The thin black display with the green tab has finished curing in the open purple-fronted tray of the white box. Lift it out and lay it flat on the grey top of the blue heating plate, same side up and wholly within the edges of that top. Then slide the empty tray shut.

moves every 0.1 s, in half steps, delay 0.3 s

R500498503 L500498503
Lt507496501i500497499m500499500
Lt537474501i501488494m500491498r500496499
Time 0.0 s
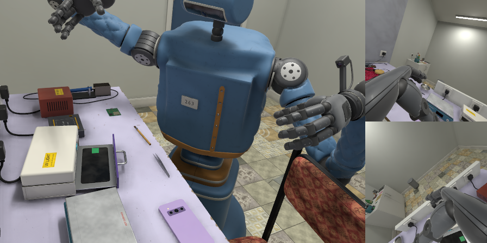C529 R442534422507540408408537509096t517487622i529606624m506607625r482607621e405534503 L556562368412545514527524593096t517513622i529394624m506393625r482393621e623619407

Lt558444488i503473483m500475493r499487495
Lt550419468i504469476m500467487r497473485
Lt511412454i503476481m500470484r497470480
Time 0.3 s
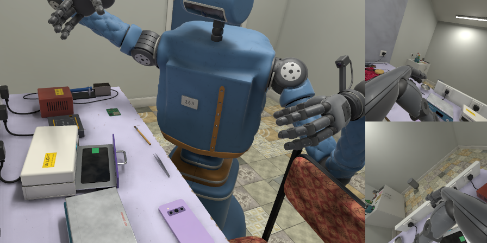C529 R442534422507540408408537509096t517487622i529606624m506607625r482607621e405534504 L556562368412545514527524593096t518512622i529393623m506393625r482393621e623619407

Lt483436463m500479484
Lm500488489r499490491
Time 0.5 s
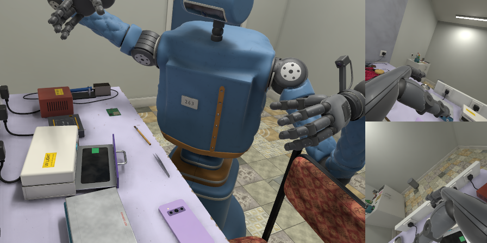C529 R442534422507540408408537509096t517487622i529606624m506607625r482607621e405534504 L556562368412545514527524593090t554489623i530383619m506382623r482388620e623619407

Li500499499r500496495
Lt494496498i500499499
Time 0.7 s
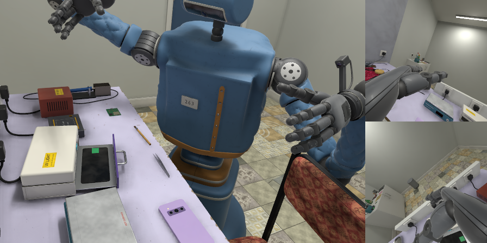C529 R442534422507540408408537509096t517487622i529606624m506607625r482607621e405534504 L556562368412545514527524593053t583431594i532364605m506359612r479367608e623619407

Lt497498499e519494505
Lr500499499e553480514
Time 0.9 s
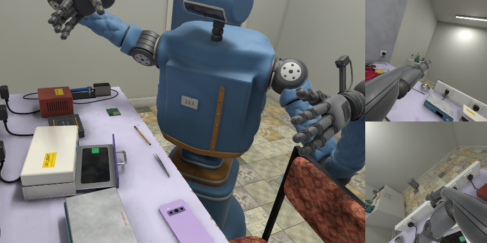C529 R442534422507540408408537509096t517487622i529606624m506607625r482607621e405534504 L556562368412545514527524593030t564401576i533360600m506349604r478358600e623619407

Lt500500499i500499499e572470518
Lt501500500e575462521
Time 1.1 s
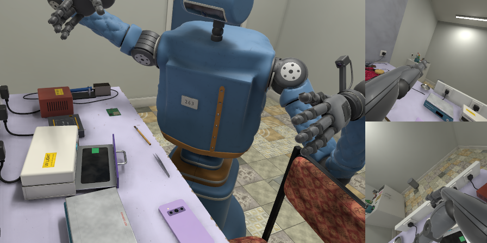C529 R442534422507540408408537509096t517487622i529606624m506607625r482607621e405534504 L556562368412545514527524593028t560398575i533360600m506347602r478357598e623619407

Lt499500500e572458521
L502496501i500499499e567452522
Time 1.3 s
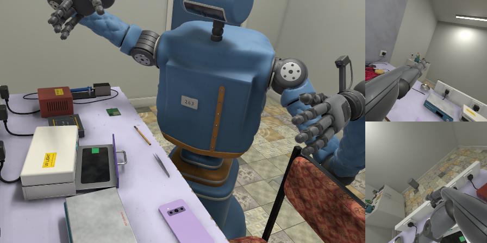C529 R442534422507540408408537509096t517487622i529606624m506607625r482607621e405534504 L556562368412545514527524593027t559397574i533359599m506347602r478356597e629617409

Le561448523
Le558444523
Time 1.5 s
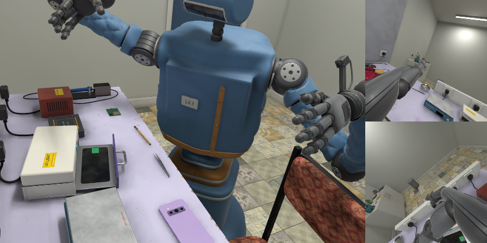C529 R442534422507540408408537509096t517487622i529606624m506607625r482607621e405534504 L556562368412545514527524593028t559397574i533359599m506347602r478356597e637613411

Li500499499e553440524
Le548438523
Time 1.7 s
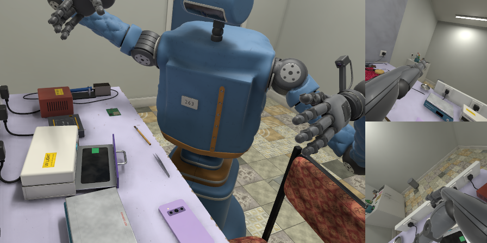C529 R442534422507540408408537509096t517487622i529606624m506607625r482607621e405534504 L556562368412545514528524593028t558397574i533358598m506347602r478356597e645607413

Le541436522
Le534438519
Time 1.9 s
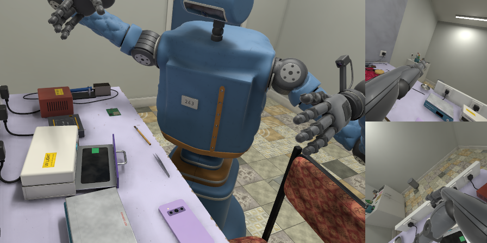C529 R442534422507540408408537509096t517487622i529606624m506607625r482607621e405534504 L556562368412545514527524593028t558397574i533358598m506347602r478356597e652601416

Le526442518
Le520450513
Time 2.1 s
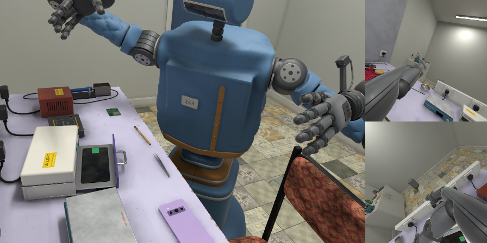C529 R442534422507540408408537509096t517487622i529606624m506607625r482607621e405534504 L556562368412545514527524593028t558397574i533357597m506347602r478356597e657594419

Le514456511
Le509466507
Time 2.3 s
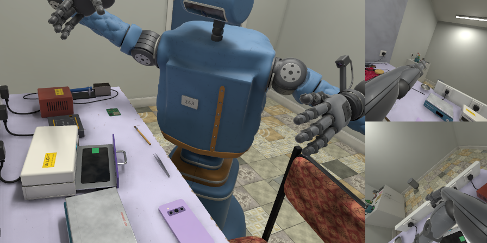C529 R442534422507540408408537509096t517487622i529606624m506607625r482607621e405534504 L556562368412545514527524593028t558397574i533357597m506347602r478356597e661587421

Le506472505
hold
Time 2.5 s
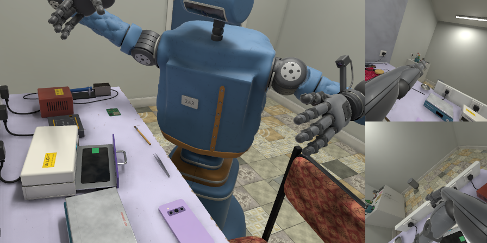C529 R442534422507540408408537509096t517487622i529606624m506607625r482607621e405534503 L556561368412545514527524593028t558397574i533357597m506347602r478356597e664580423

hold
hold
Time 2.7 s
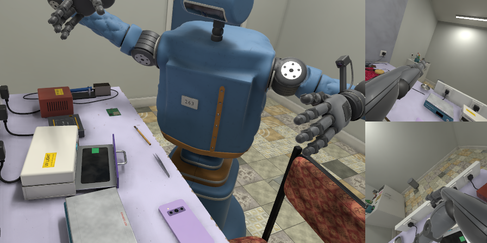C529 R442534422507540408408537509096t517487622i529606624m506607625r482607621e405534503 L556561368412545514527524593028t558397574i533357597m506347602r478356597e665576425

hold
hold
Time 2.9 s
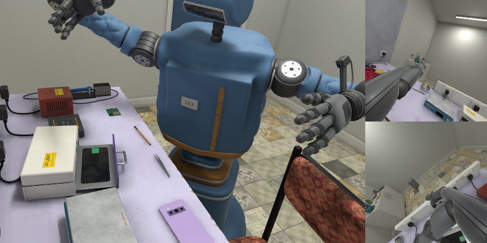C529 R442534422507540408408537509096t517487622i529606624m506607625r482607621e405534503 L556562368412545514527524593028t558397574i533357597m506347602r478356597e666574425

L499502502
L490506503500502500500
L478510503500504500500e485516478
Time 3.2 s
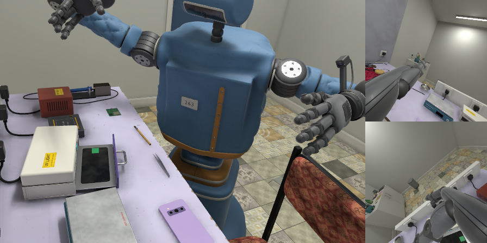C529 R442534422507540408408537509096t517487622i529606624m506607625r482607621e405534503 L556562368412545514527524593028t558397574i533357597m506347602r478356597e666574425

L466516504498506499500e478520470
L454522507498508496500e474524462
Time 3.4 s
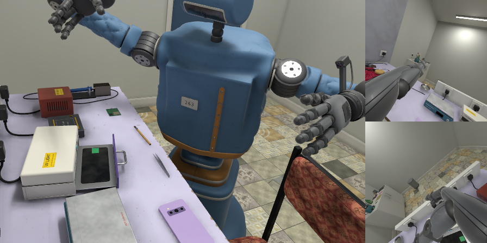C529 R442534422507540408408537509096t517487622i529606624m506607625r482607621e405534503 L556562368412545514528524593028t558397574i533357597m506347602r478356597e666574425

L441528510498510496500e460528451
L428526514497512495500e452528444
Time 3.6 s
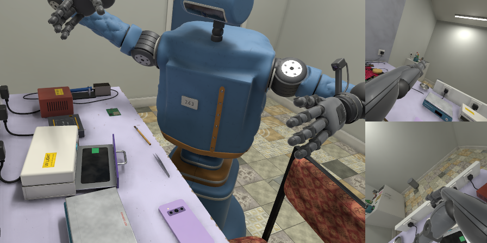C529 R442533422507540408408537509096t517487622i529606624m506607625r482607621e405534503 L553564368412545516529524593028t558397574i533357597m506347602r478356597e664576423

L415526524493514492500e444522438
L402528535490516490500e435514434
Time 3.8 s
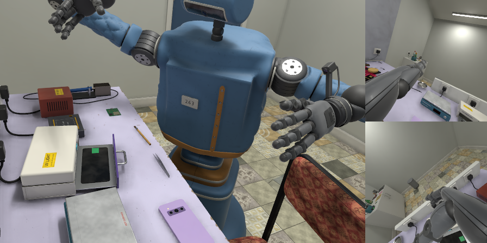C529 R442534422507540408408537509096t517487622i529606624m506607625r482607621e405534504 L547567369414547519533524591028t558397574i533357597m506347602r478356597e662578419

L393528543487518487500e422508431
L388528552483520486500e414496432
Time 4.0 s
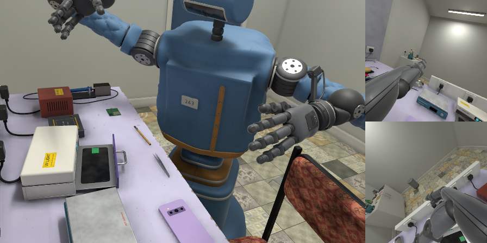C529 R442534422507540408408537509096t517487622i529606624m506607625r482607621e405534504 L539570371416549522538525589028t558397574i533357597m506347602r478356597e657581414

L388528562477520484500e408484435
L389528570474520482500e402472441
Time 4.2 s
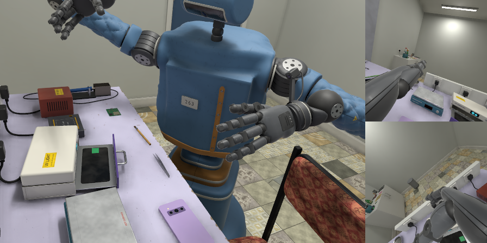C529 R442534422507540408408537509096t517487622i529606624m506607625r482607621e405534503 L528574375420554526545526585028t558397574i533357597m506347602r478356597e650582407

L394528577469520481500e398460448
L405532578465520483500e400452459
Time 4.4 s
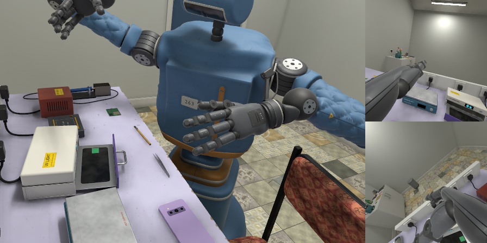C529 R442534422507540408408537509096t517487622i529606624m506607625r482607621e405534503 L515577380425560528553529580028t558397574i533357597m506347602r478356597e641582399

L417534577462518483500e402446469
L429536571461518485500e405442479
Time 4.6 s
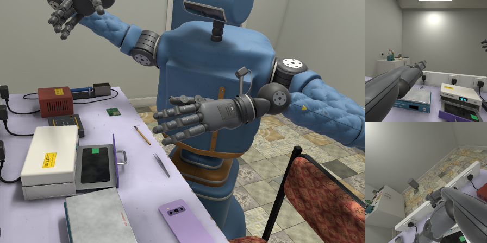C529 R442534422507540408408537509096t517487622i529606624m506607625r482607621e405534503 L503581388432568527561533572028t558397574i533357597m506347602r478356597e630579393

L441536565461518485500e410440488
L454536555461516485500e418440497
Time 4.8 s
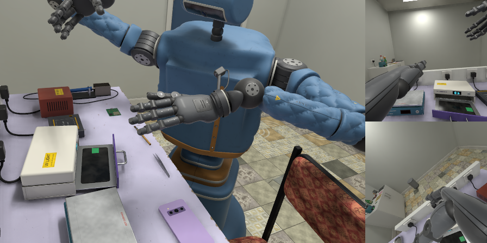C529 R442534422507540408408537509096t517487622i529606624m506607625r482607621e405534504 L494585397438576522569538562028t558397574i533357597m506347602r478356597e619573388

L463532547463514489500e425444505
L473530537466512491500e441450507
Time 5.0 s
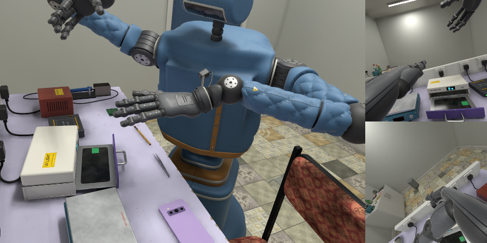C529 R442534422507540408408537509096t517487622i529606624m506607625r482607621e405534504 L486590404444582514575542551028t558397574i533357597m506347602r478356597e608567386

L481526528472510493500e449458510
L488520521477508494500e463468509
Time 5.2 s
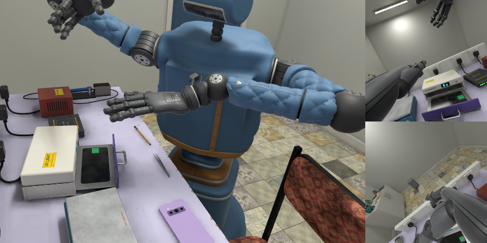C529 R442534422507540408408537509096t517487622i529606624m506607625r482607621e405534503 L481594409450586505580545540028t558397574i533357597m506347602r478356597e599560385

L493514515484506495500e470476509
L498508509490504497500e482484506
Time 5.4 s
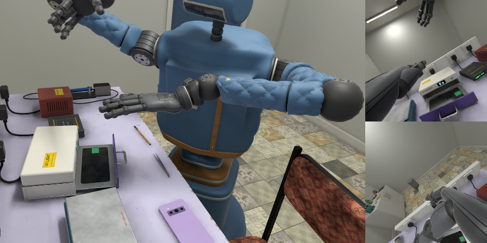C529 R442534422507540408408537509096t517487622i529606624m506607625r482607621e405534504 L478598412452588496583546531028t558397574i533357597m506347602r478356597e592555386

L499502504
hold
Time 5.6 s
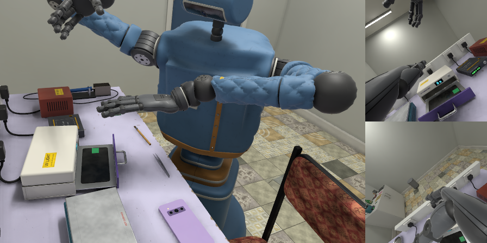C529 R442534422507540408408537509096t517487622i529606624m506607625r482607621e405534504 L477600414454588491585547525028t558397574i533357597m506347602r478356597e587551387

L503496502500500500500
hold
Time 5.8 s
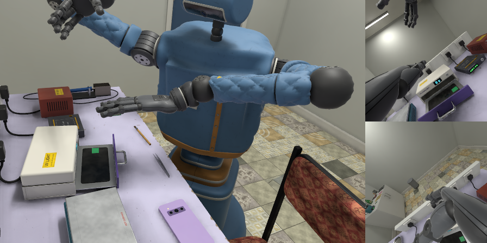C529 R442534422507540408408537509096t517487622i529606624m506607625r482607621e405534503 L477601415455588488586547522028t558397574i533357597m506347602r478356597e585549388

hold
hold
hold
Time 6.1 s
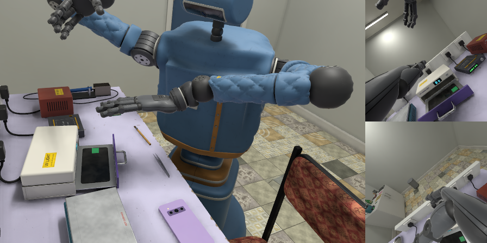C529 R442534422507540408408537509096t517487622i529606624m506607625r482607621e405534504 L477601415455588488586547522028t558397574i533357597m506347602r478356597e585548388

L503494502
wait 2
L503500500500500497500
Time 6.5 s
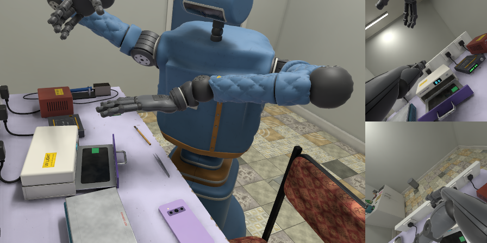C529 R442534422507540408408537509096t517487622i529606624m506607625r482607621e405534504 L477601415455588488586547522028t558397574i533357597m506347602r478356597e585548388

L500510500504500485500
L497520498507502472500
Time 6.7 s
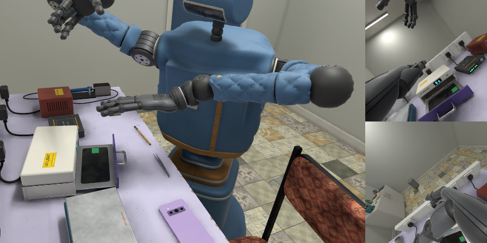C529 R442534422507540408408537509096t517487622i529606624m506607625r482607621e405534504 L477601415455588488586547522028t558397574i533357597m506347602r478356597e585548388

L495526496508502463500
L494526498508500463500
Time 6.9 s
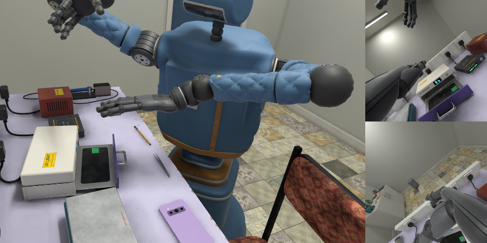C529 R442534422507540408408537509096t517487622i529606624m506607625r482607621e405534503 L477601415457590489587545522028t558397574i533357597m506347602r478356597e585548388

L494526498508498463500
L497526498510498465500e452474529
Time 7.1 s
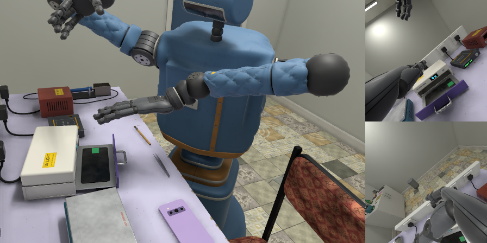C529 R442534422507540408408537509096t517487622i529606624m506607625r482607621e405534504 L477605415468594492592533523028t558397574i533357597m506347602r478356597e582542390

L497526498510500465500e454500517
L497528498510500465500
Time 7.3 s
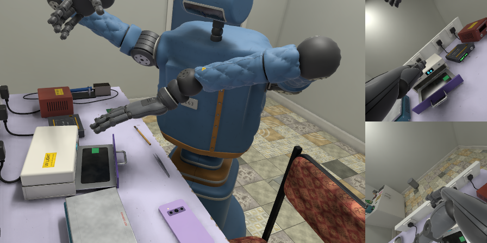C529 R442534422507540408408537509096t517487622i529606624m506607625r482607621e405534503 L476608414482598495595519524028t558397574i533357597m506347602r478356597e577535395

L496530499509500466500
L497534500508500471500e460544496
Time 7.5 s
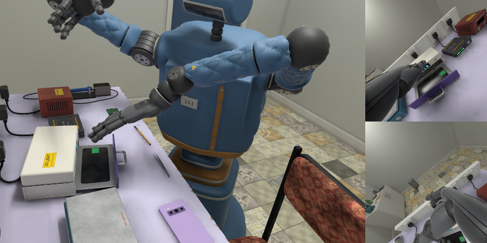C529 R442534422507540408408537509096t517487622i529606624m506607625r482607621e405534503 L476611414495600499597505525028t558397574i533357597m506347602r478356597e571531398

L502542501505502481500e477558484
R504496501 L503546502e488560480
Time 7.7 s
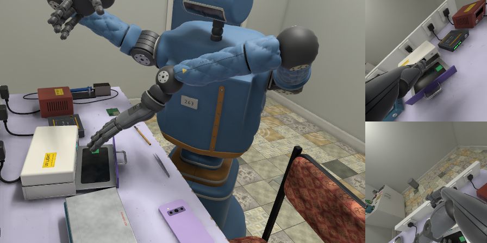C529 R442534422507540408408537509096t517487622i529606624m506607625r482607621e405534503 L476615413509600502596491525028t558397574i533357597m506347602r478356597e566532400

L502538501e495548483
L503526500e499532489
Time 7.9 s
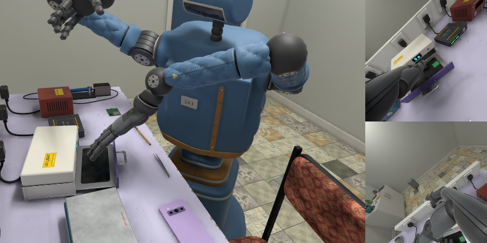C529 R442534422507540408408537509096t517487622i529606624m506607625r482607621e405534503 L475619413519598505595480524028t558397574i533357597m506347602r478356597e561537400

L503512500e501520493
hold
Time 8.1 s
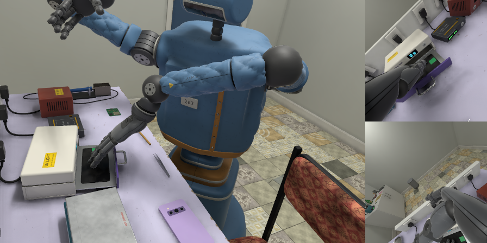C529 R442534422507540408408537509096t517487622i529606624m506607625r482607621e405533504 L476624414521598505595479523028t558397574i533357597m506347602r478356597e560543398

Lm500501501
hold
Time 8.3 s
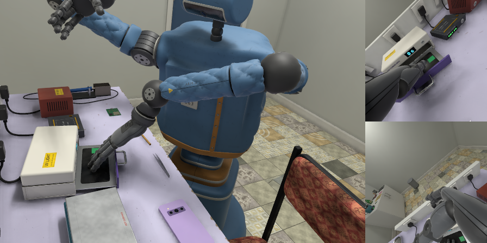C529 R442534422507540408408537509096t517487622i529606624m506607625r482607621e405534503 L475626413520598505595479523029t558397574i533357597m506346600r478356597e560546397

L502500504m500502502
L502502514e498516496
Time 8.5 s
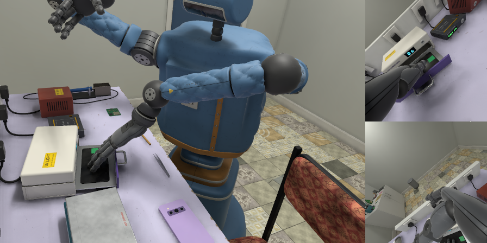C529 R442534422507540408408537509096t517487622i529606624m506607625r482607621e405533503 L475627413520598505595480523029t558397574i533357597m506346600r478356597e560547396

L502504527e494526495
L500504538e491532495
L499502547501500498500m500503504e486532499
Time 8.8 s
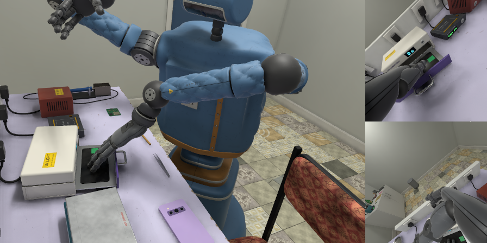C529 R442534422507540408408537509096t517487622i529606624m506607625r482607621e405534503 L475627413520598505595480524029t558397574i533357597m506346600r478356597e560547396

L498502554e482534501
L498500557m500504505e480536502
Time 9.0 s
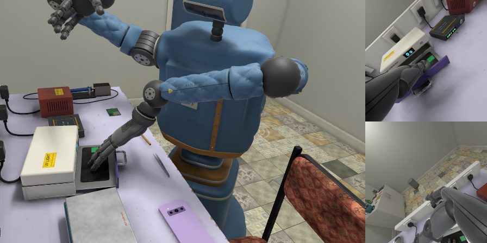C529 R442534422507540408408537509096t517487622i529606624m506607625r482607621e405534503 L475627416519598505595480524029t558397574i533357597m506345599r478356597e560549396

L499500553m500505505e479538504
L500500546e482536504
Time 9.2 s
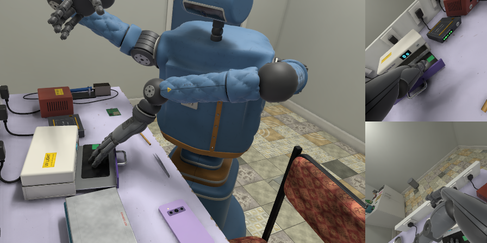C529 R442534422507540408408537509096t517487622i529606624m506607625r482607621e405534503 L475627420519598505595481524029t558397574i533357597m506345599r478356597e559552396

L502502537m500505505e485532503
L502502530m500505506e486524504
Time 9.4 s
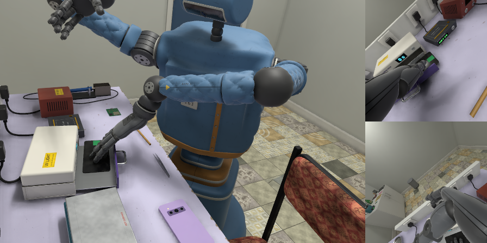C529 R442534422507540408408537509096t517487622i529606624m506607625r482607621e405534503 L474627426519598505595481525029t558397574i533357597m506345599r478356597e557555396

L502500520m500505506e488516506
Lm500505506
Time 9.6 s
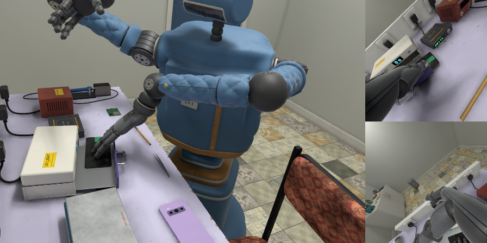C529 R442534422507540408408537509096t517487622i529606624m506607625r482607621e405534503 L474627430519598505595481525028t558397574i533357597m506346600r478356597e555558396

hold
hold
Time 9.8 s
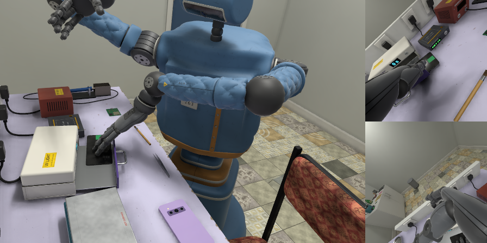C529 R442534422507540408408537509096t517487622i529606624m506607625r482607621e405534503 L474627433518598505595481525028t558397574i533357597m506347600r478356597e554560396

L501482506e497510500
L495462509501502498500e497510500
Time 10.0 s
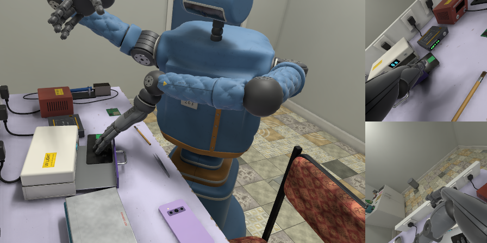C529 R442534422507540408408537509096t517487622i529606624m506607625r482607621e405534503 L473627434518598504595481525028t558397574i533357597m506347601r478356597e554561397

L476448524498502509500m500501502e485500509
L458444541495500519500m500497497
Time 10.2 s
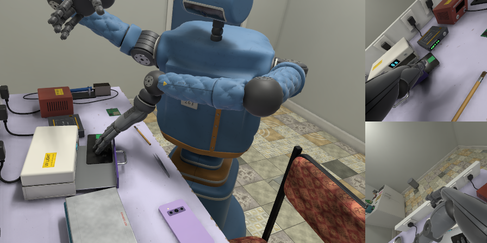C529 R442534422507540408408537509096t517487622i529606624m506607625r482607621e405534503 L473627434518598504595481524028t558397574i533357597m506347602r478356597e554561397

L452450548494500523500m500497496
L455464544495500522500m500499499
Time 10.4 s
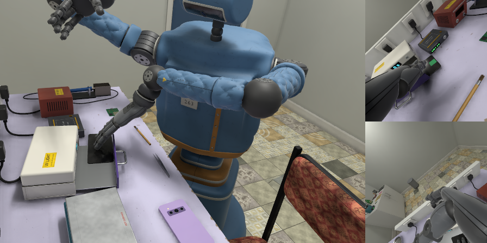C529 R442534422507540408408537509096t517487622i529606624m506607625r482607621e405534503 L472622435518598505595482524026t558397574i533357597m506351606r478356597e554562397

L475480526497500513500m500501500
L493492509m500500499
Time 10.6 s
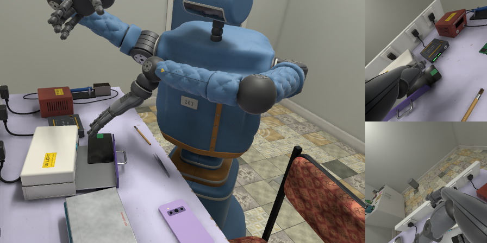C529 R442534422507540408408537509096t517487622i529606624m506607625r482607621e405534503 L466616440510599503596490524027t558397574i533357597m506349605r478356597e551561399

Lm500498497
hold
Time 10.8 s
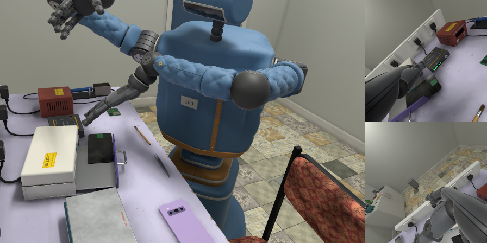C529 R442534422507540408408537509096t517487622i529606624m506607625r482607621e405534503 L462613444503600501597497524027t558397574i533357597m506350605r478356597e547560401

Li500499498m500497497
Lt511507504i500503503m500501501r500502502
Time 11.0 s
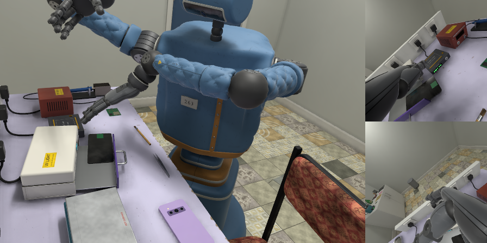C529 R442534422507540408408537509096t517487622i529606624m506607625r482607621e405534503 L461613445502600501597498524026t558397574i533357597m506350605r478356597e546559402

Lt523532520i498513513m500512510r502519515
Lt514561538i497522519m500529519r507571519
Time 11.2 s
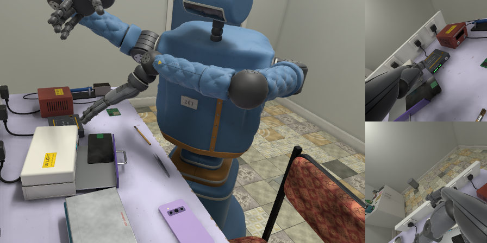C529 R442534422507540408408537509096t517487622i529606624m506607625r482607621e405534503 L461613445502600501597498524028t558397574i533357597m506348602r478356597e546559402

Lt480584545i497530519m500534518r508597486
Lt443586530m500531511r506576456
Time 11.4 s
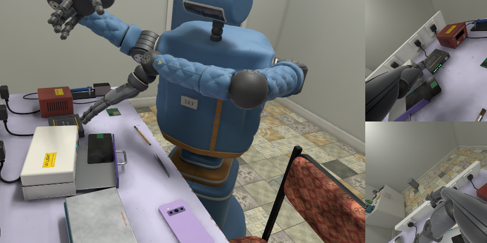C529 R442534422507540408408537509096t517487622i529606624m506607625r482607621e405534503 L461613445502600501597498524029t564400576i533361601m506349603r478357598e546559402

Lt445559512m500519505r502533452
hold
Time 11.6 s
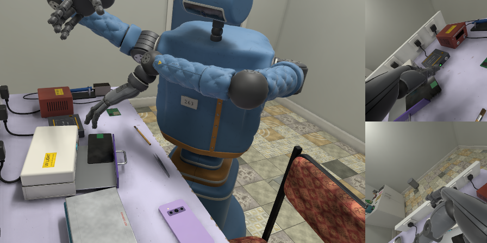C529 R442534422507540408408537509096t517487622i529606624m506607625r482607621e405534503 L461613445502600501597498524050t578438602i531376614m506368617r483405619e546559402

Lt486512497
L496498499t495499500i500501500m500504500
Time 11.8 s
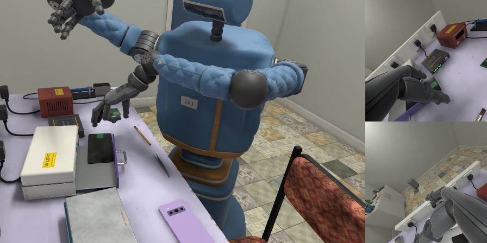C529 R442534422507540408408537509096t517487622i529606624m506607625r482607621e405534503 L461613445502600501597498524086t541493625i529395624m506388623r487458581e546559402

L467510490503500502500i500501500m500505500
L441526481506500505500t499496501m500505500
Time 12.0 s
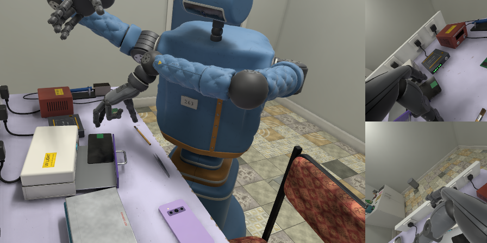C529 R442534422507540408408537509096t517487622i529606624m506607625r482607621e405534503 L461613445502600501597498524096t521510623i529397625m506393625r487460568e546559402

L441546481505500507500t499496501i500498499m500501500r500500499e480564512
L459560488503500505500t500489502i500502500m500504500r500500497e483574512
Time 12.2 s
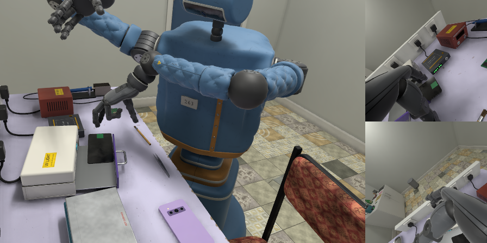C529 R442534422507540408408537509096t517487622i529606624m506607625r482607621e405534503 L460613444502600501597498524096t518510623i528400625m506395625r487460567e546560402

L481558495503500502500t500501500i500496499m500501500r500499500e494570508
L495542496r500500501e502558504
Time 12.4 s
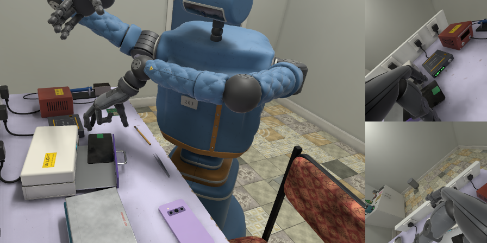C529 R442534422507540408408537509096t517487622i529606624m506607625r482607621e405534503 L452617442500600504597499524091t517507624i528402626m506398625r487460567e544563404

L501520498e503534502
Lm500499500
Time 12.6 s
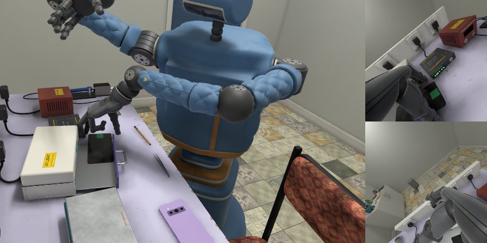C529 R442534422507540408408537509096t517487622i529606624m506607625r482607621e405534503 L448624441499600505597500524083t517502625i528406627m506399625r487460565e542571405

L503498500
hold
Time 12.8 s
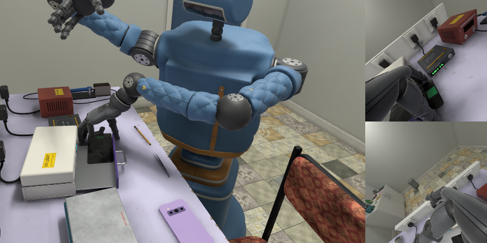C529 R442534422507540408408537509096t517487622i529606624m506607625r482607621e405533503 L448628441499600506597500524090t517507624i528400626m506399625r487460567e541577406

Lt500497500i500501500m500503500
Lt500495500i500503500m500505500
Lt500495500m500505500
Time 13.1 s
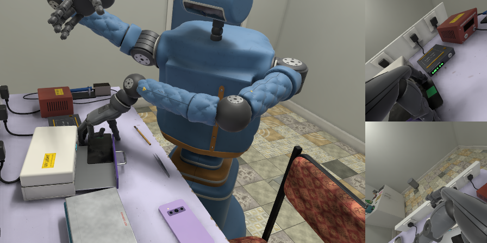C529 R442534422507540408408537509096t517487622i529606624m506607625r482607621e405533503 L448629441498600505597500524093t517508623i529399625m506398625r487460567e542578406

Lt500496500i500503499m500505500
Lt500495500i500503499m500505500
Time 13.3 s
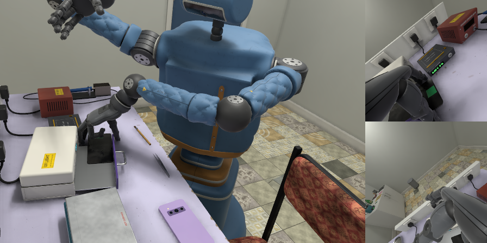C529 R442534422507540408408537509096t517487622i529606624m506607625r482607621e405533503 L448629441498600506597500524089t517506624i528400625m506400625r487460567e542578406

Li500503500m500505500
Lt500496500i500505500m500505500
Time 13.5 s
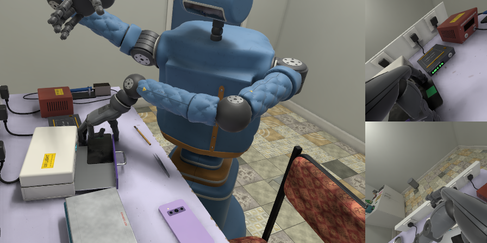C529 R442534422507540408408537509096t517487622i529606624m506607625r482607621e405533503 L448629441498600506597500524083t517502624i528402625m506403625r487460567e542578406

Lt500496500i499506500m500505500
Lt500496500m500499500
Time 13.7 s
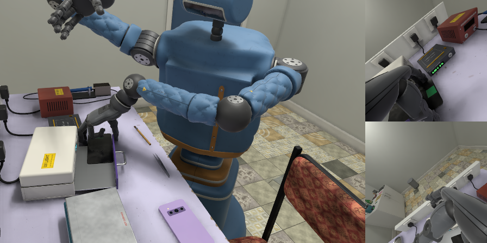C529 R442534422507540408408537509096t517487622i529606624m506607625r482607621e405533503 L448629441498600506597500524077t517500624i528405625m506406625r487460567e542578406

Lt500496500i500499500m500499500
Lt500495501i500503501m500503500r500500499
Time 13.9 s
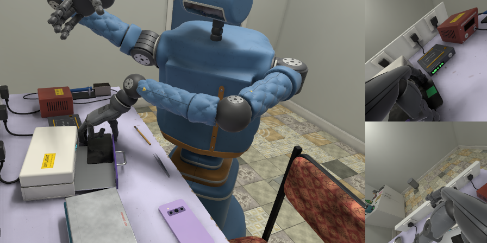C529 R442534422507540408408537509096t517487622i529606624m506607625r482607621e405533503 L448629441498600506597500524073t517498624i528407625m506409625r487460567e542578406

Lt500489500i499507500m500507499r500500497
Lt500483499i499511500m500510499
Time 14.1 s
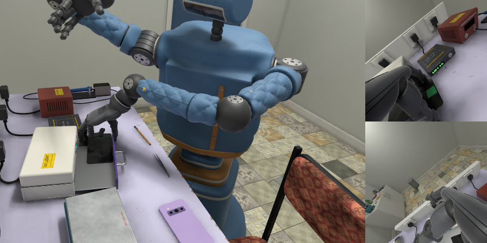C529 R442534422507540408408537509096t517487622i529606624m506607625r482607621e405533503 L448629441498600506597500524071t517496624i528409625m506408625r487460567e542578406

Lt501483499r500500497
Lt501482499i499510500m500509499r500500497
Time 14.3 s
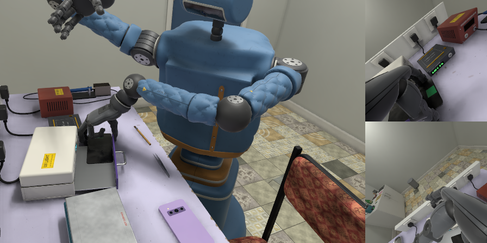C529 R442534422507540408408537509096t517487622i529606624m506607625r482607621e405533503 L448629441499600506597500524070t517495624i528409625m506409625r487460566e542578406

Lr500500497
Lt502482499i499512500r500500497
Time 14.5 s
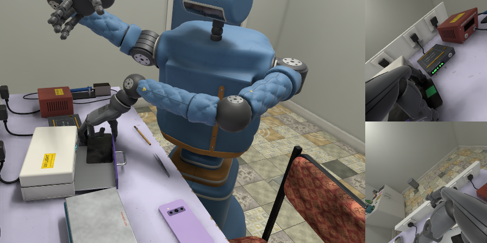C529 R442534422507540408408537509096t517487622i529606624m506607625r482607621e405533503 L448629441499600506597500524067t516494624i527410625m506411624r487460564e542578406

L502494501t502482498i499513500m500504500r500500497
L502474501
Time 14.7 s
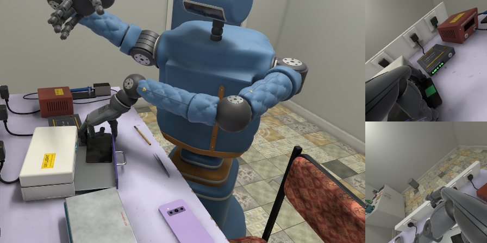C529 R442534422507540408408537509096t517487622i529606624m506607625r482607621e405533503 L448629441498600506597500524061t516491624i527411624m506416624r487460562e542578406

L502450501r500499498
L503426502
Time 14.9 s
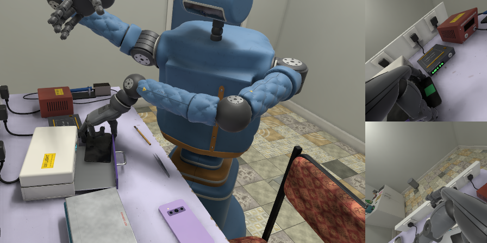C529 R442534422507540408408537509096t517487622i529606624m506607625r482607621e405533503 L448629441498600506597500524060t516491624i527412624m506417623r487460560e542578406

L503410500e500438497
L506402487t503483499r500499499e509404495
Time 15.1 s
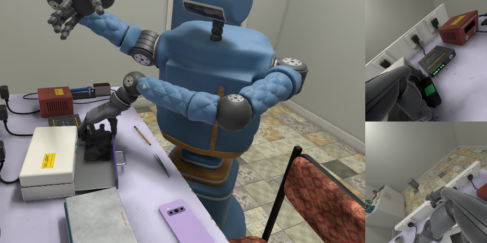C529 R442534422507540408408537509096t517487622i529606624m506607625r482607621e405533503 L448625441498600506597500524060t516491623i527412624m506417624r487460559e542578406

L509408469499498502500e519410492
L515436438500494503500e530454481
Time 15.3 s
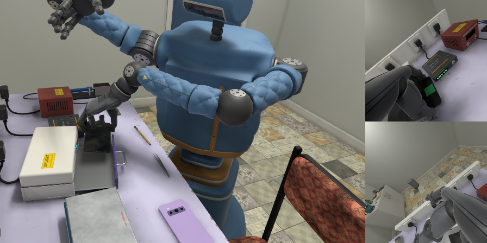C529 R442534422507540408408537509096t517487622i529606624m506607625r482607621e405533503 L448617441498600506597500524060t516491623i527412624m506417624r487459558e541574405

L520470414502492501500e542492469
L524492399502490501500e544510466
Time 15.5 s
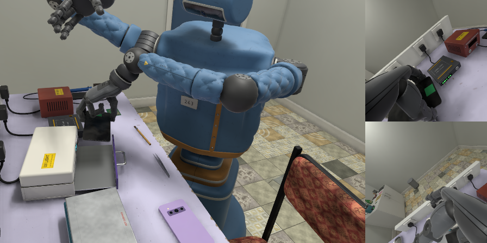C529 R442534422507539408408537509096t517487622i529606624m506607625r482607621e405534503 L448607438498600505597500524060t517491623i527412624m506417624r487458558e542564405

L524496399500490503500e546514467
L524498399500490503500e539516473
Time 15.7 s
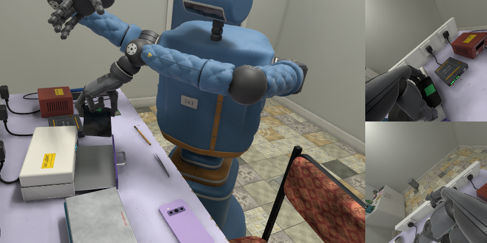C529 R442534423507539408408537509096t517487622i529606624m506607625r482607621e405533503 L450601431497600506596501527060t517491624i527412624m506418624r487458557e546557403

L524500399502490501500e536514477
L524498399502490501500e533514480
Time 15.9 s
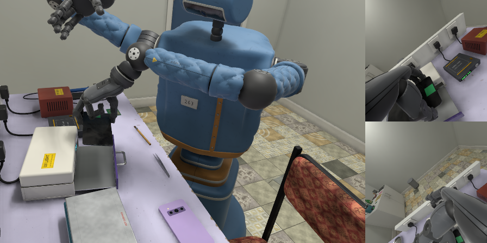C529 R442534422507540408408537509096t517487622i529606624m506607625r482607621e405533503 L452601420496600506595502531060t517491624i527412624m506418624r487458557e550558399

L524498399500490503500e528516484
L522498400500490503500e523514487
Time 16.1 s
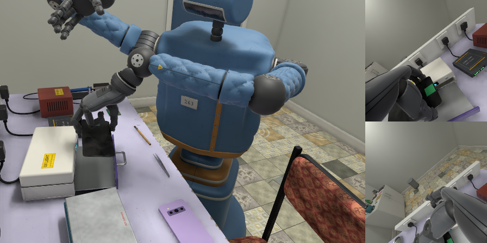C529 R442534422507540408408537509096t517487622i529606624m506607625r482607621e405534503 L454601408495600507594502534060t517491624i527412624m506418624r487458557e555559396

L522498400500490503500e517512491
L524500399500490503500e513514493
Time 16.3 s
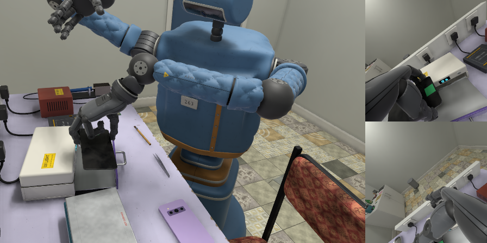C529 R442534422507540408408537509096t517487622i529606624m506607625r482607621e405534503 L457601397495600507593502538060t517491624i527412624m506418624r487458557e559561394

L522500400500492503500e505514497
L522508408502492501500
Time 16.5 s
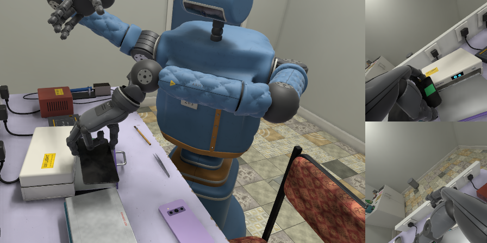C529 R442534422507540408408537509096t517487622i529606624m506607625r482607621e405534503 L459601386493600507591503541060t517491624i527412624m506418624r487458557e562562392

L519516418501494498500
L514522437502498497500
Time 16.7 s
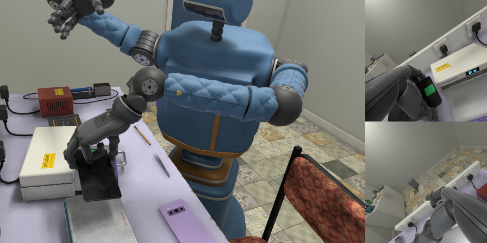C529 R442534422507540408408537509096t517487622i529606624m506607625r482607621e405534504 L461602375492599508590504544060t517491624i527412624m506418624r487458557e564563391

L511520457502500497500
L507510478501500498500
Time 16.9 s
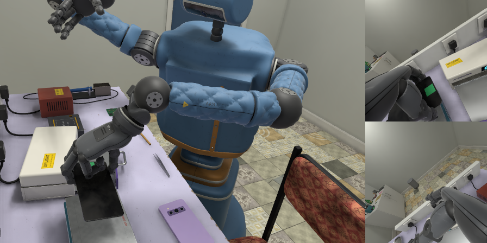C529 R442534422507540408408537509096t517487622i529606624m506607625r482607621e405534504 L463603364492599508588503547060t517491624i527412624m506418624r487458557e564565391

hold
hold
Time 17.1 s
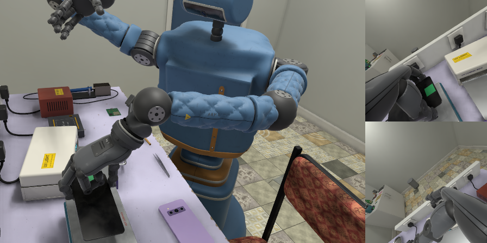C529 R442534422507540408408537509096t517487622i529606624m506607625r482607621e405534504 L464606358493599510588501547060t517491624i527412624m506418624r487458557e562567392

hold
L503508502502498497500
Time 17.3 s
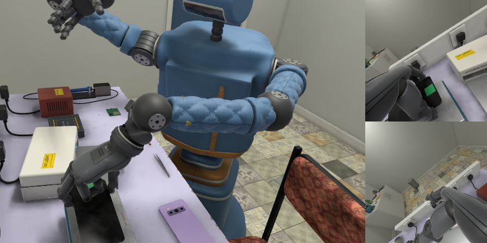C529 R442534422507540408408537509096t517487622i529606624m506607625r482607621e405534504 L464607356494599510588501547060t517491624i527412624m506418624r487458557e560568393

L504518501507498495500
L503522502508498496500
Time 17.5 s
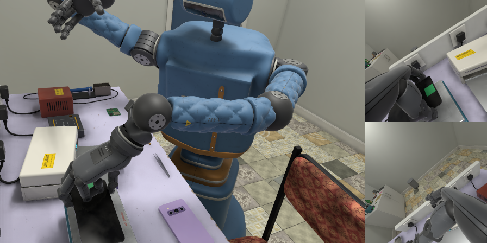C529 R442534422507540408408537509096t517487622i529606624m506607625r482607621e405534504 L464607356494599510588501547060t517491624i527412624m506418624r487458557e560568393

L503518502505498497500
L505514504
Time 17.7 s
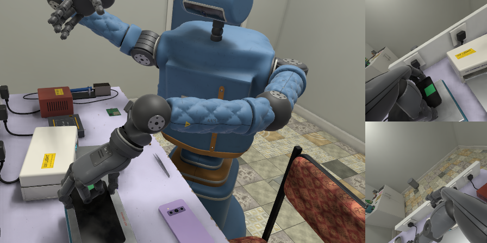C529 R442534422507540408408537509096t517487622i529606624m506607625r482607621e405534504 L464609356495599512588499548060t517491624i527412624m506418624r487458557e560568393

L505510504
L504504501
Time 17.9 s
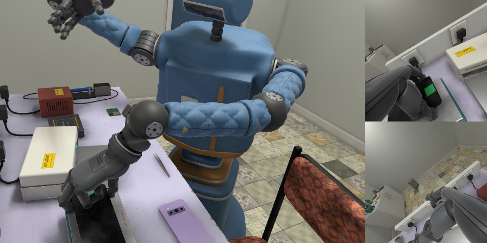C529 R442534422507540408408537509096t517487622i529606624m506607625r482607621e405534504 L465611356497599515588496548060t517491624i527412624m506418624r487458557e558569394

hold
hold
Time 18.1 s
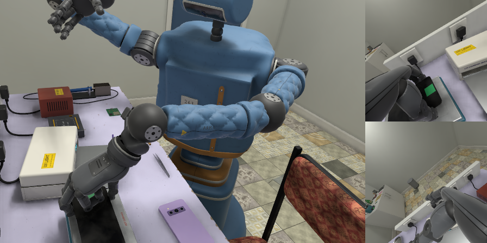C529 R442534422507540408408537509096t517487622i529606624m506607625r482607621e405534504 L465613356497599515587495548060t517491624i527412624m506418624r487458557e557570394

Lt501486499i499509500m500502500r500499499
Lt500495500i500503500m500501500r500500499
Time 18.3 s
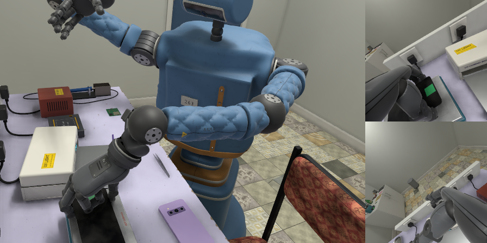C529 R442534422507540408408537509096t517487622i529606624m506607625r482607621e405534504 L465614356497599515587495548060t517491624i527412624m506418624r487458557e557570394

Lt500501500i500499500m500499500r500501500
Lt500501500i500499500m500498500r500501501
Lt500501500i500498500m500497500
Lt500502500i500498500m500497500
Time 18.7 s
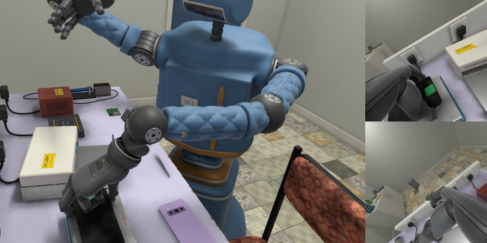C529 R442534422507540408408537509096t517487622i529606624m506607625r482607621e405534504 L465614356497599515587495548060t517492624i527412624m506418624r486457557e557570394

Lt500505500i500495500m500492500r500500501
Lt500510500i501491501m500485501r500501505
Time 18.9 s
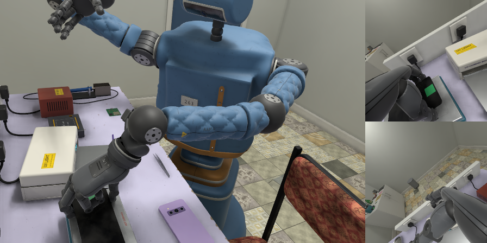C529 R442534422507540408408537509096t517487622i529606624m506607625r482607621e405534504 L465614356497599515587495548064t517494623i527411624m506417624r487458557e557570394

Li501493501m500484501r500501505
Lt500505500i500498500m500487500r500501506
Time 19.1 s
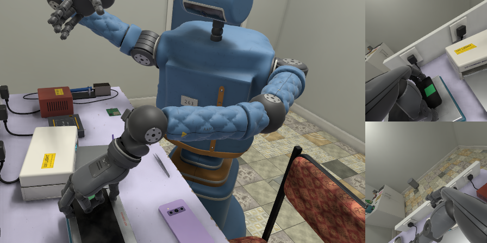C529 R442534422507540408408537509096t517487622i529606624m506607625r482607621e405534504 L465614356497599515587495548066t517495624i528409624m506415624r487458557e557570394

L503500502m500492500r500500505
Lm500499500
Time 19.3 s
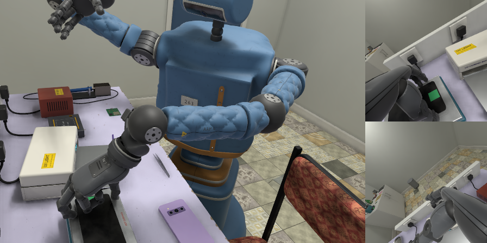C529 R442534422507540408408537509096t517487622i529606624m506607625r482607621e405534504 L465613356497599515587495548080t516501624i528402625m506406624r487459560e557570394

Lm500505500r500500502
Lm500506500
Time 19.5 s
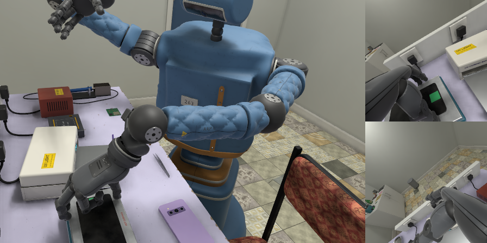C529 R442534422507540408408537509096t517487622i529606624m506607625r482607621e405534504 L465613356497599515587495548087t516504624i528402625m506398624r487460564e557570394

hold
hold
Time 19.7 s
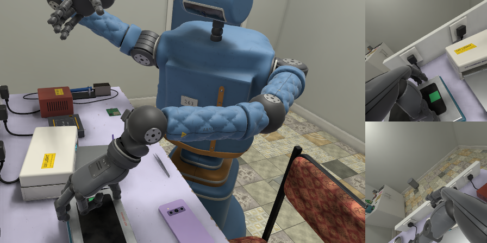C529 R442534422507540408408537509096t517487622i529606624m506607625r482607621e405534504 L465614356497599515587495548088t516504624i528403625m506397624r487459566e557570394

Lm500502500
hold
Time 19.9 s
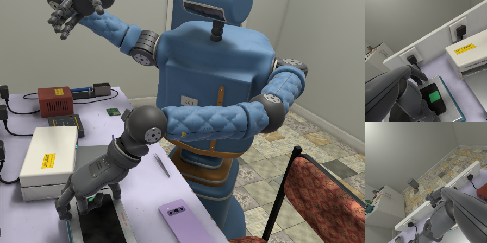C529 R442534422507540408408537509096t517487622i529606624m506607625r482607621e405534504 L464614356497599515587495548086t516504624i528403625m506401624r487460566e557570394

L505496504m500503500
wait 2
L507476511t500503500i500497500m500500501
L507454521t501508499i500495500m500494501
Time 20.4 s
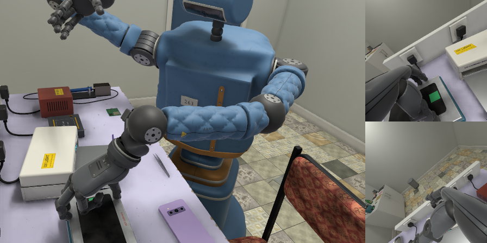C529 R442534422507540408408537509096t517487622i529606624m506607625r482607621e405534504 L465614356497599515587495548086t516504624i528403625m506401624r487460566e557570394

L508448535494496508500t501508498i500495500m500491500e536474483
L511458547487494513500i501495499
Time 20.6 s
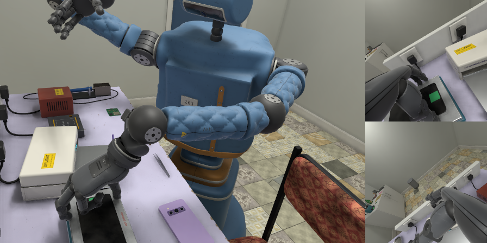C529 R442534422507540408408537509096t517487622i529606624m506607625r482607621e405534504 L465613356497599515587495548086t516504624i528403625m506401624r487460566e557570394

L517476556482490516500
L515490562480488520500i500498499
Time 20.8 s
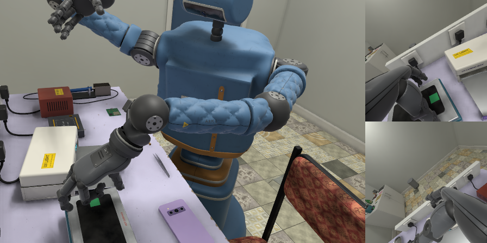C529 R442534422507540408408537509096t517487622i529606624m506607625r482607621e405534504 L465608359496599514587496549095t517510623i529398624m506398625r487460566e559568393

L516498571478488521500
L516500576477490523500
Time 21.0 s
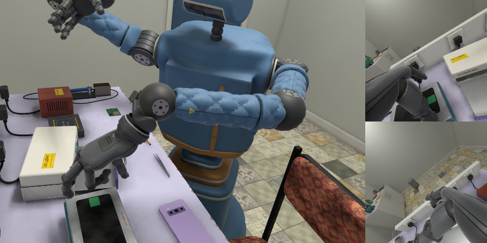C529 R442534422507540408408537509096t517487622i529606624m506607625r482607621e405533504 L466604364491599508586504551096t517513622i529396624m506393625r487460566e566565390

L517504579477488523500
L517508582477488523500
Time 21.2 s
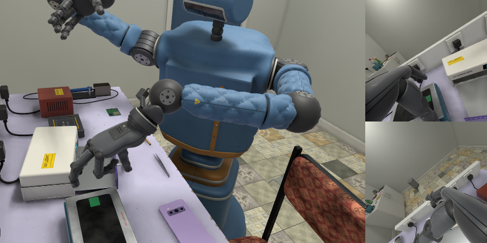C529 R442534422507540408408537509096t517487622i529606624m506607625r482607621e405534504 L467604371483599499582515555096t517513622i529397624m506393624r487460566e573564388

L514510580476488524500
L513510574476488524500e485540503
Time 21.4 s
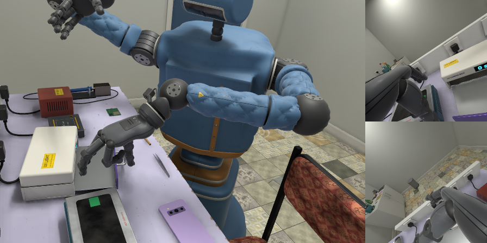C529 R442534422507540408408537509096t517487622i529606624m506607625r482607621e405534504 L469604378475596489578527556096t517513622i529398625m506393624r487460566e578565387

L513512574476488524500e471540508
L513514574474488523500e462544513
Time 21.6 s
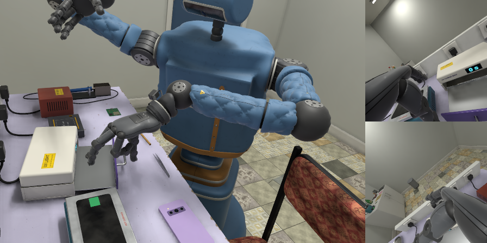C529 R442534422507540408408537509096t517487622i529606624m506607625r482607621e405534504 L470605387467592479573539557096t517513622i529398625m506393624r487460566e579569386

L512514568477488520500e456544517
L511510557481490518500e458536518
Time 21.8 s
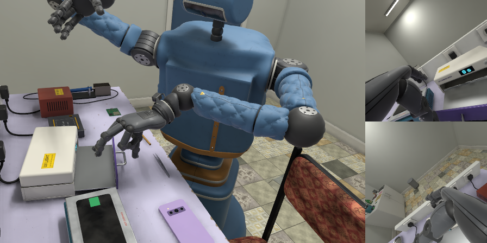C529 R442534422507540408408537509096t517487622i529606624m506607625r482607621e405534504 L471606394460586469566550556096t517513622i529398625m506393624r487460566e578573386

L507506536489494511500
L504500514
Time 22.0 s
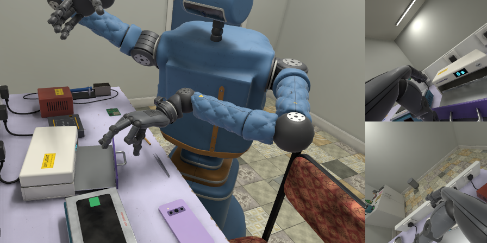C529 R442534422507540408408537509096t517487622i529606624m506607625r482607621e405534503 L472608402454579460559561554096t517513622i529398625m506393624r487460566e574578388

hold
hold
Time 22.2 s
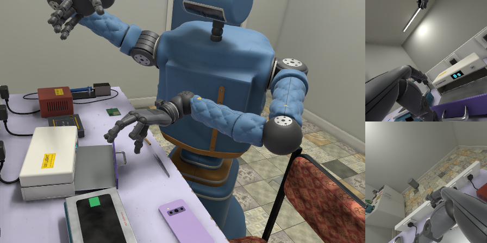C529 R442534422507540408408537509096t517487622i529606624m506607625r482607621e405534503 L473609407451574453553567551096t517513622i529398625m506393624r487460566e569582390

L502498501
hold
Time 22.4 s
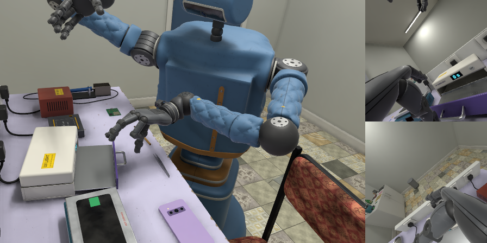C529 R442534422507540408408537509096t517487622i529606624m506607625r482607621e405534503 L473609408451573453552568551096t517513622i529398625m506393624r487460566e568583390

hold
L500498500
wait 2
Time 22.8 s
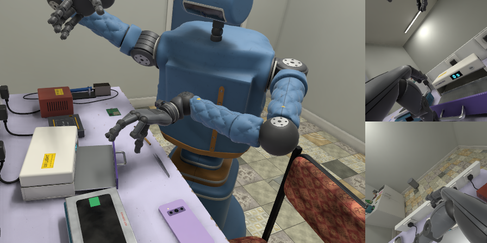C529 R442534422507540408408537509096t517487622i529606624m506607625r482607621e405534503 L473609408451573453552568551096t517513622i529398625m506393624r487460566e568583390

L488514496
L472526491499498502500
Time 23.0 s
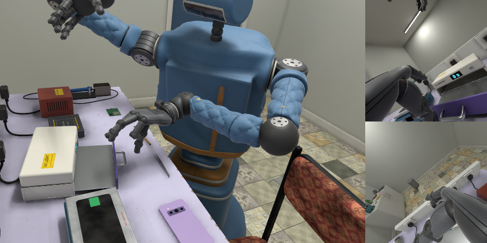C529 R442534422507540408408537509096t517487622i529606624m506607625r482607621e405534503 L473609408451573453552568551096t517513622i529398625m506393624r487460566e568583390

L454522487
L446506485e468500515
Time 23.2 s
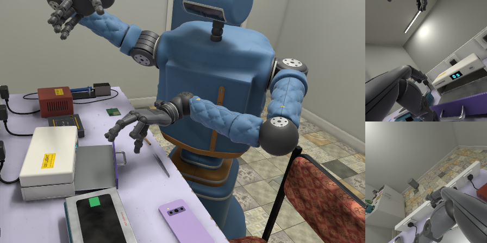C529 R442534422507540408408537509096t517487622i529606624m506607625r482607621e405534503 L473609408451573453552568551096t517513622i529398625m506393624r487460566e567583390

L443498485e469502516
L444498487e474526520
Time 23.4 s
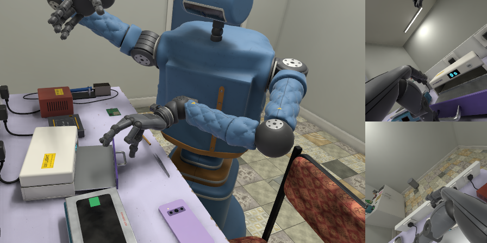C529 R442534422507540408408537509096t517487622i529606624m506607625r482607621e405534503 L468613406451573452552568551096t517513622i529398625m506393624r487460566e566585392

L451500487t501497501e478542521
L456498488e481540521
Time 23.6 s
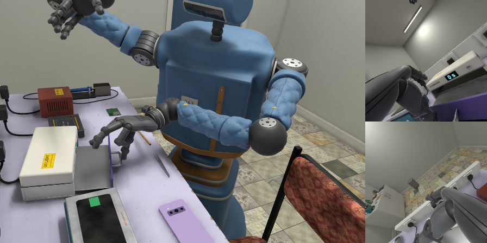C529 R442534422507540408408537509096t517487622i529606624m506607625r482607621e405534503 L462613405451573452552568551096t516515621i529397625m506393624r487460566e562585393

L462498490t502496502e483536522
L469498491499500502500e487534520
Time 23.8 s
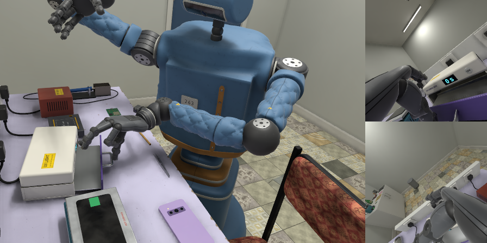C529 R442534422507540408408537509096t517487622i529606624m506607625r482607621e405534503 L456614403452573452552568552096t516515621i529397625m506393624r487460566e559587395

L477498494t503496501
L482498496
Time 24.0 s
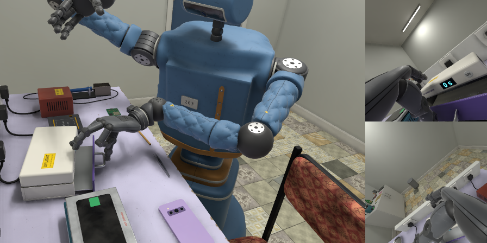C529 R442534422507540408408537509096t517487622i529606624m506607625r482607621e405534503 L451614402452574452552568552096t516515621i529397625m506393624r487460566e557591398

L490498497
hold
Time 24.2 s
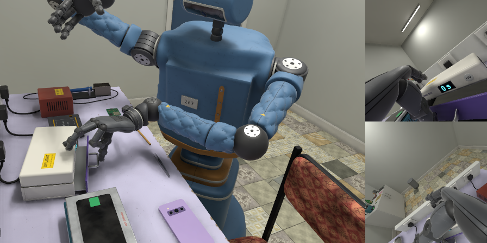C529 R442534422507540408408537509096t517487622i529606624m506607625r482607621e405534503 L448614401452574452553568552096t516514622i529397625m506393624r487460566e555595400

L502496501t502497501
hold
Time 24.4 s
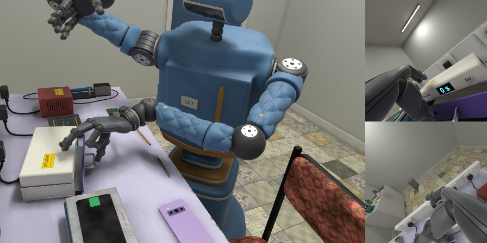C529 R442534422507540408408537509096t517487622i529606624m506607625r482607621e405534503 L446614401452574452552568552096t517513621i529397625m506393624r487460566e554595401

Lt501497501
hold
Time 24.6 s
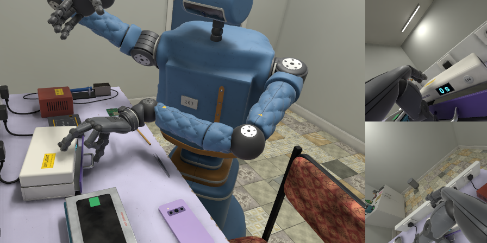C529 R442534422507540408408537509096t517487622i529606624m506607625r482607621e405534503 L446614400452573452552568551096t517512621i529397625m506393624r487460566e553596401

Lt501498501
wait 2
L498498499
L496498499t500498501
L493498499t500497501
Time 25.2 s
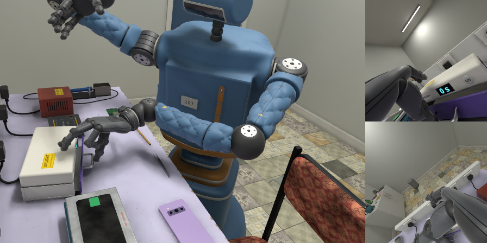C529 R442534422507540408408537509096t517487622i529606624m506607625r482607621e405534503 L446614401451573452552568551096t517512622i529397624m506393624r487460566e553596401

L493498499
L494500498
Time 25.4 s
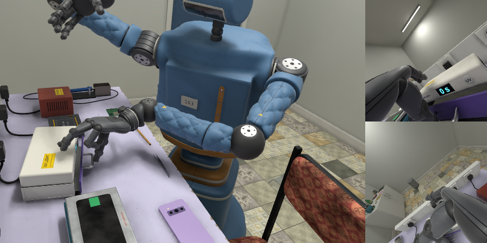C529 R442534422507540408408537509096t517487622i529606624m506607625r482607621e405534503 L446614400451573452552568551096t517513622i529397624m506393624r487460566e553596401

L494500498
L494498498t502497501
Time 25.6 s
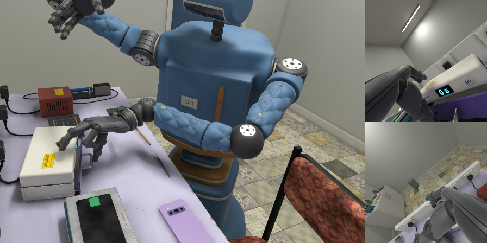C529 R442534422507540408408537509096t517487622i529606624m506607625r482607621e405534503 L445614400451573452552568551096t516513622i529397624m506393624r487460566e553595402

L496498499t502497501
L496498499
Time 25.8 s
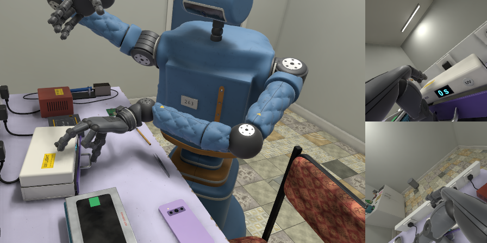C529 R442534422507540408408537509096t517487622i529606624m506607625r482607621e405534503 L444614400452573452552568552096t517512622i529397624m506393624r487460566e552595402

L496500499t501496501
hold
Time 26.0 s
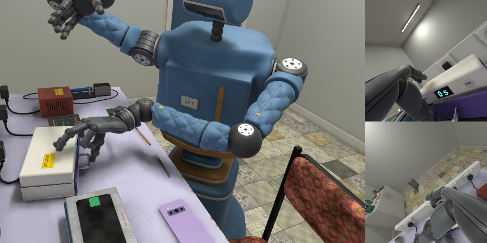C529 R442534422507540408408537509096t517487622i529606624m506607625r482607621e405534503 L443614400452573452552568552096t517512622i529397624m506393624r487460566e552595402

L497500498t502495501
hold
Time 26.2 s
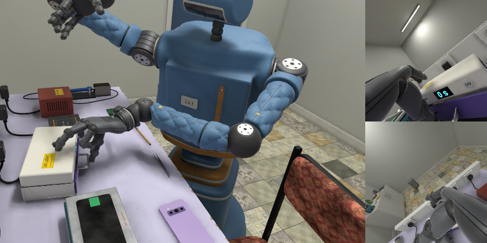C529 R442534422507540408408537509096t517487622i529606624m506607625r482607621e405534503 L443614400452573452552568552096t517513622i529397624m506393624r487460566e551595403

Lt503494501
hold
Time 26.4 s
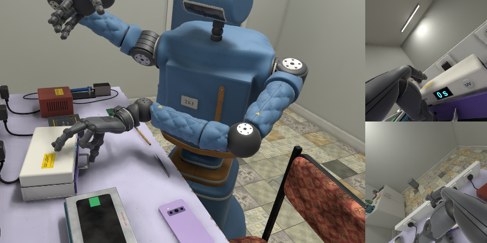C529 R442534422507540408408537509096t517487622i529606624m506607625r482607621e405534503 L442614400452574452552568552096t516513621i529397624m506393624r487460566e551595403

L500498500t503497500
Lt503497501
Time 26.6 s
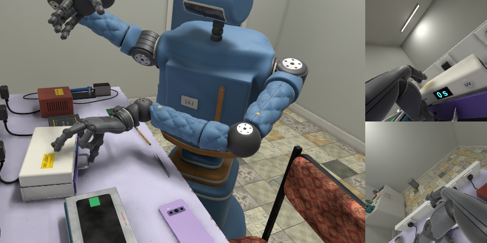C529 R442534422507540408408537509096t517487622i529606624m506607625r482607621e405534503 L442614400452574453553568552096t516512622i529397624m506393624r487460566e551595403

Lt503498501
Lt503497501
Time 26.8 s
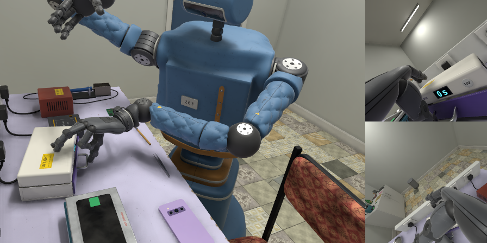C529 R442534422507540408408537509096t517487622i529606624m506607625r482607621e405534503 L442614399452574453553568552096t516511622i529396624m506393624r487460566e551595403

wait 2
L529484508
L557468515e537494473
L567448515t500501500e540480468
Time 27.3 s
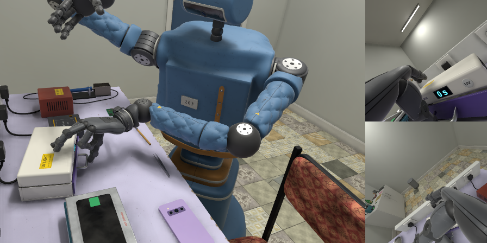C529 R442534422507540408408537509096t517487622i529606624m506607625r482607621e405534503 L442614399452573452552568551096t517511621i529396624m506393624r487460566e551595403

L563432514501500498500t498503500e533470470
L551424512504500495500t498503500e524466476
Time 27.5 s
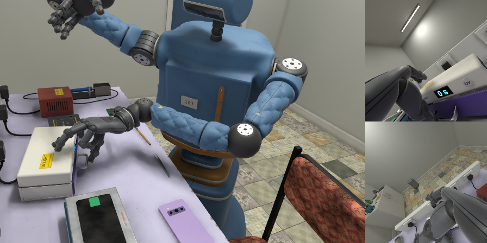C529 R442534422507540408408537509096t517487622i529606624m506607625r482607621e405534503 L444613400452573452552568551096t519510622i529396624m506393624r487460566e552596402

L540428511504500495500t498502500e516466482
L531440509502500497500e513470487
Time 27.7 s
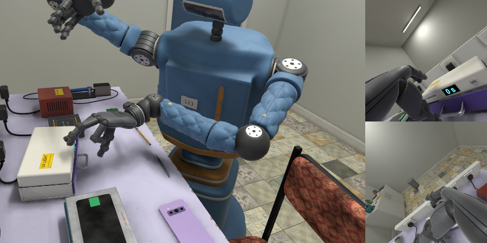C529 R442534422507540408408537509096t517487622i529606624m506607625r482607621e405534503 L451608401451573452552568551096t519509622i529396624m506393624r487460566e557594398

L525456507e509478492
L515476504501500498500
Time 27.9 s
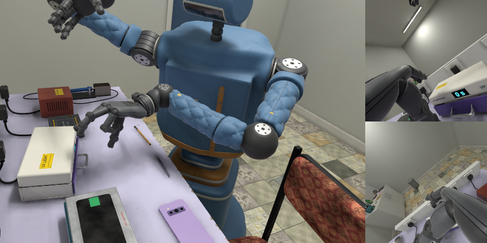C529 R442534422507540408408537509096t517487622i529606624m506607625r482607621e405534503 L457601403452574453553567552096t518512622i529396624m506393624r487460566e559590396

hold
hold
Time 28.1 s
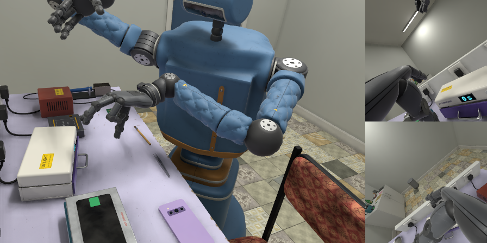C529 R442534422507540408408537509096t517487622i529606624m506607625r482607621e405533503 L460594404453575454554566553096t517513622i529396624m506393624r487460566e561586394

hold
hold
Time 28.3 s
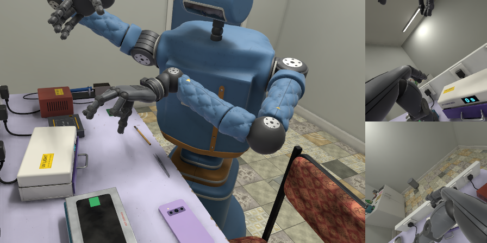C529 R442534422507540408408537509096t517487622i529606624m506607625r482607621e405533503 L462591404453576455554565553096t517513622i529396624m506393624r487460566e561585394

hold
hold
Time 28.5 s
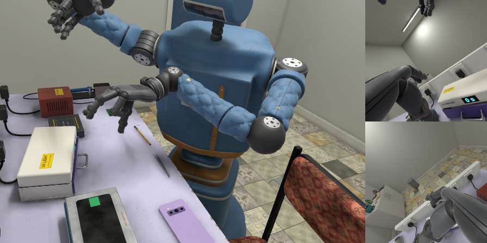C529 R442534422507540408408537509096t517487622i529606624m506607625r482607621e405534503 L462591404453576455554565553096t517513622i529396624m506393624r487460566e561585394

hold
hold
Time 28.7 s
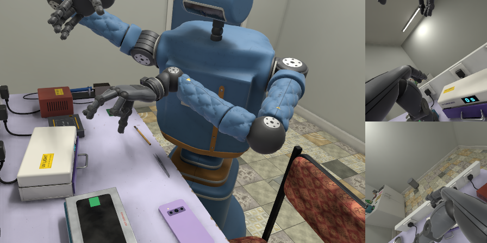C529 R442534422507540408408537509096t517487622i529606624m506607625r482607621e405534503 L462591404453576455554565553096t517513622i529396624m506393624r487460566e561585394

hold
hold
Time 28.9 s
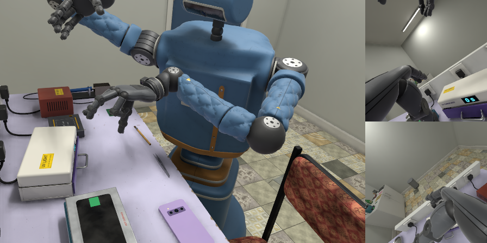C529 R442534422507540408408537509096t517487622i529606624m506607625r482607621e405533503 L462591404453576455554565553096t517513622i529396624m506393624r487460566e561585394

hold
hold
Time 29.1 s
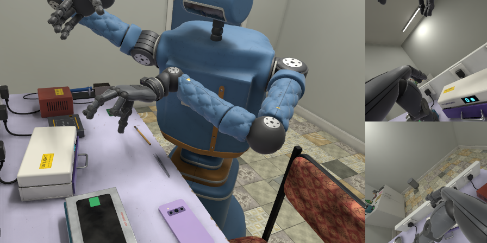C529 R442534422507540408408537509096t517487622i529606624m506607625r482607621e405533503 L462591404453576455554565553096t517513622i529396624m506393624r487460566e561585394

done
